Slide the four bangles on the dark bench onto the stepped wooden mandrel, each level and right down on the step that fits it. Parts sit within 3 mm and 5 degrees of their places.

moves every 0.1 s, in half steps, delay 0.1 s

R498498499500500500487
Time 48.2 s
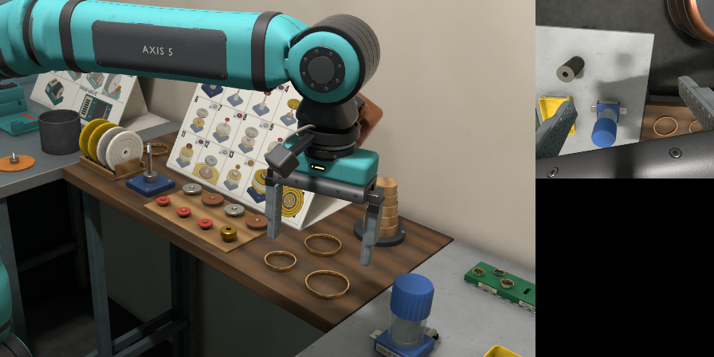C526 R519601419500600500410500544110

R498504508504502498500
R499514521508504495500
R502532543514506492500
R505548566520510489500
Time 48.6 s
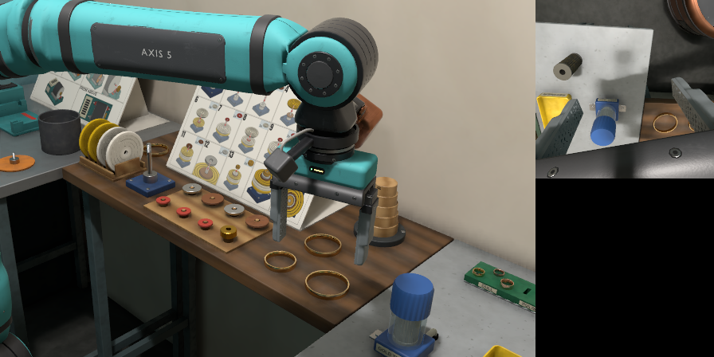C526 R520602421502600502411500546097

R508564586528512484500
R509572596532514482500
R508576600533516480500
R510576601534516478500
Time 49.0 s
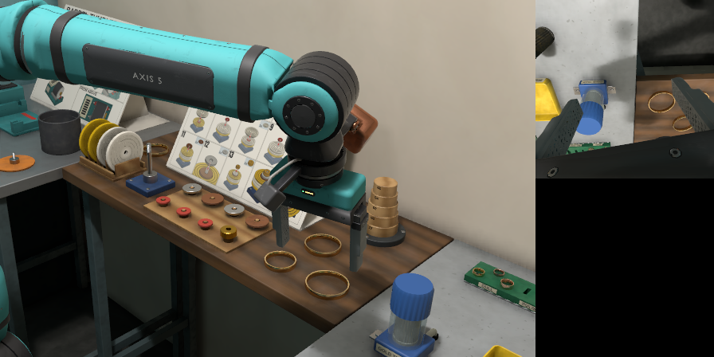C526 R521614436511598518415500552097

R510574601534516478500
R513574600533516475500
R513574600531516474500
R511574599531516474500
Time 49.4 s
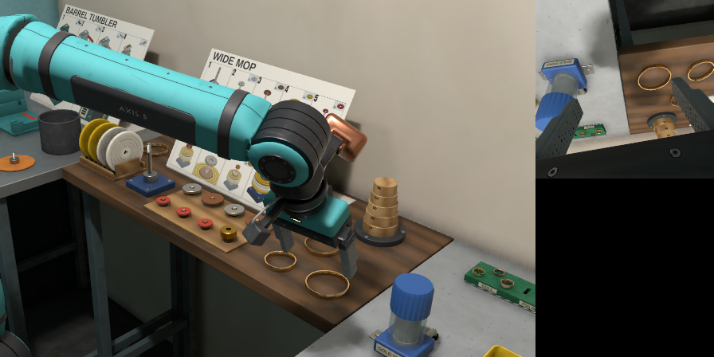C526 R524628454526590534420500560097

R511574599531516474500
R512574598530516473500
R514572594527514474500
R515568585523514476500
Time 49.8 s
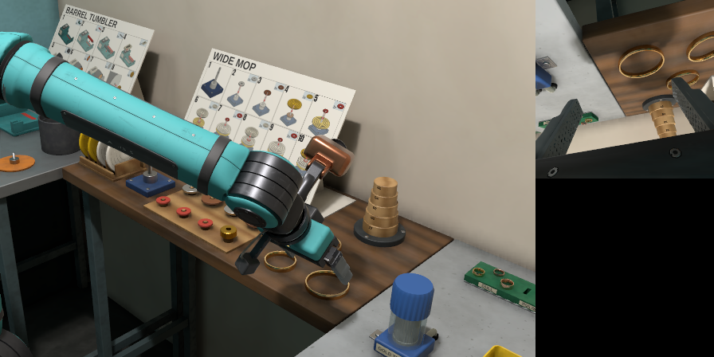C526 R527642472543578546427500568097

R513558568517510482500
R511546548512506488500
R509526528507504492500
R504512514
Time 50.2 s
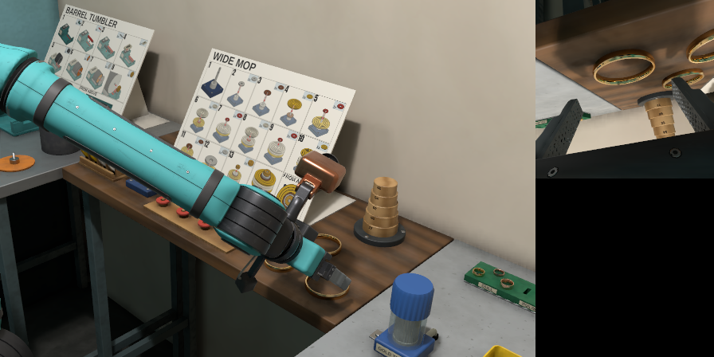C526 R529652483553568551431500572097

hold
hold
R498496499
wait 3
R497494498
hold
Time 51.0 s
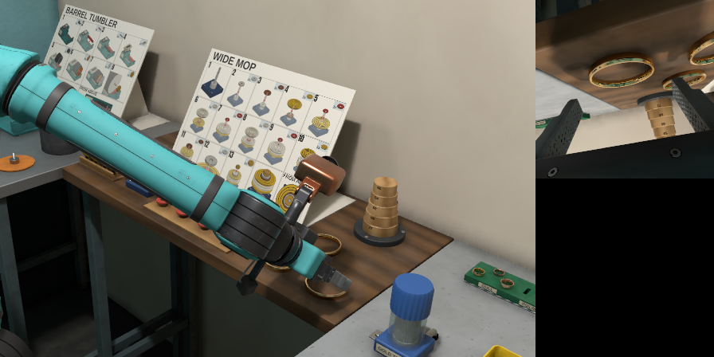C526 R530653485554567551431500573097

hold
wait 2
R502506504
R507516509
R512528514
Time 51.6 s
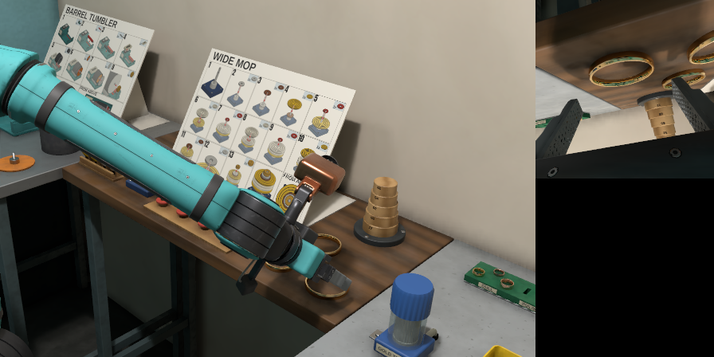C526 R530653485554567551431500573097

R514532515
R513528513
R508520510
R504510505
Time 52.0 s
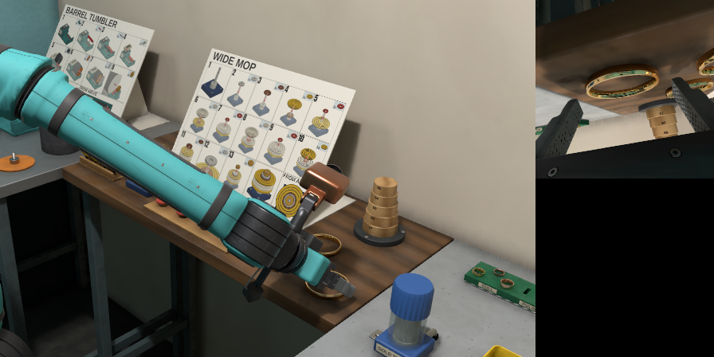C526 R532658487554567551431500573097

R499504502
hold
hold
hold
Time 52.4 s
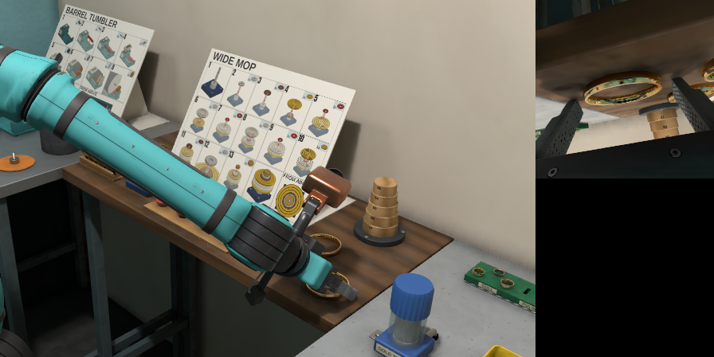C526 R533660488554567551431500573097

R498496499500500500471
hold
hold
hold
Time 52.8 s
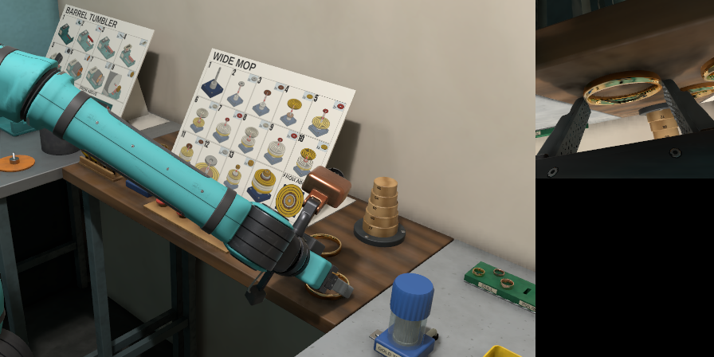C526 R533660488554567551431500573079

R498494499
R498480499
R501460503
R506430513
R514408527
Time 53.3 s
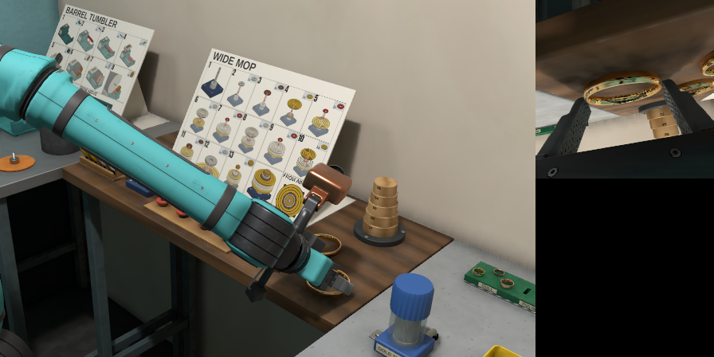C526 R533657488554567551431500573079

R527402548
R541408568
R553424584
R559434593
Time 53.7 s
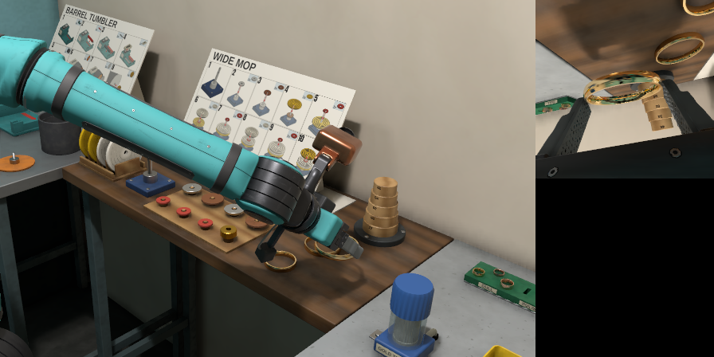C526 R538642495554568551431500573079

R561442598
R562444599
R562448599
R562450599
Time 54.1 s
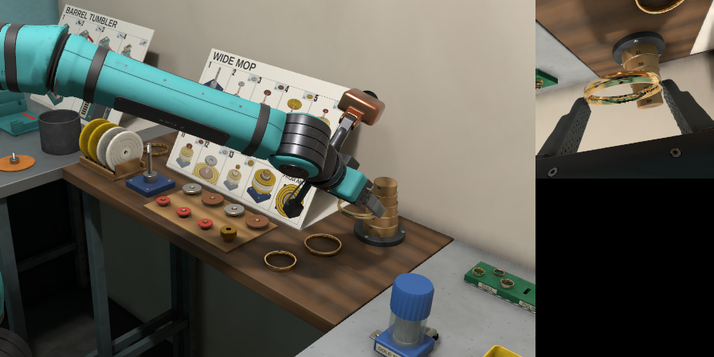C526 R549631512554568550431500573079

R559462597
R556476591
R539498567
R522514541
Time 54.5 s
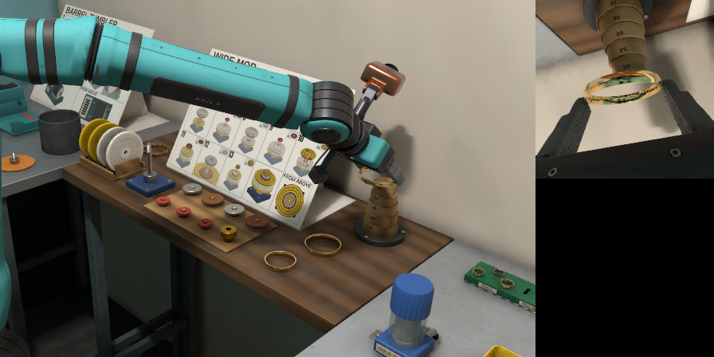C526 R560625530554567551431500573079

R507514516
hold
hold
R497498498
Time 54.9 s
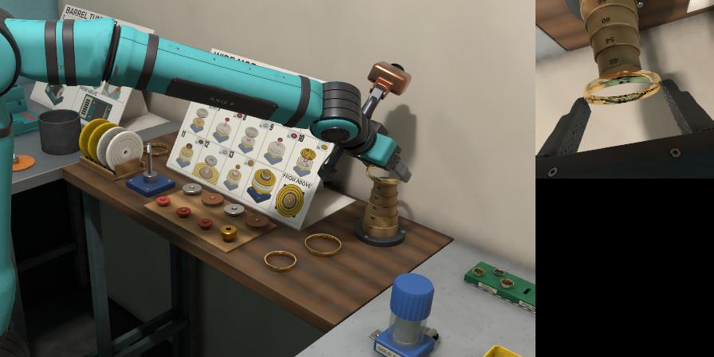C526 R563627535554567551431500573079

hold
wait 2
R499514502
R499536502
R501562503
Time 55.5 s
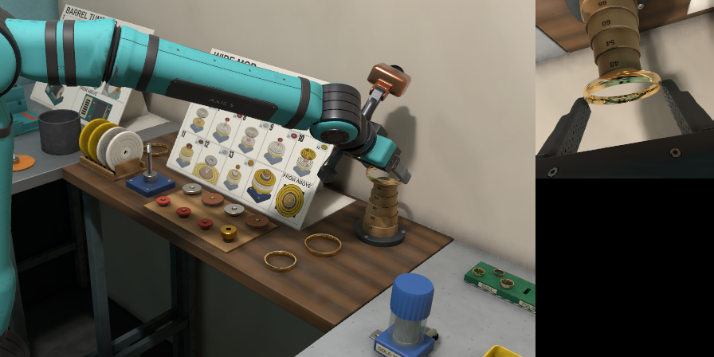C526 R563629535554567551431500573079

R499576502
R497584501
R497584498
R497570498
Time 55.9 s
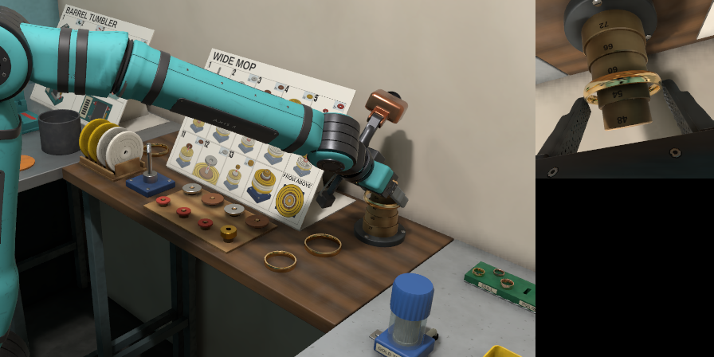C526 R564643536554567551431500573079

R497552498
R497534498
R497528498
R498526499
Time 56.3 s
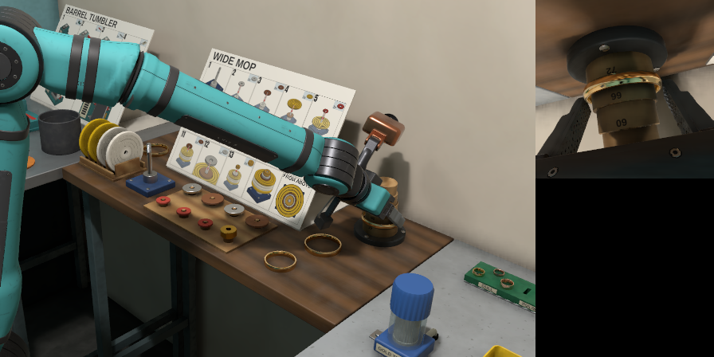C526 R563653536554567551431500573079

R498524499
R498516499
hold
hold
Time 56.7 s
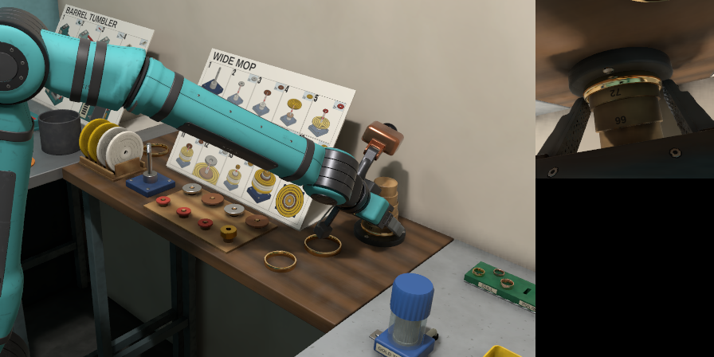C526 R564657536554567551431500573079

hold
R497496501500500500510
hold
hold
hold
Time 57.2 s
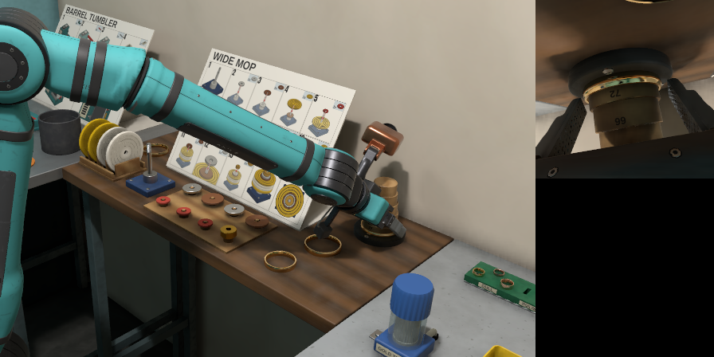C526 R563657536554567551431500573089

R498488499
R498470499
R498438499
R497406498
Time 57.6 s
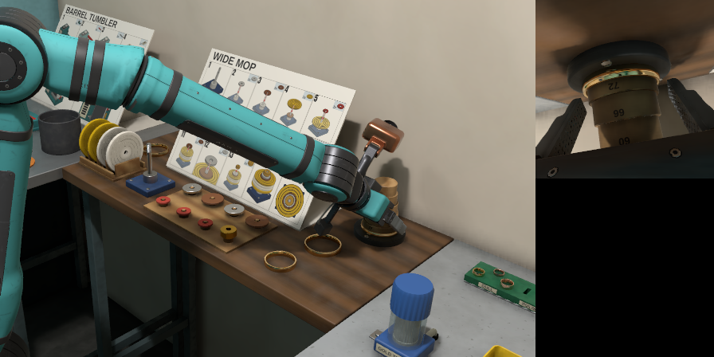C526 R564654536554567551431500573089

R491388495498506503500
R484392488492520509500
R475416483488536516500
R469452477485548521500
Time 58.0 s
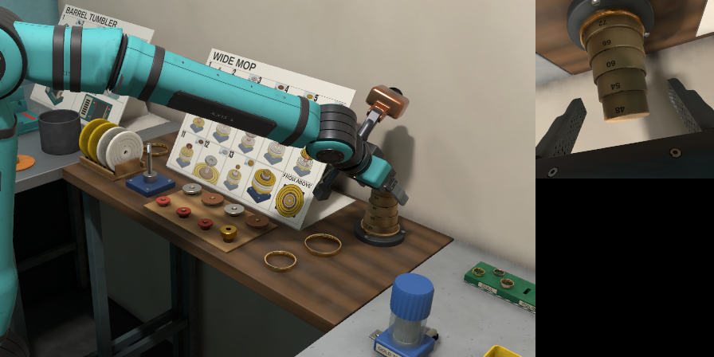C526 R562637535555570546436500577089

R464482474485554526500
R462506470485560529500
R454518468485564533500
R448526467488570537500
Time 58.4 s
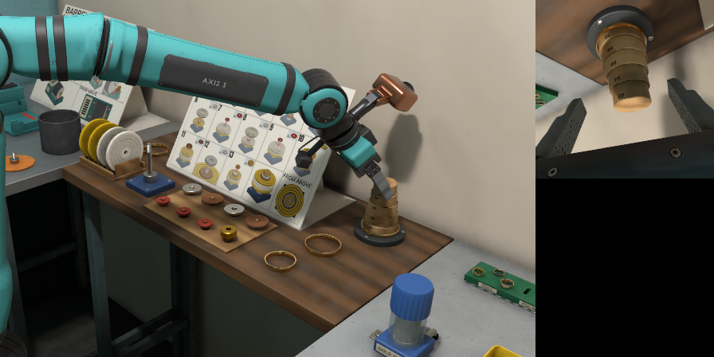C526 R556634530553582521465499594089

R445530468493570540500
R444532469497572540500
R442534473502570540500
R441536477506570541500
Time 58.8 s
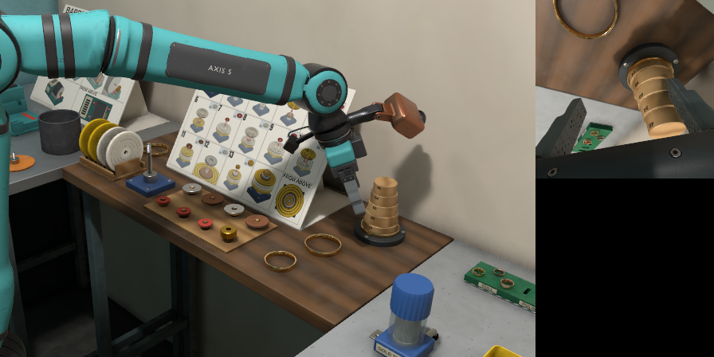C526 R547639525536593498508499600089

R441538477511570541500
R444542481514568539500
R445546484516566535500
R455546490514552527500
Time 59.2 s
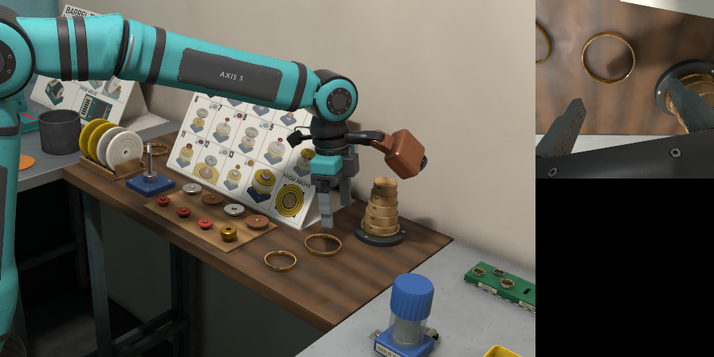C526 R537646521512599495549499587089

R470544492510536518500
R484530495506518510500
hold
R496502500
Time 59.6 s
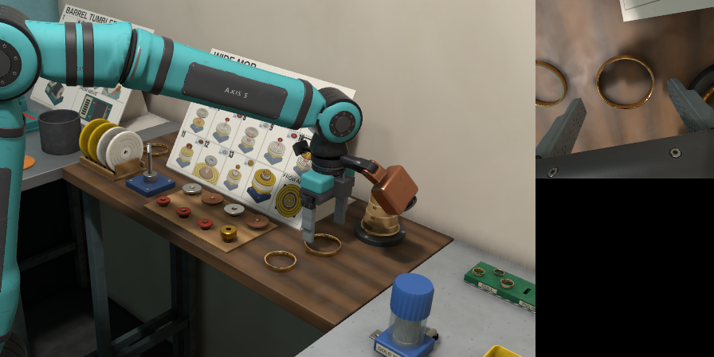C526 R533654520500600499566500575089

hold
hold
R499506502
R500518500
R500528500
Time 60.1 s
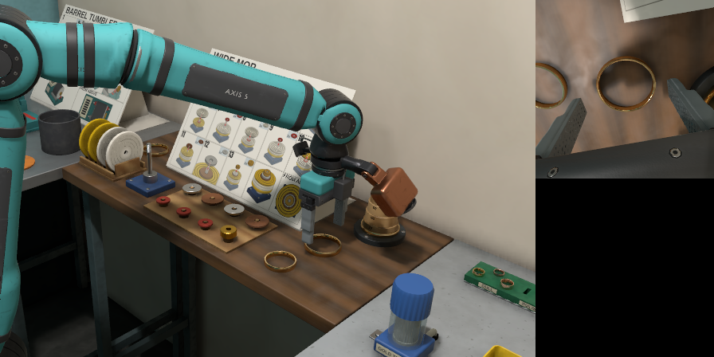C526 R532654520500600499566501575089

R498530499
R497526501
R497522501
R498512499
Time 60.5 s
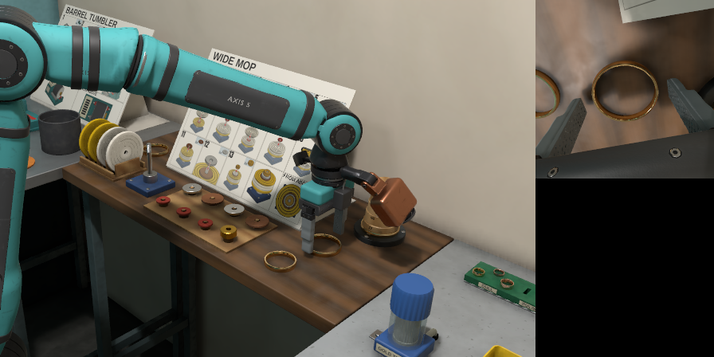C526 R533660520500600499566501575089

hold
hold
hold
R498498499500500500473
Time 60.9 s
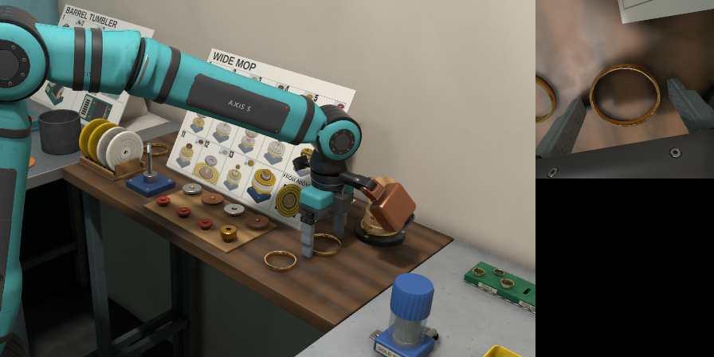C526 R533661520500600499566501575089

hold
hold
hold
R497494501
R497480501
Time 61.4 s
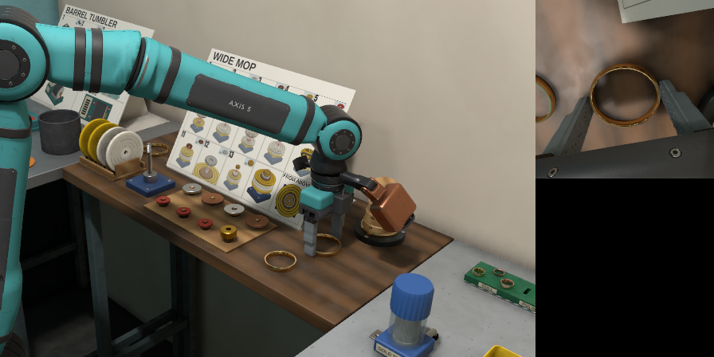C526 R533662520500600499566501575073

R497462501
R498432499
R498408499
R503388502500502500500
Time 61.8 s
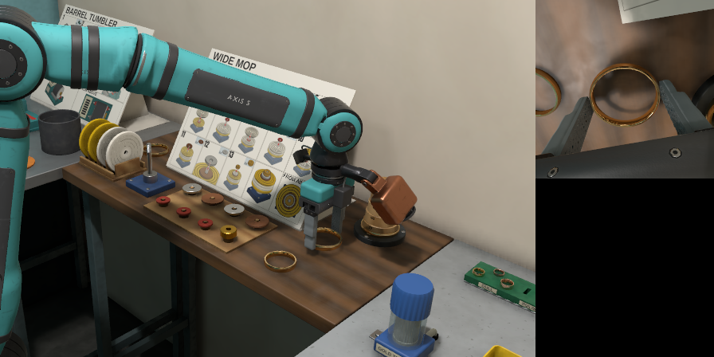C526 R533656520500600499566501575074

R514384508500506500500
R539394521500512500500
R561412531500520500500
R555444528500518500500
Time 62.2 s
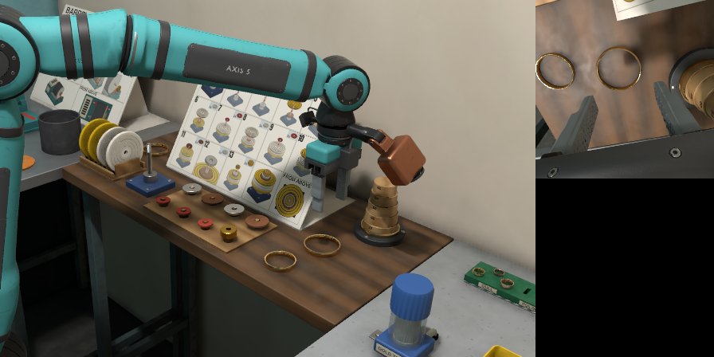C526 R535637521500600499569500573062

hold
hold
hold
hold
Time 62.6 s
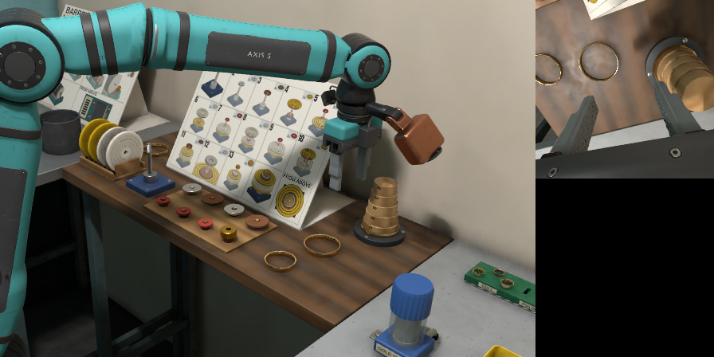C526 R543630525500600499574501567062

R497498498500502500527
R487502495500506500500
R475510488500514500500
R459534478501524498500
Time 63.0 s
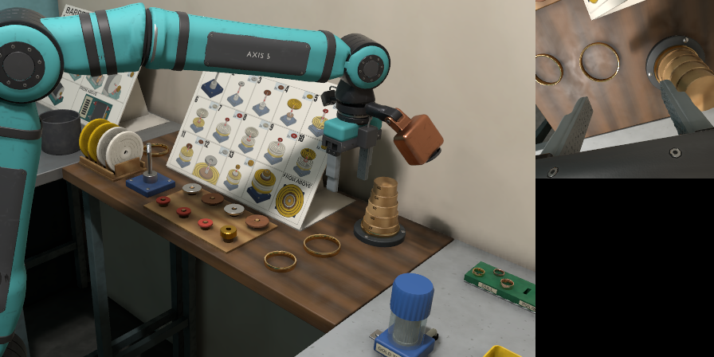C526 R542630525500600499575501566085

R449560472501532498500
R451588473501530498500
R463602480500522500500
R478592490500512500500
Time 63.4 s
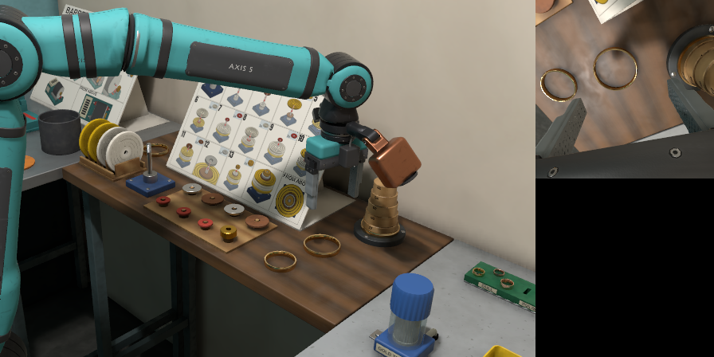C526 R535640520501600500585500553089

R490568497
R496534500
R497512498500500500500
hold
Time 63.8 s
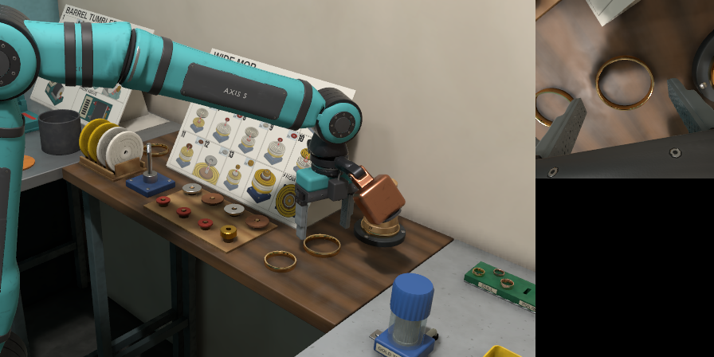C526 R532654519500600500588500548089

hold
hold
R499514502
R499530502
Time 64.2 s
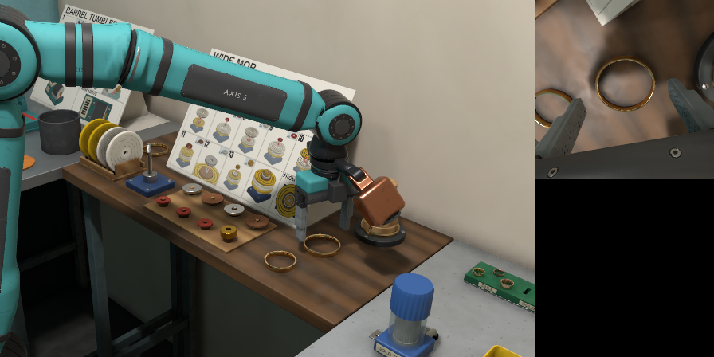C526 R532654519500600500588500548089

R500540500
R498534499
R498520499
hold
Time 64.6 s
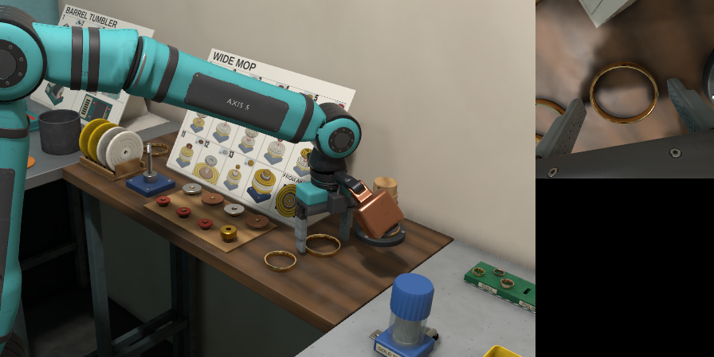C526 R532661519500600500588500548089

hold
hold
R497496498500500500473
hold
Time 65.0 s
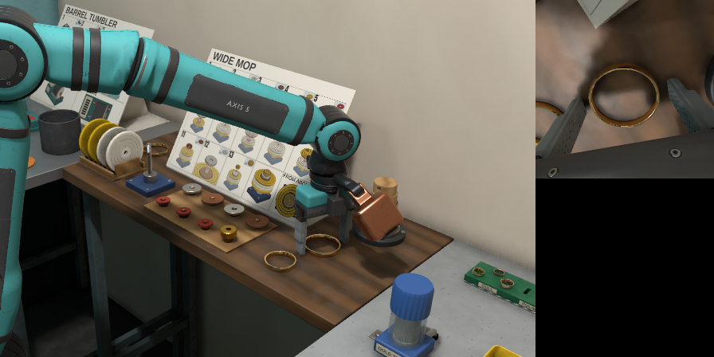C526 R532662519500600500588500548088

hold
hold
R498494499
R498482499
R498462499
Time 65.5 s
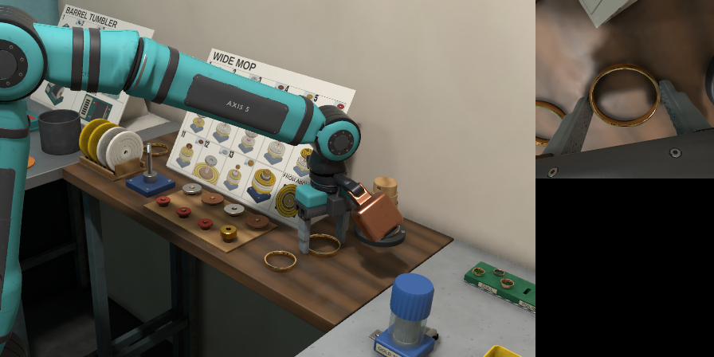C526 R532661519500600500588500548073

R497432501
R499406502
R505388503
R517384507
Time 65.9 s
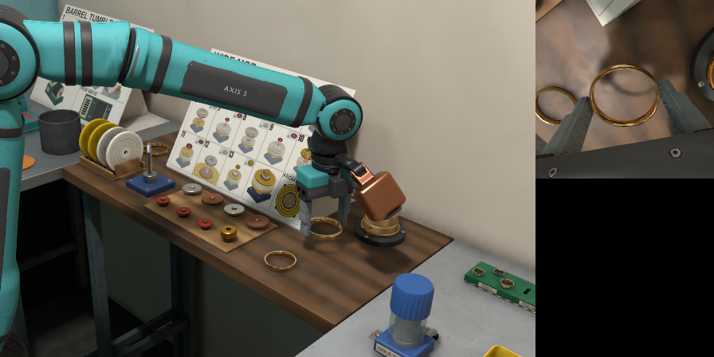C526 R532649519500600500588500548073

R539394521
R564412533
R588440545
R598464551
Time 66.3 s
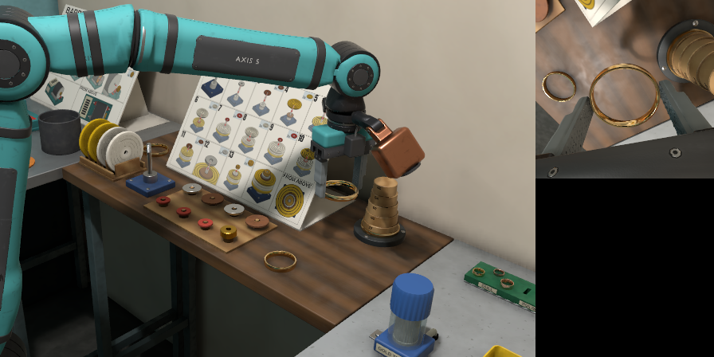C526 R540632523500600500588500548073

R600484552
R593494548
R572502535
R549506524
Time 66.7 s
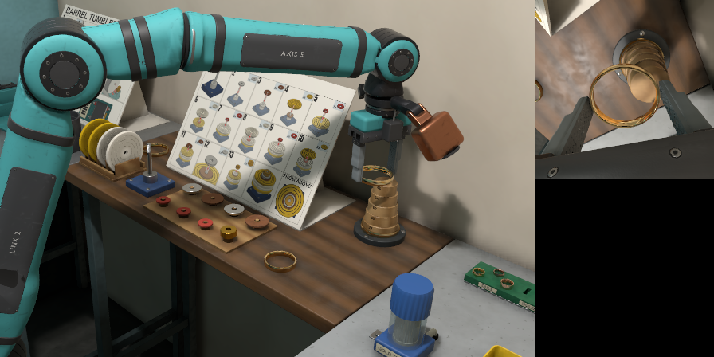C526 R558629532500600500588501548073

R522504513
hold
hold
hold
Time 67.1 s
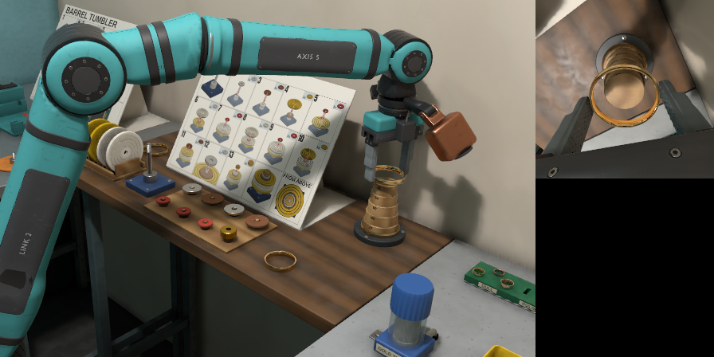C526 R563630535500600500588500548073

R497512498
R498530499
R498552499
R498564499
R497568498
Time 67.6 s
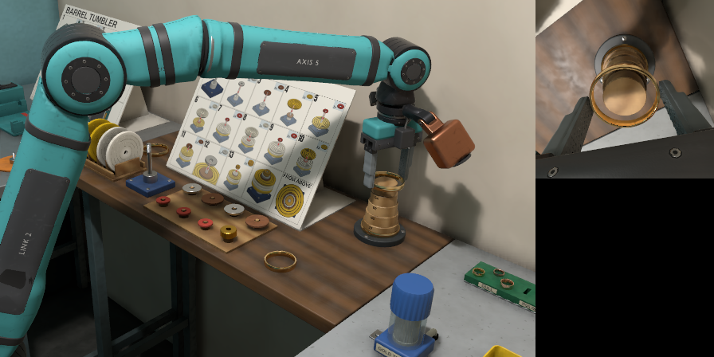C526 R563635535500600500588500548073

R497562498
R498548499
R498534499
R498526499
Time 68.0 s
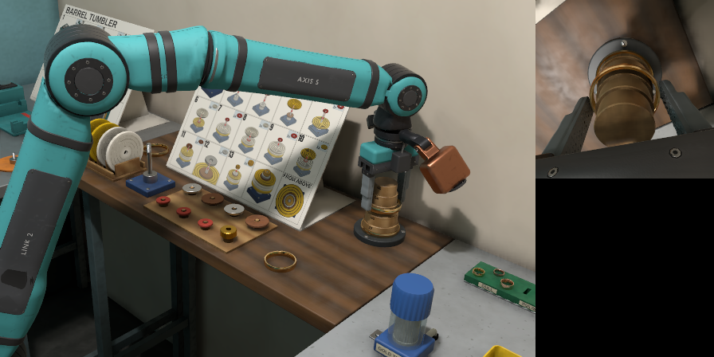C526 R563647535500600500588500548073

R497522498
R498520499
R498520499
R497512501
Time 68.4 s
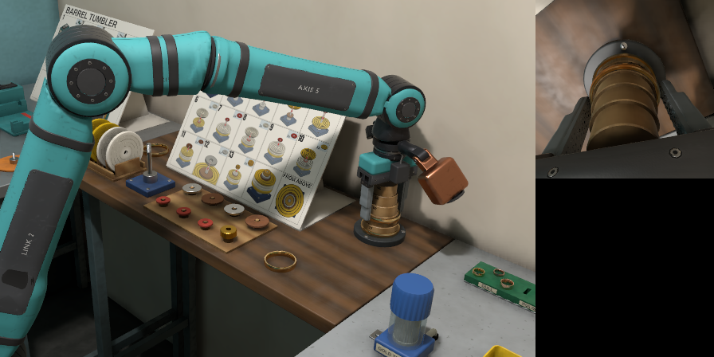C526 R563652535500600500588500548073

hold
hold
hold
R498498499500500500511
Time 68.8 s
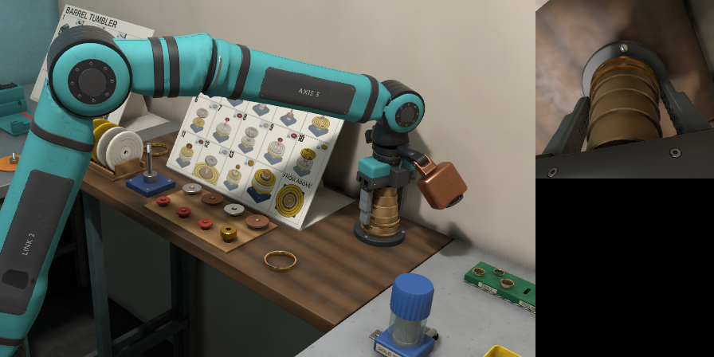C526 R563653535500600500588500548073

hold
hold
hold
R497494498
R497478498
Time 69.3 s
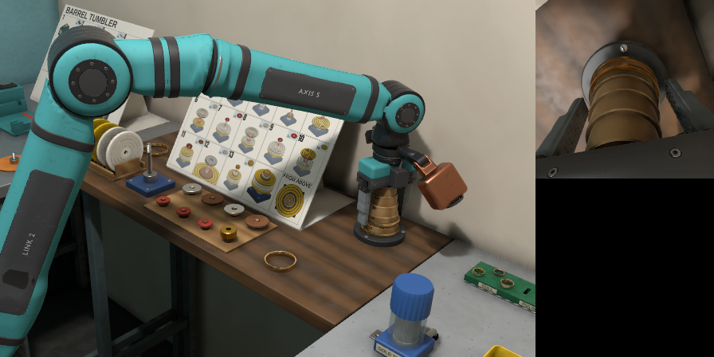C526 R563654535500600500588500548084

R498456499
R498422499
R497396498
R490378494
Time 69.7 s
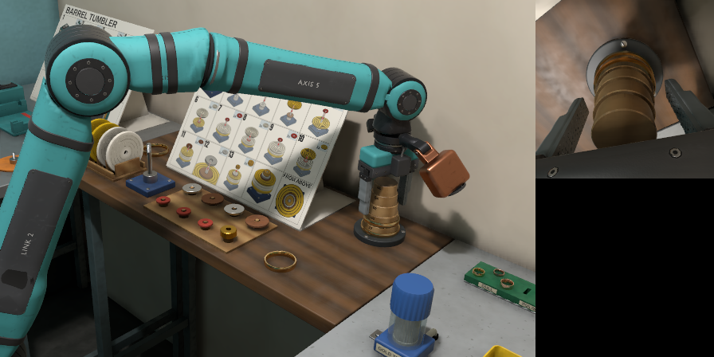C526 R563645535500600500588500548084

R479376485
R450400466
R419432452
R390466466500502500500
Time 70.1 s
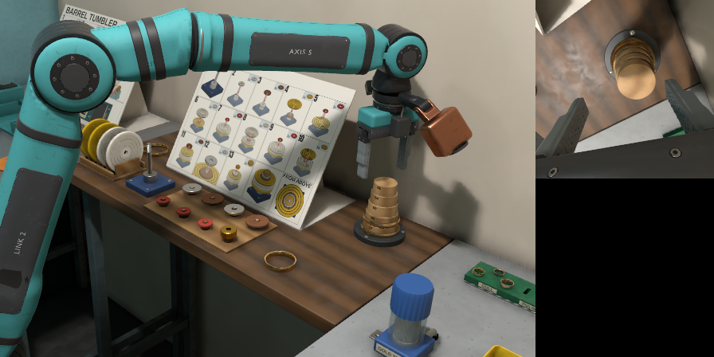C526 R558626531500600500588500548084

R376484497500504500500
R374496533500504500500
R376498553500504500500
R381498564
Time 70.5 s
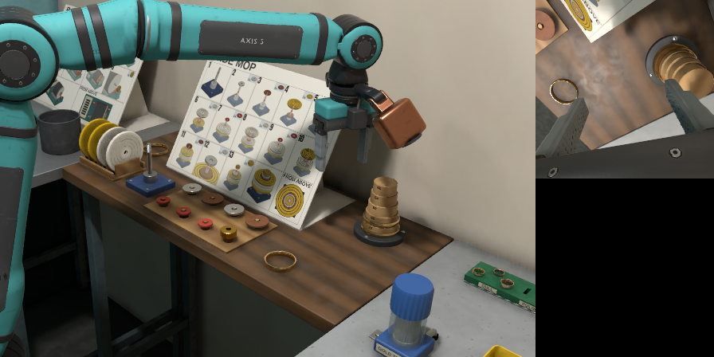C526 R537623531500600500589500546084

R384498571500504500500
R386498575
R388498576502504501500
R389498578502504501500
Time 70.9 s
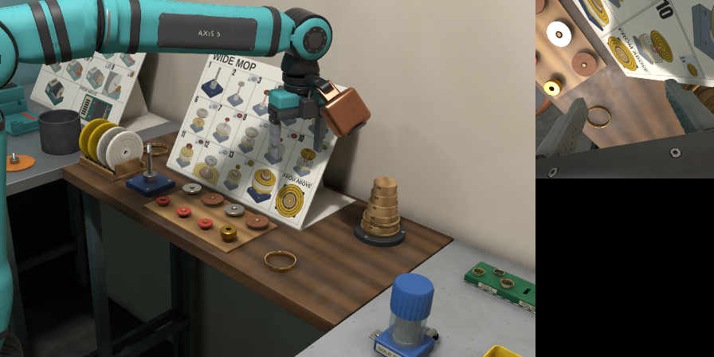C526 R517623544501600500590499544084

R389498578501504503500
R388498580501504503500
R391498579502504501500
R391498579502504501500
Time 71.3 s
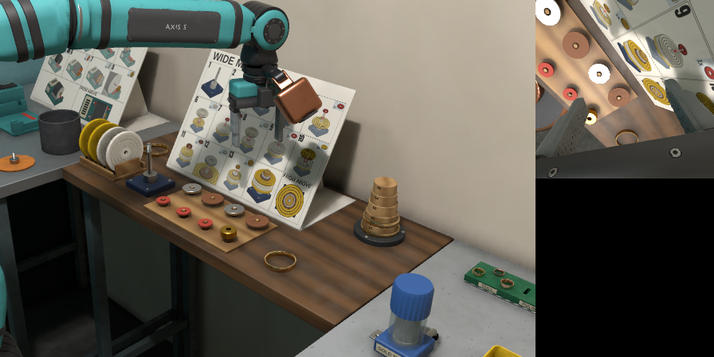C526 R497624558500600500591500542084

R391498579502504501500
R390498581502504501500
R390498581502504501500
R390498584502504501500
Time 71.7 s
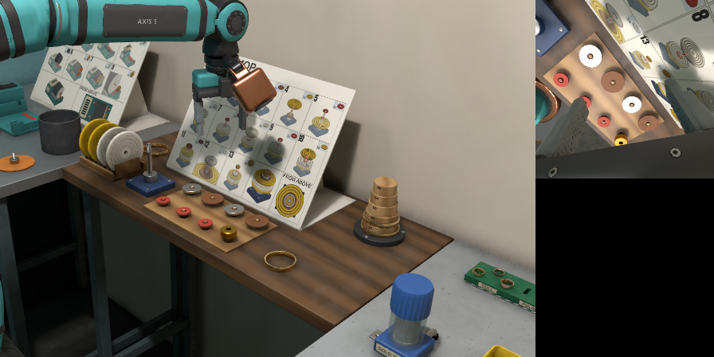C526 R478624572501600500592499539084

R392498585501504503500
R397498588501504503500
R400498592501504503500
R405498598502504501500
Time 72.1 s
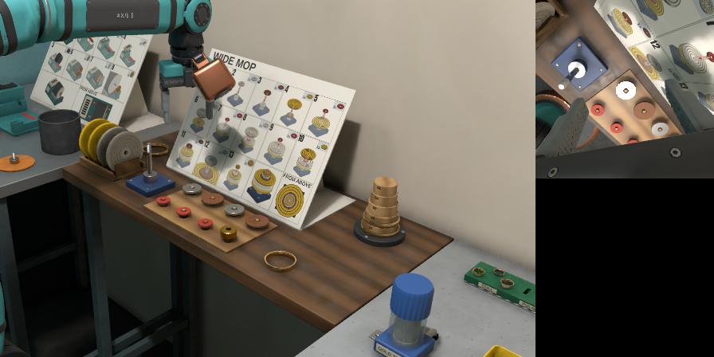C526 R459624587501600500593500537084

R410498602502504501500
R422498609502504501500
R432502615
R444516618501504503500
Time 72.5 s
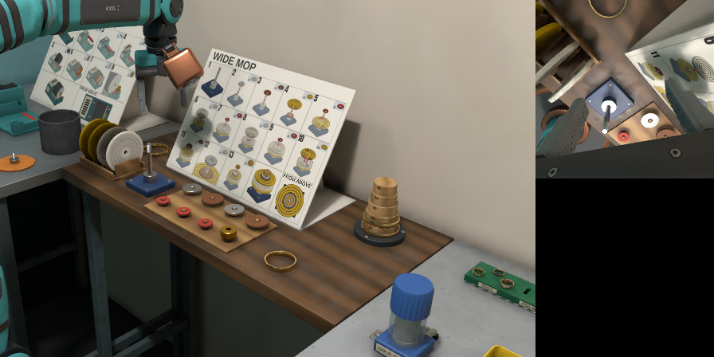C526 R444624605501600500594499534084

R454538614
R465570595
R475596571502502501500
R485612542
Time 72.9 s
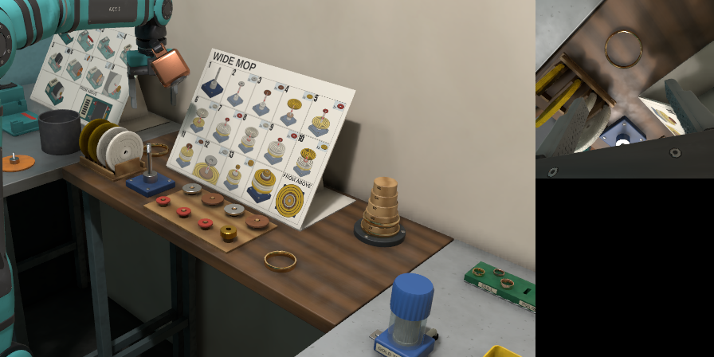C526 R436632624500600500594500533084

R492612521
R499594506
R500566500
R501534498
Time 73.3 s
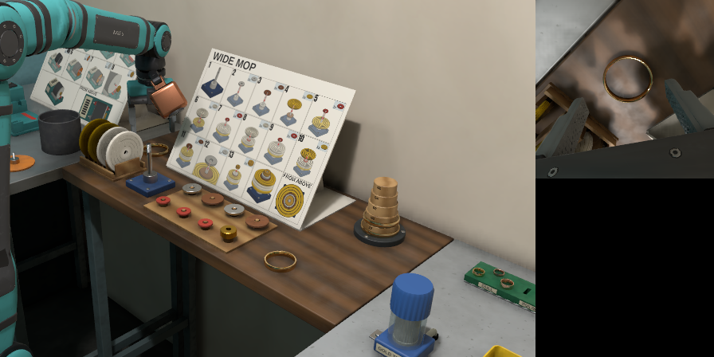C526 R435651628500600500595500532084

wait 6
R501498498
hold
hold
R501508498
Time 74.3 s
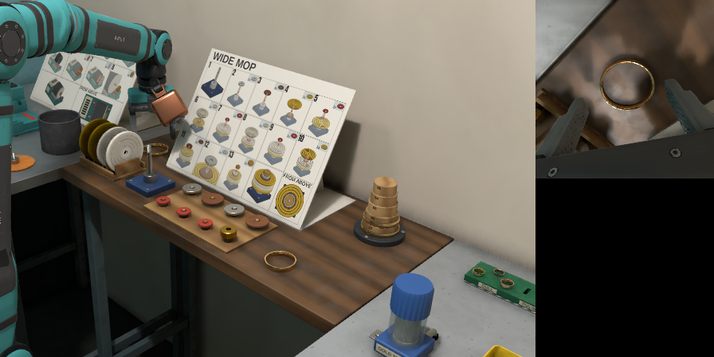C526 R435654628500600500595500532084

R503518499
R504530498
R504532498
R502528497
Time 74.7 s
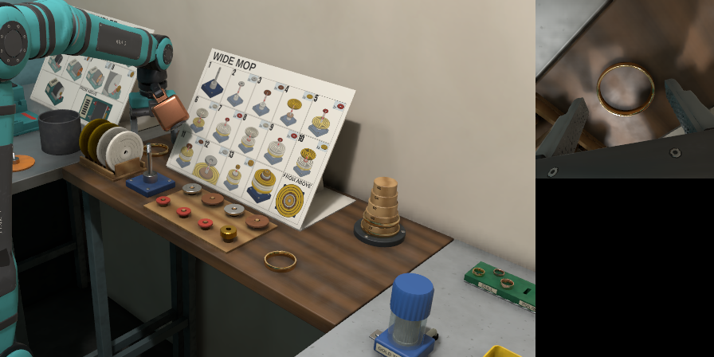C526 R435658628500600500595500532084

R501520498
hold
hold
hold
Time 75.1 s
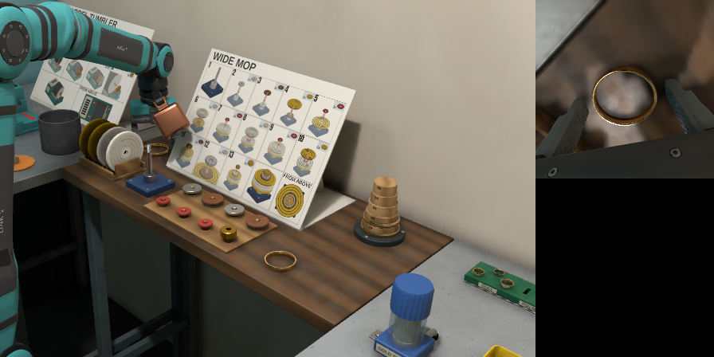C526 R436662628500600500595500532084

R499498497500500500472
hold
hold
R500498500
R500494500
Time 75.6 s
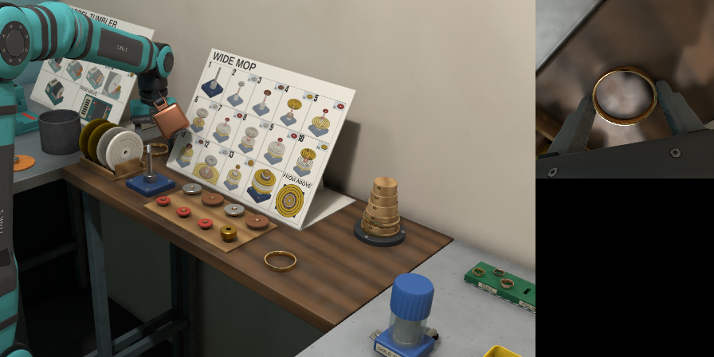C526 R436662628500600500595500532066

R500480500
R499458497
R500426496
R503400490
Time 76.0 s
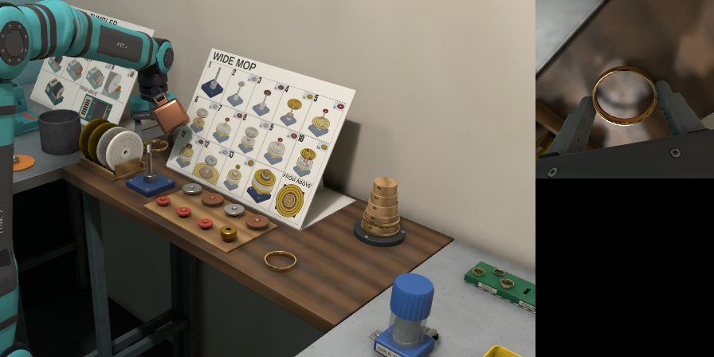C526 R436658628500600500595500532066

R509388473
R516390449500498500500
R527414418
R536438396500496500500
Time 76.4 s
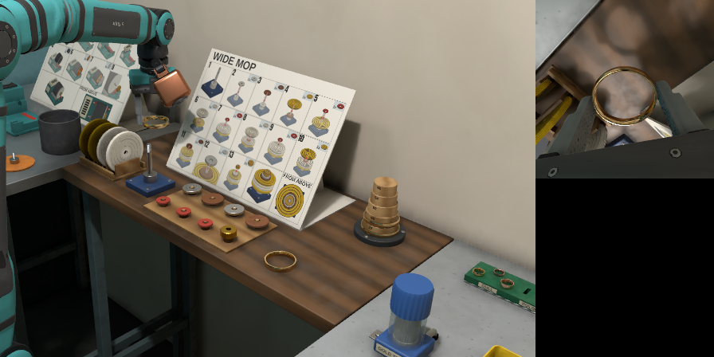C526 R438639622500600500594500533066

R546466386
R556478385498496499500
R568488389498496499500
R579488393498496499500
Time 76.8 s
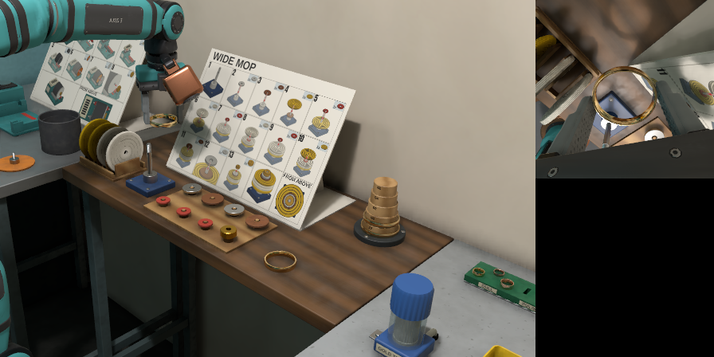C526 R446633603500600501594500535066

R587490400498496499500
R592488406499496497500
R598488409499496497500
R600488413499496497500
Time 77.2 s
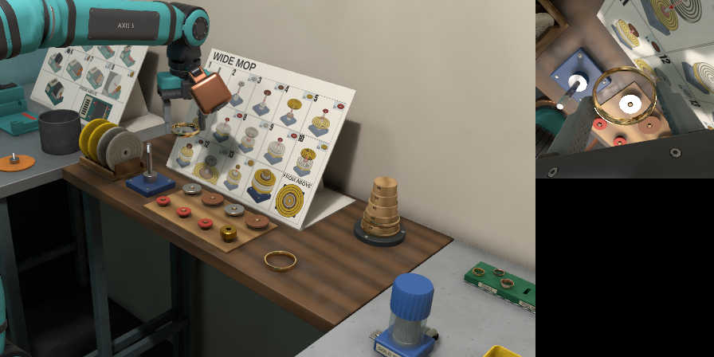C526 R461631586499600501593500537066

R603490416498496499500
R604490417498496499500
R606490418498496499500
R606488418499496497500
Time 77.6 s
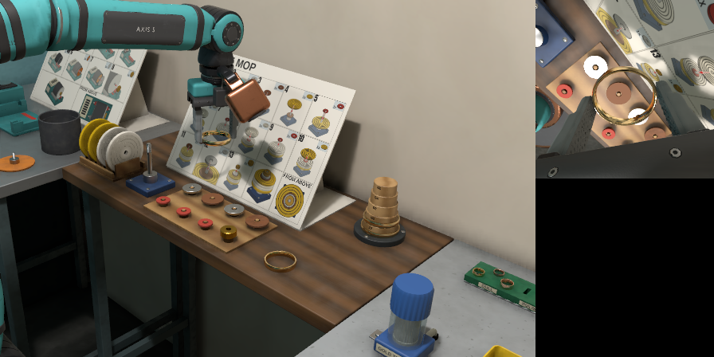C526 R480629571499600501592501540066

R607488421499496497500
R607488421
R607488421498496499500
R607490421498496499500
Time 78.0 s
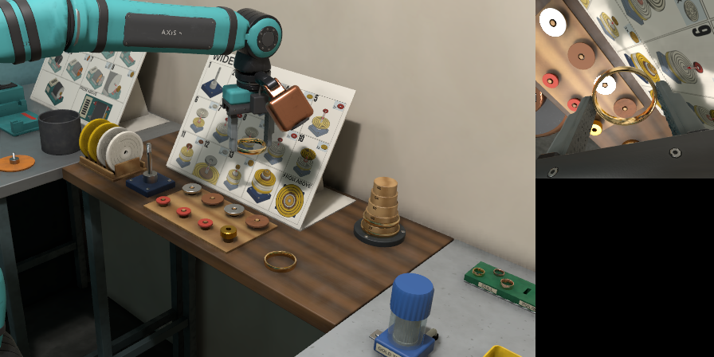C526 R498627557500600501591500542066

R608488422
R609490425499496497500
R612488429499496497500
R611490433499496497500
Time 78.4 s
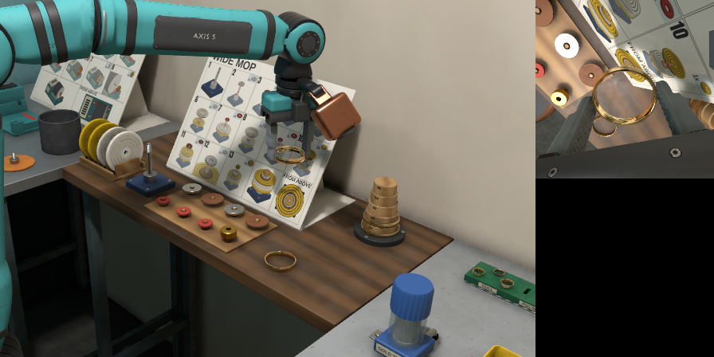C526 R518626544499600501590500544066

R616488441498496499500
R620490450498496499500
R626490467498496499500
R627494484
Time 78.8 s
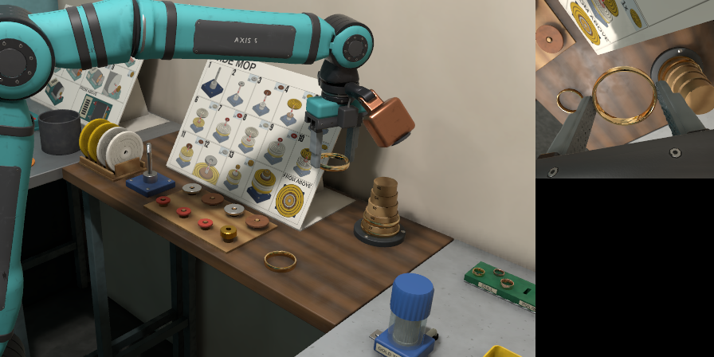C526 R539624533500600500588500547066

R619506503
R607520512501498498500
R571532514
R539534509
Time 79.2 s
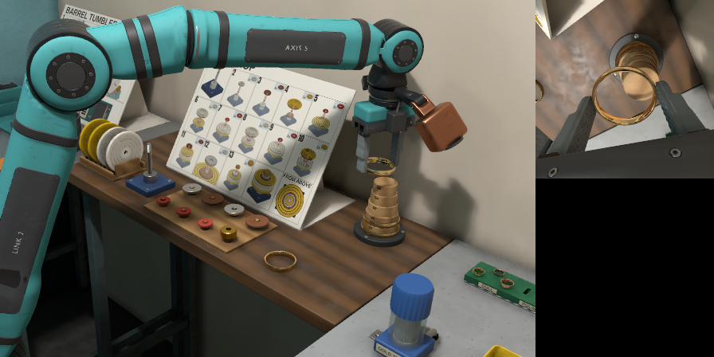C526 R560626534500600500588500548066

R512524503
hold
hold
hold
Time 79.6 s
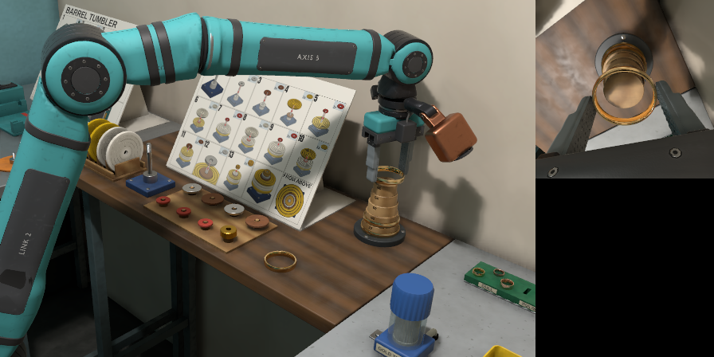C526 R563630534500600500588500548066

hold
hold
R496498500
hold
R496496500
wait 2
R496512500
R496530500
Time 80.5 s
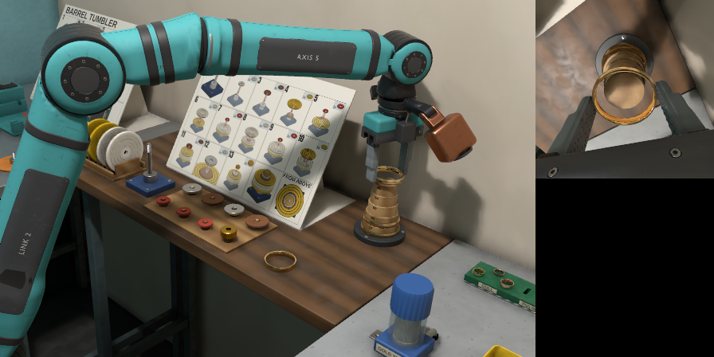C526 R563630535500600500588500548066

R498552499
R498560499
R498554499
R497540498
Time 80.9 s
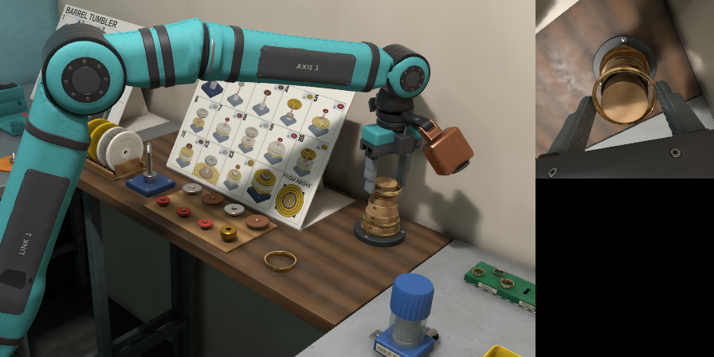C526 R563638535500600500588500548066

R497528498
R498524499
R498522499
R498522499
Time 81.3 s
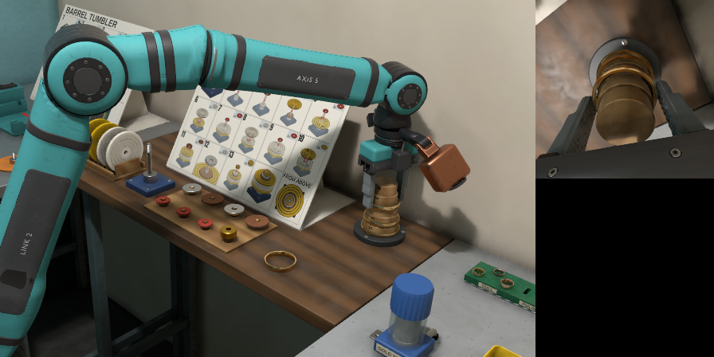C526 R562645534500600500588500548066

hold
R497504501
R497498501
hold
hold
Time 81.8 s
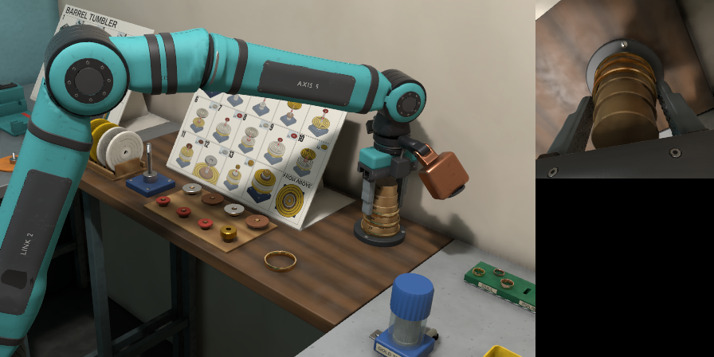C526 R562648535500600500588500548066

R498498499500500500511
hold
hold
hold
R497488498
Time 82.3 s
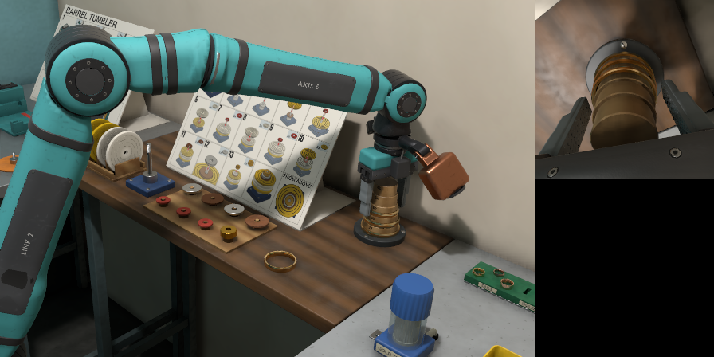C526 R563648535500600500588500548077

R498472499
R498446499
R497418501
R494398499
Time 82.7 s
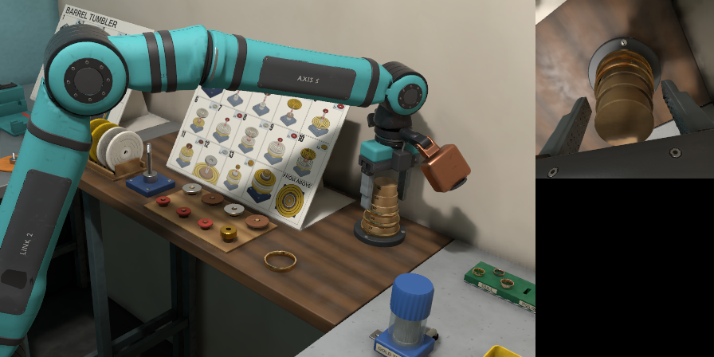C526 R563643535500600500588500548077

R490384494
R469400482
R440440465
R414486449
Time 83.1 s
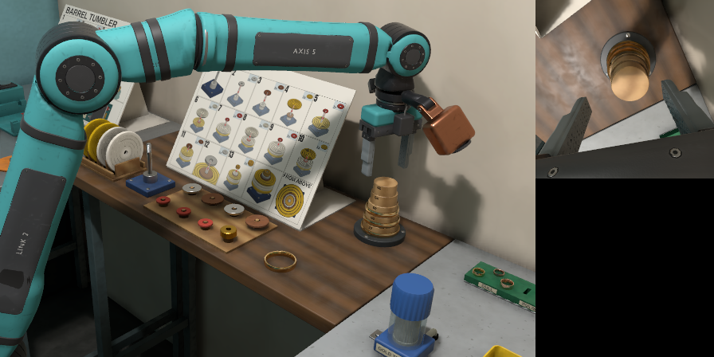C526 R560625533500600500588500548077

R402524442
R402544442
R402554442
R402554442
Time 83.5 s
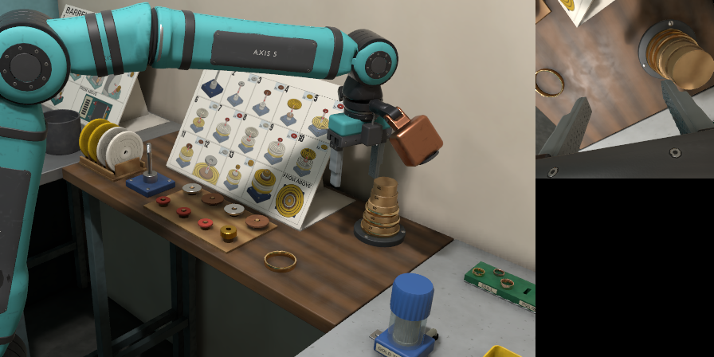C526 R543629523500600501588500548077

R402552442
R402552442
R403556443
R409560446
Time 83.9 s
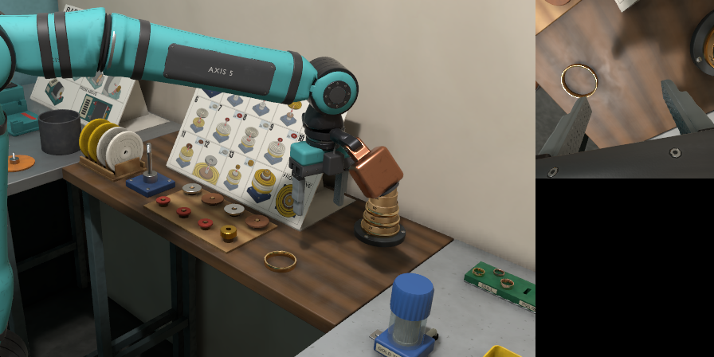C526 R526639513500600501588500548077

R419562452
R436558462
R459550476
R478534487
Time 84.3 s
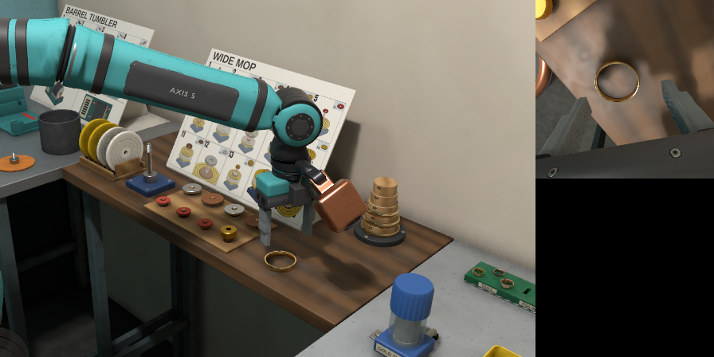C526 R513651505500600501588500548077

R491516495
hold
hold
hold
R497514501
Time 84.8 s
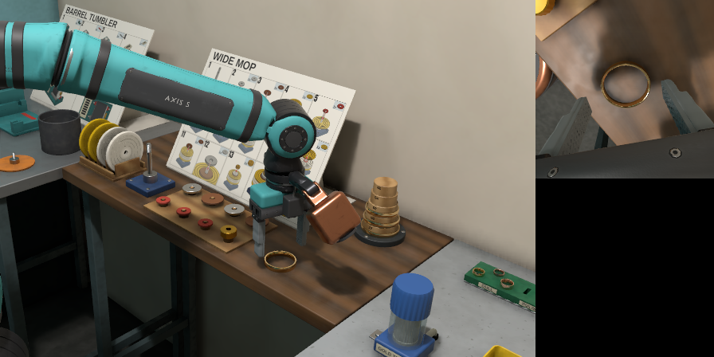C526 R512654504500600500588500548077

R499532502
R499542502
R500534500
R498520499
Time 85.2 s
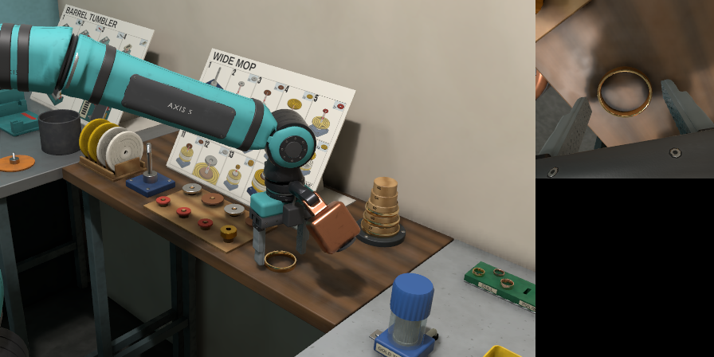C526 R512660504500600500588500548077

hold
R498500499
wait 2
R498496499500500500473
hold
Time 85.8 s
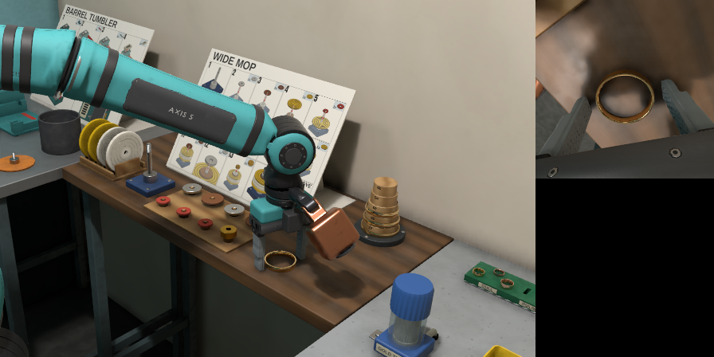C526 R512662504500600500588500548077

hold
hold
R497488501
R499472502
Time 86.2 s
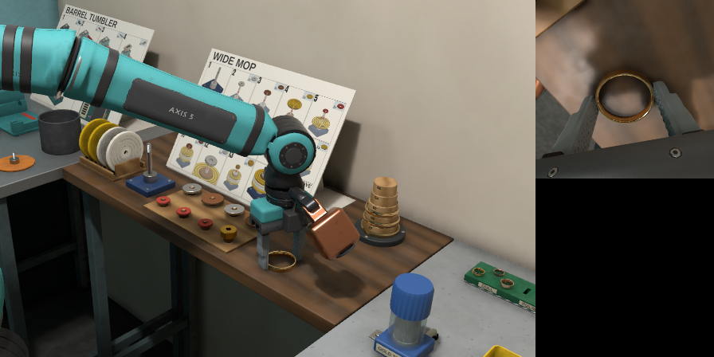C526 R512661504500600500588500548061

R507444504
R521418512
R541404524
R563406539
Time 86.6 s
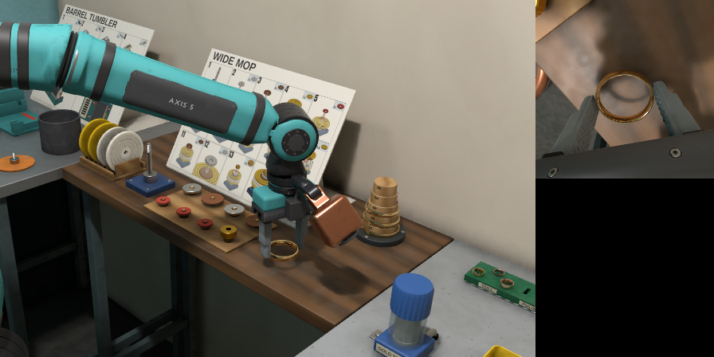C526 R513654505500600500588500548061

R583420551
R596434559
R602446560
R602450563
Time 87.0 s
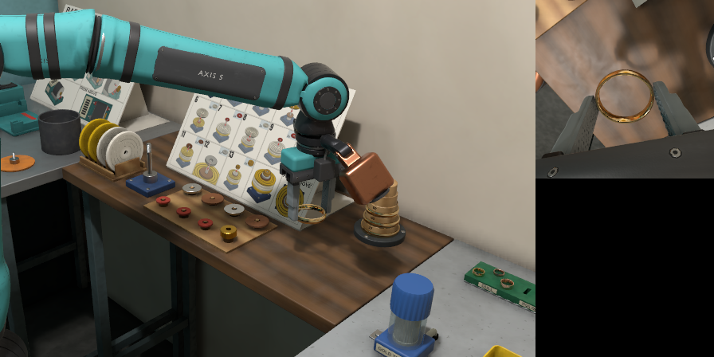C526 R529638515500600500588500548061

R604450564
R604452564
R603460561
R599472561
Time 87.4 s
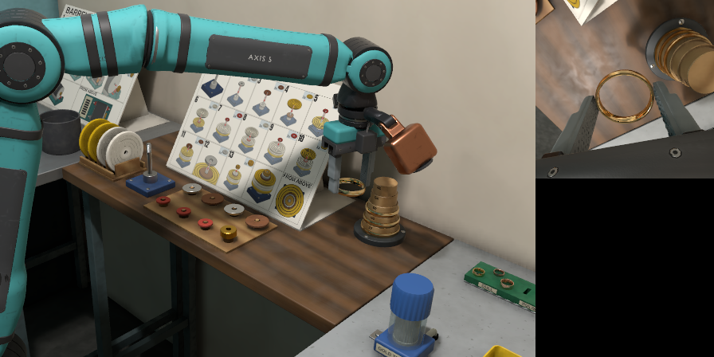C526 R545630525500600500588500548061

R582490550
R554510534
R528518516
R509512505
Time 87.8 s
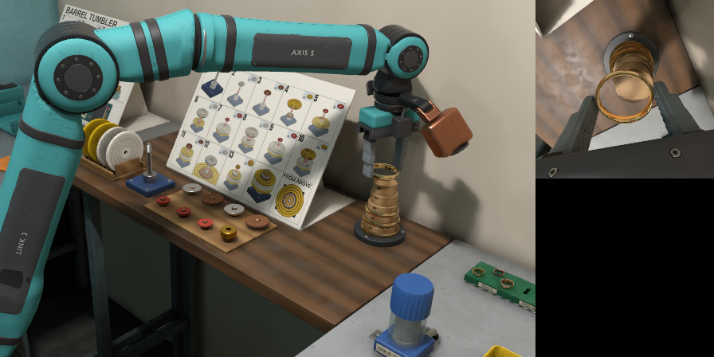C526 R561628534499600500588501548061

hold
hold
R498514499
R498532499
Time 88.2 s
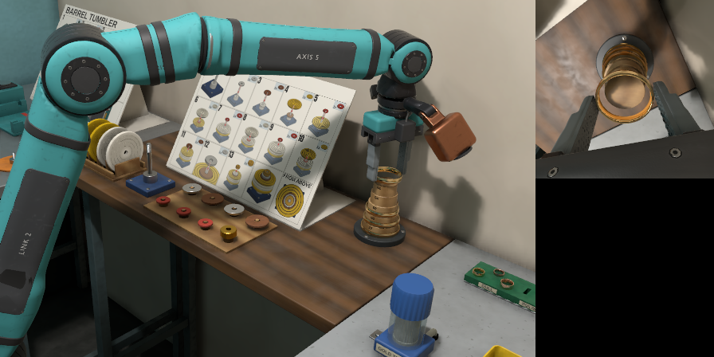C526 R562630535500600500588500548061

R498542499
R498538499
R497530498
R497528498
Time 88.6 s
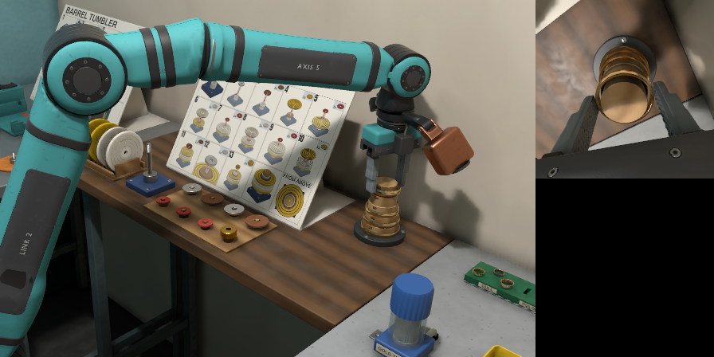C526 R563637535500600500588500548061

R496526500
R497524501
hold
R498506499
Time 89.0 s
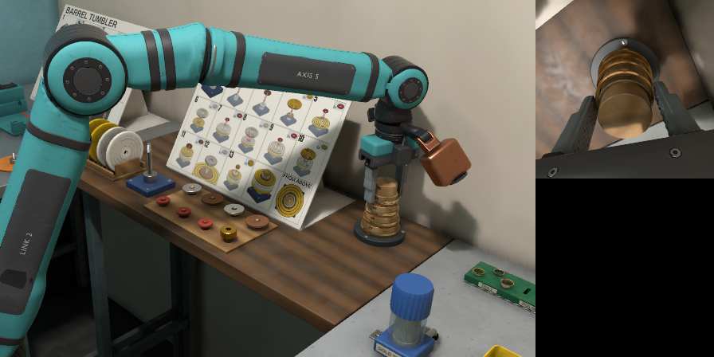C526 R562643535500600500588500548061

hold
hold
R498498499500500500517
hold
hold
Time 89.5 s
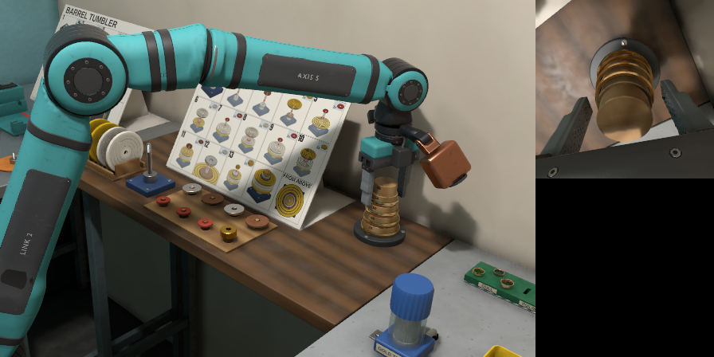C526 R563643535500600500588500548078

hold
R497488498
R498470499
R498442499
R498414499
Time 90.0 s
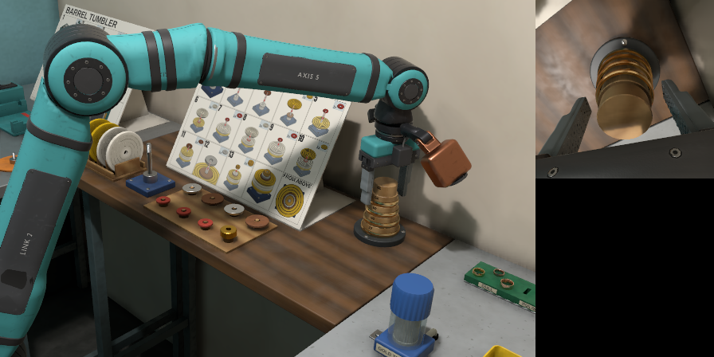C526 R562642535500600500588500548078

R496394500
R496386500
R497398501
R498420499
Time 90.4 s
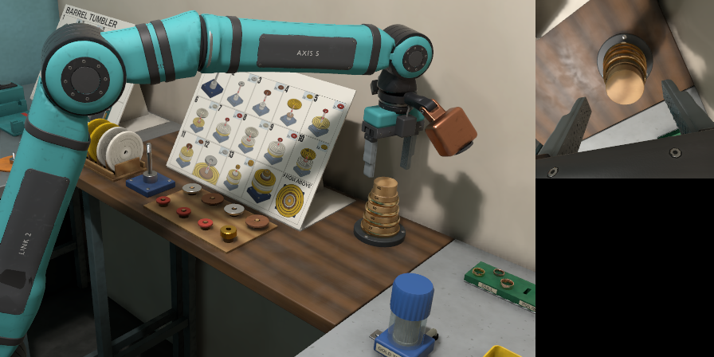C526 R562625535500600500588500548078

R498450499
R497474498
hold
hold
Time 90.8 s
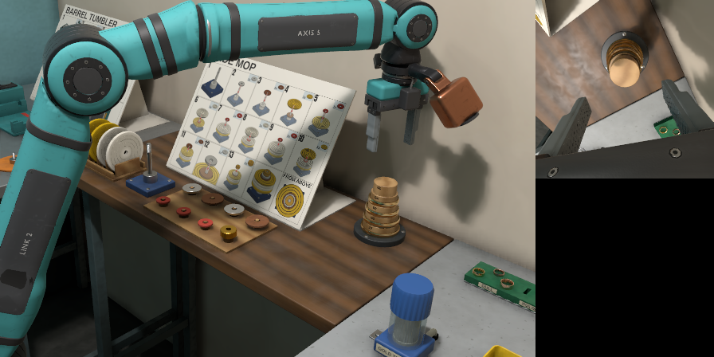C526 R563614535500600500588500548078

hold
hold
hold
hold
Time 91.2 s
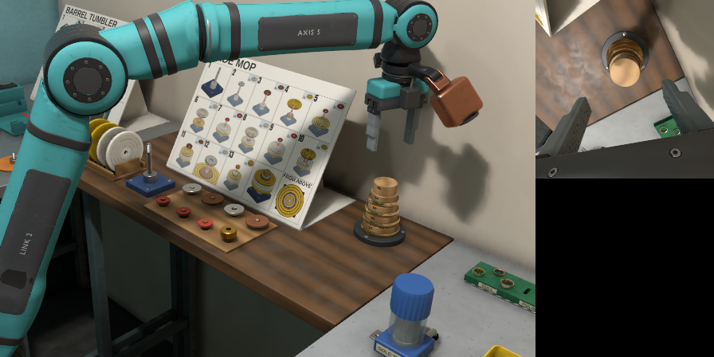C526 R562614535500600500588500548078

hold
hold
hold
hold
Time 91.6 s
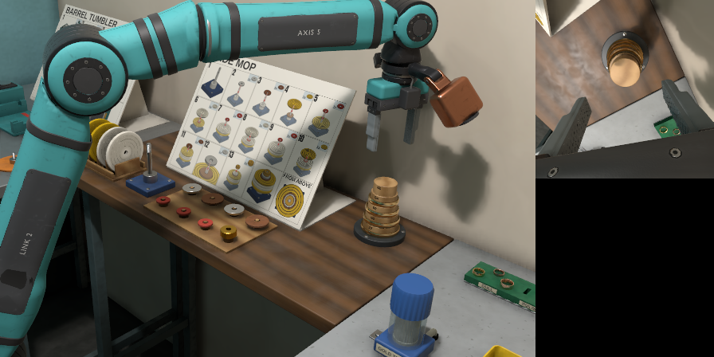C526 R562614535500600500588500548078

done
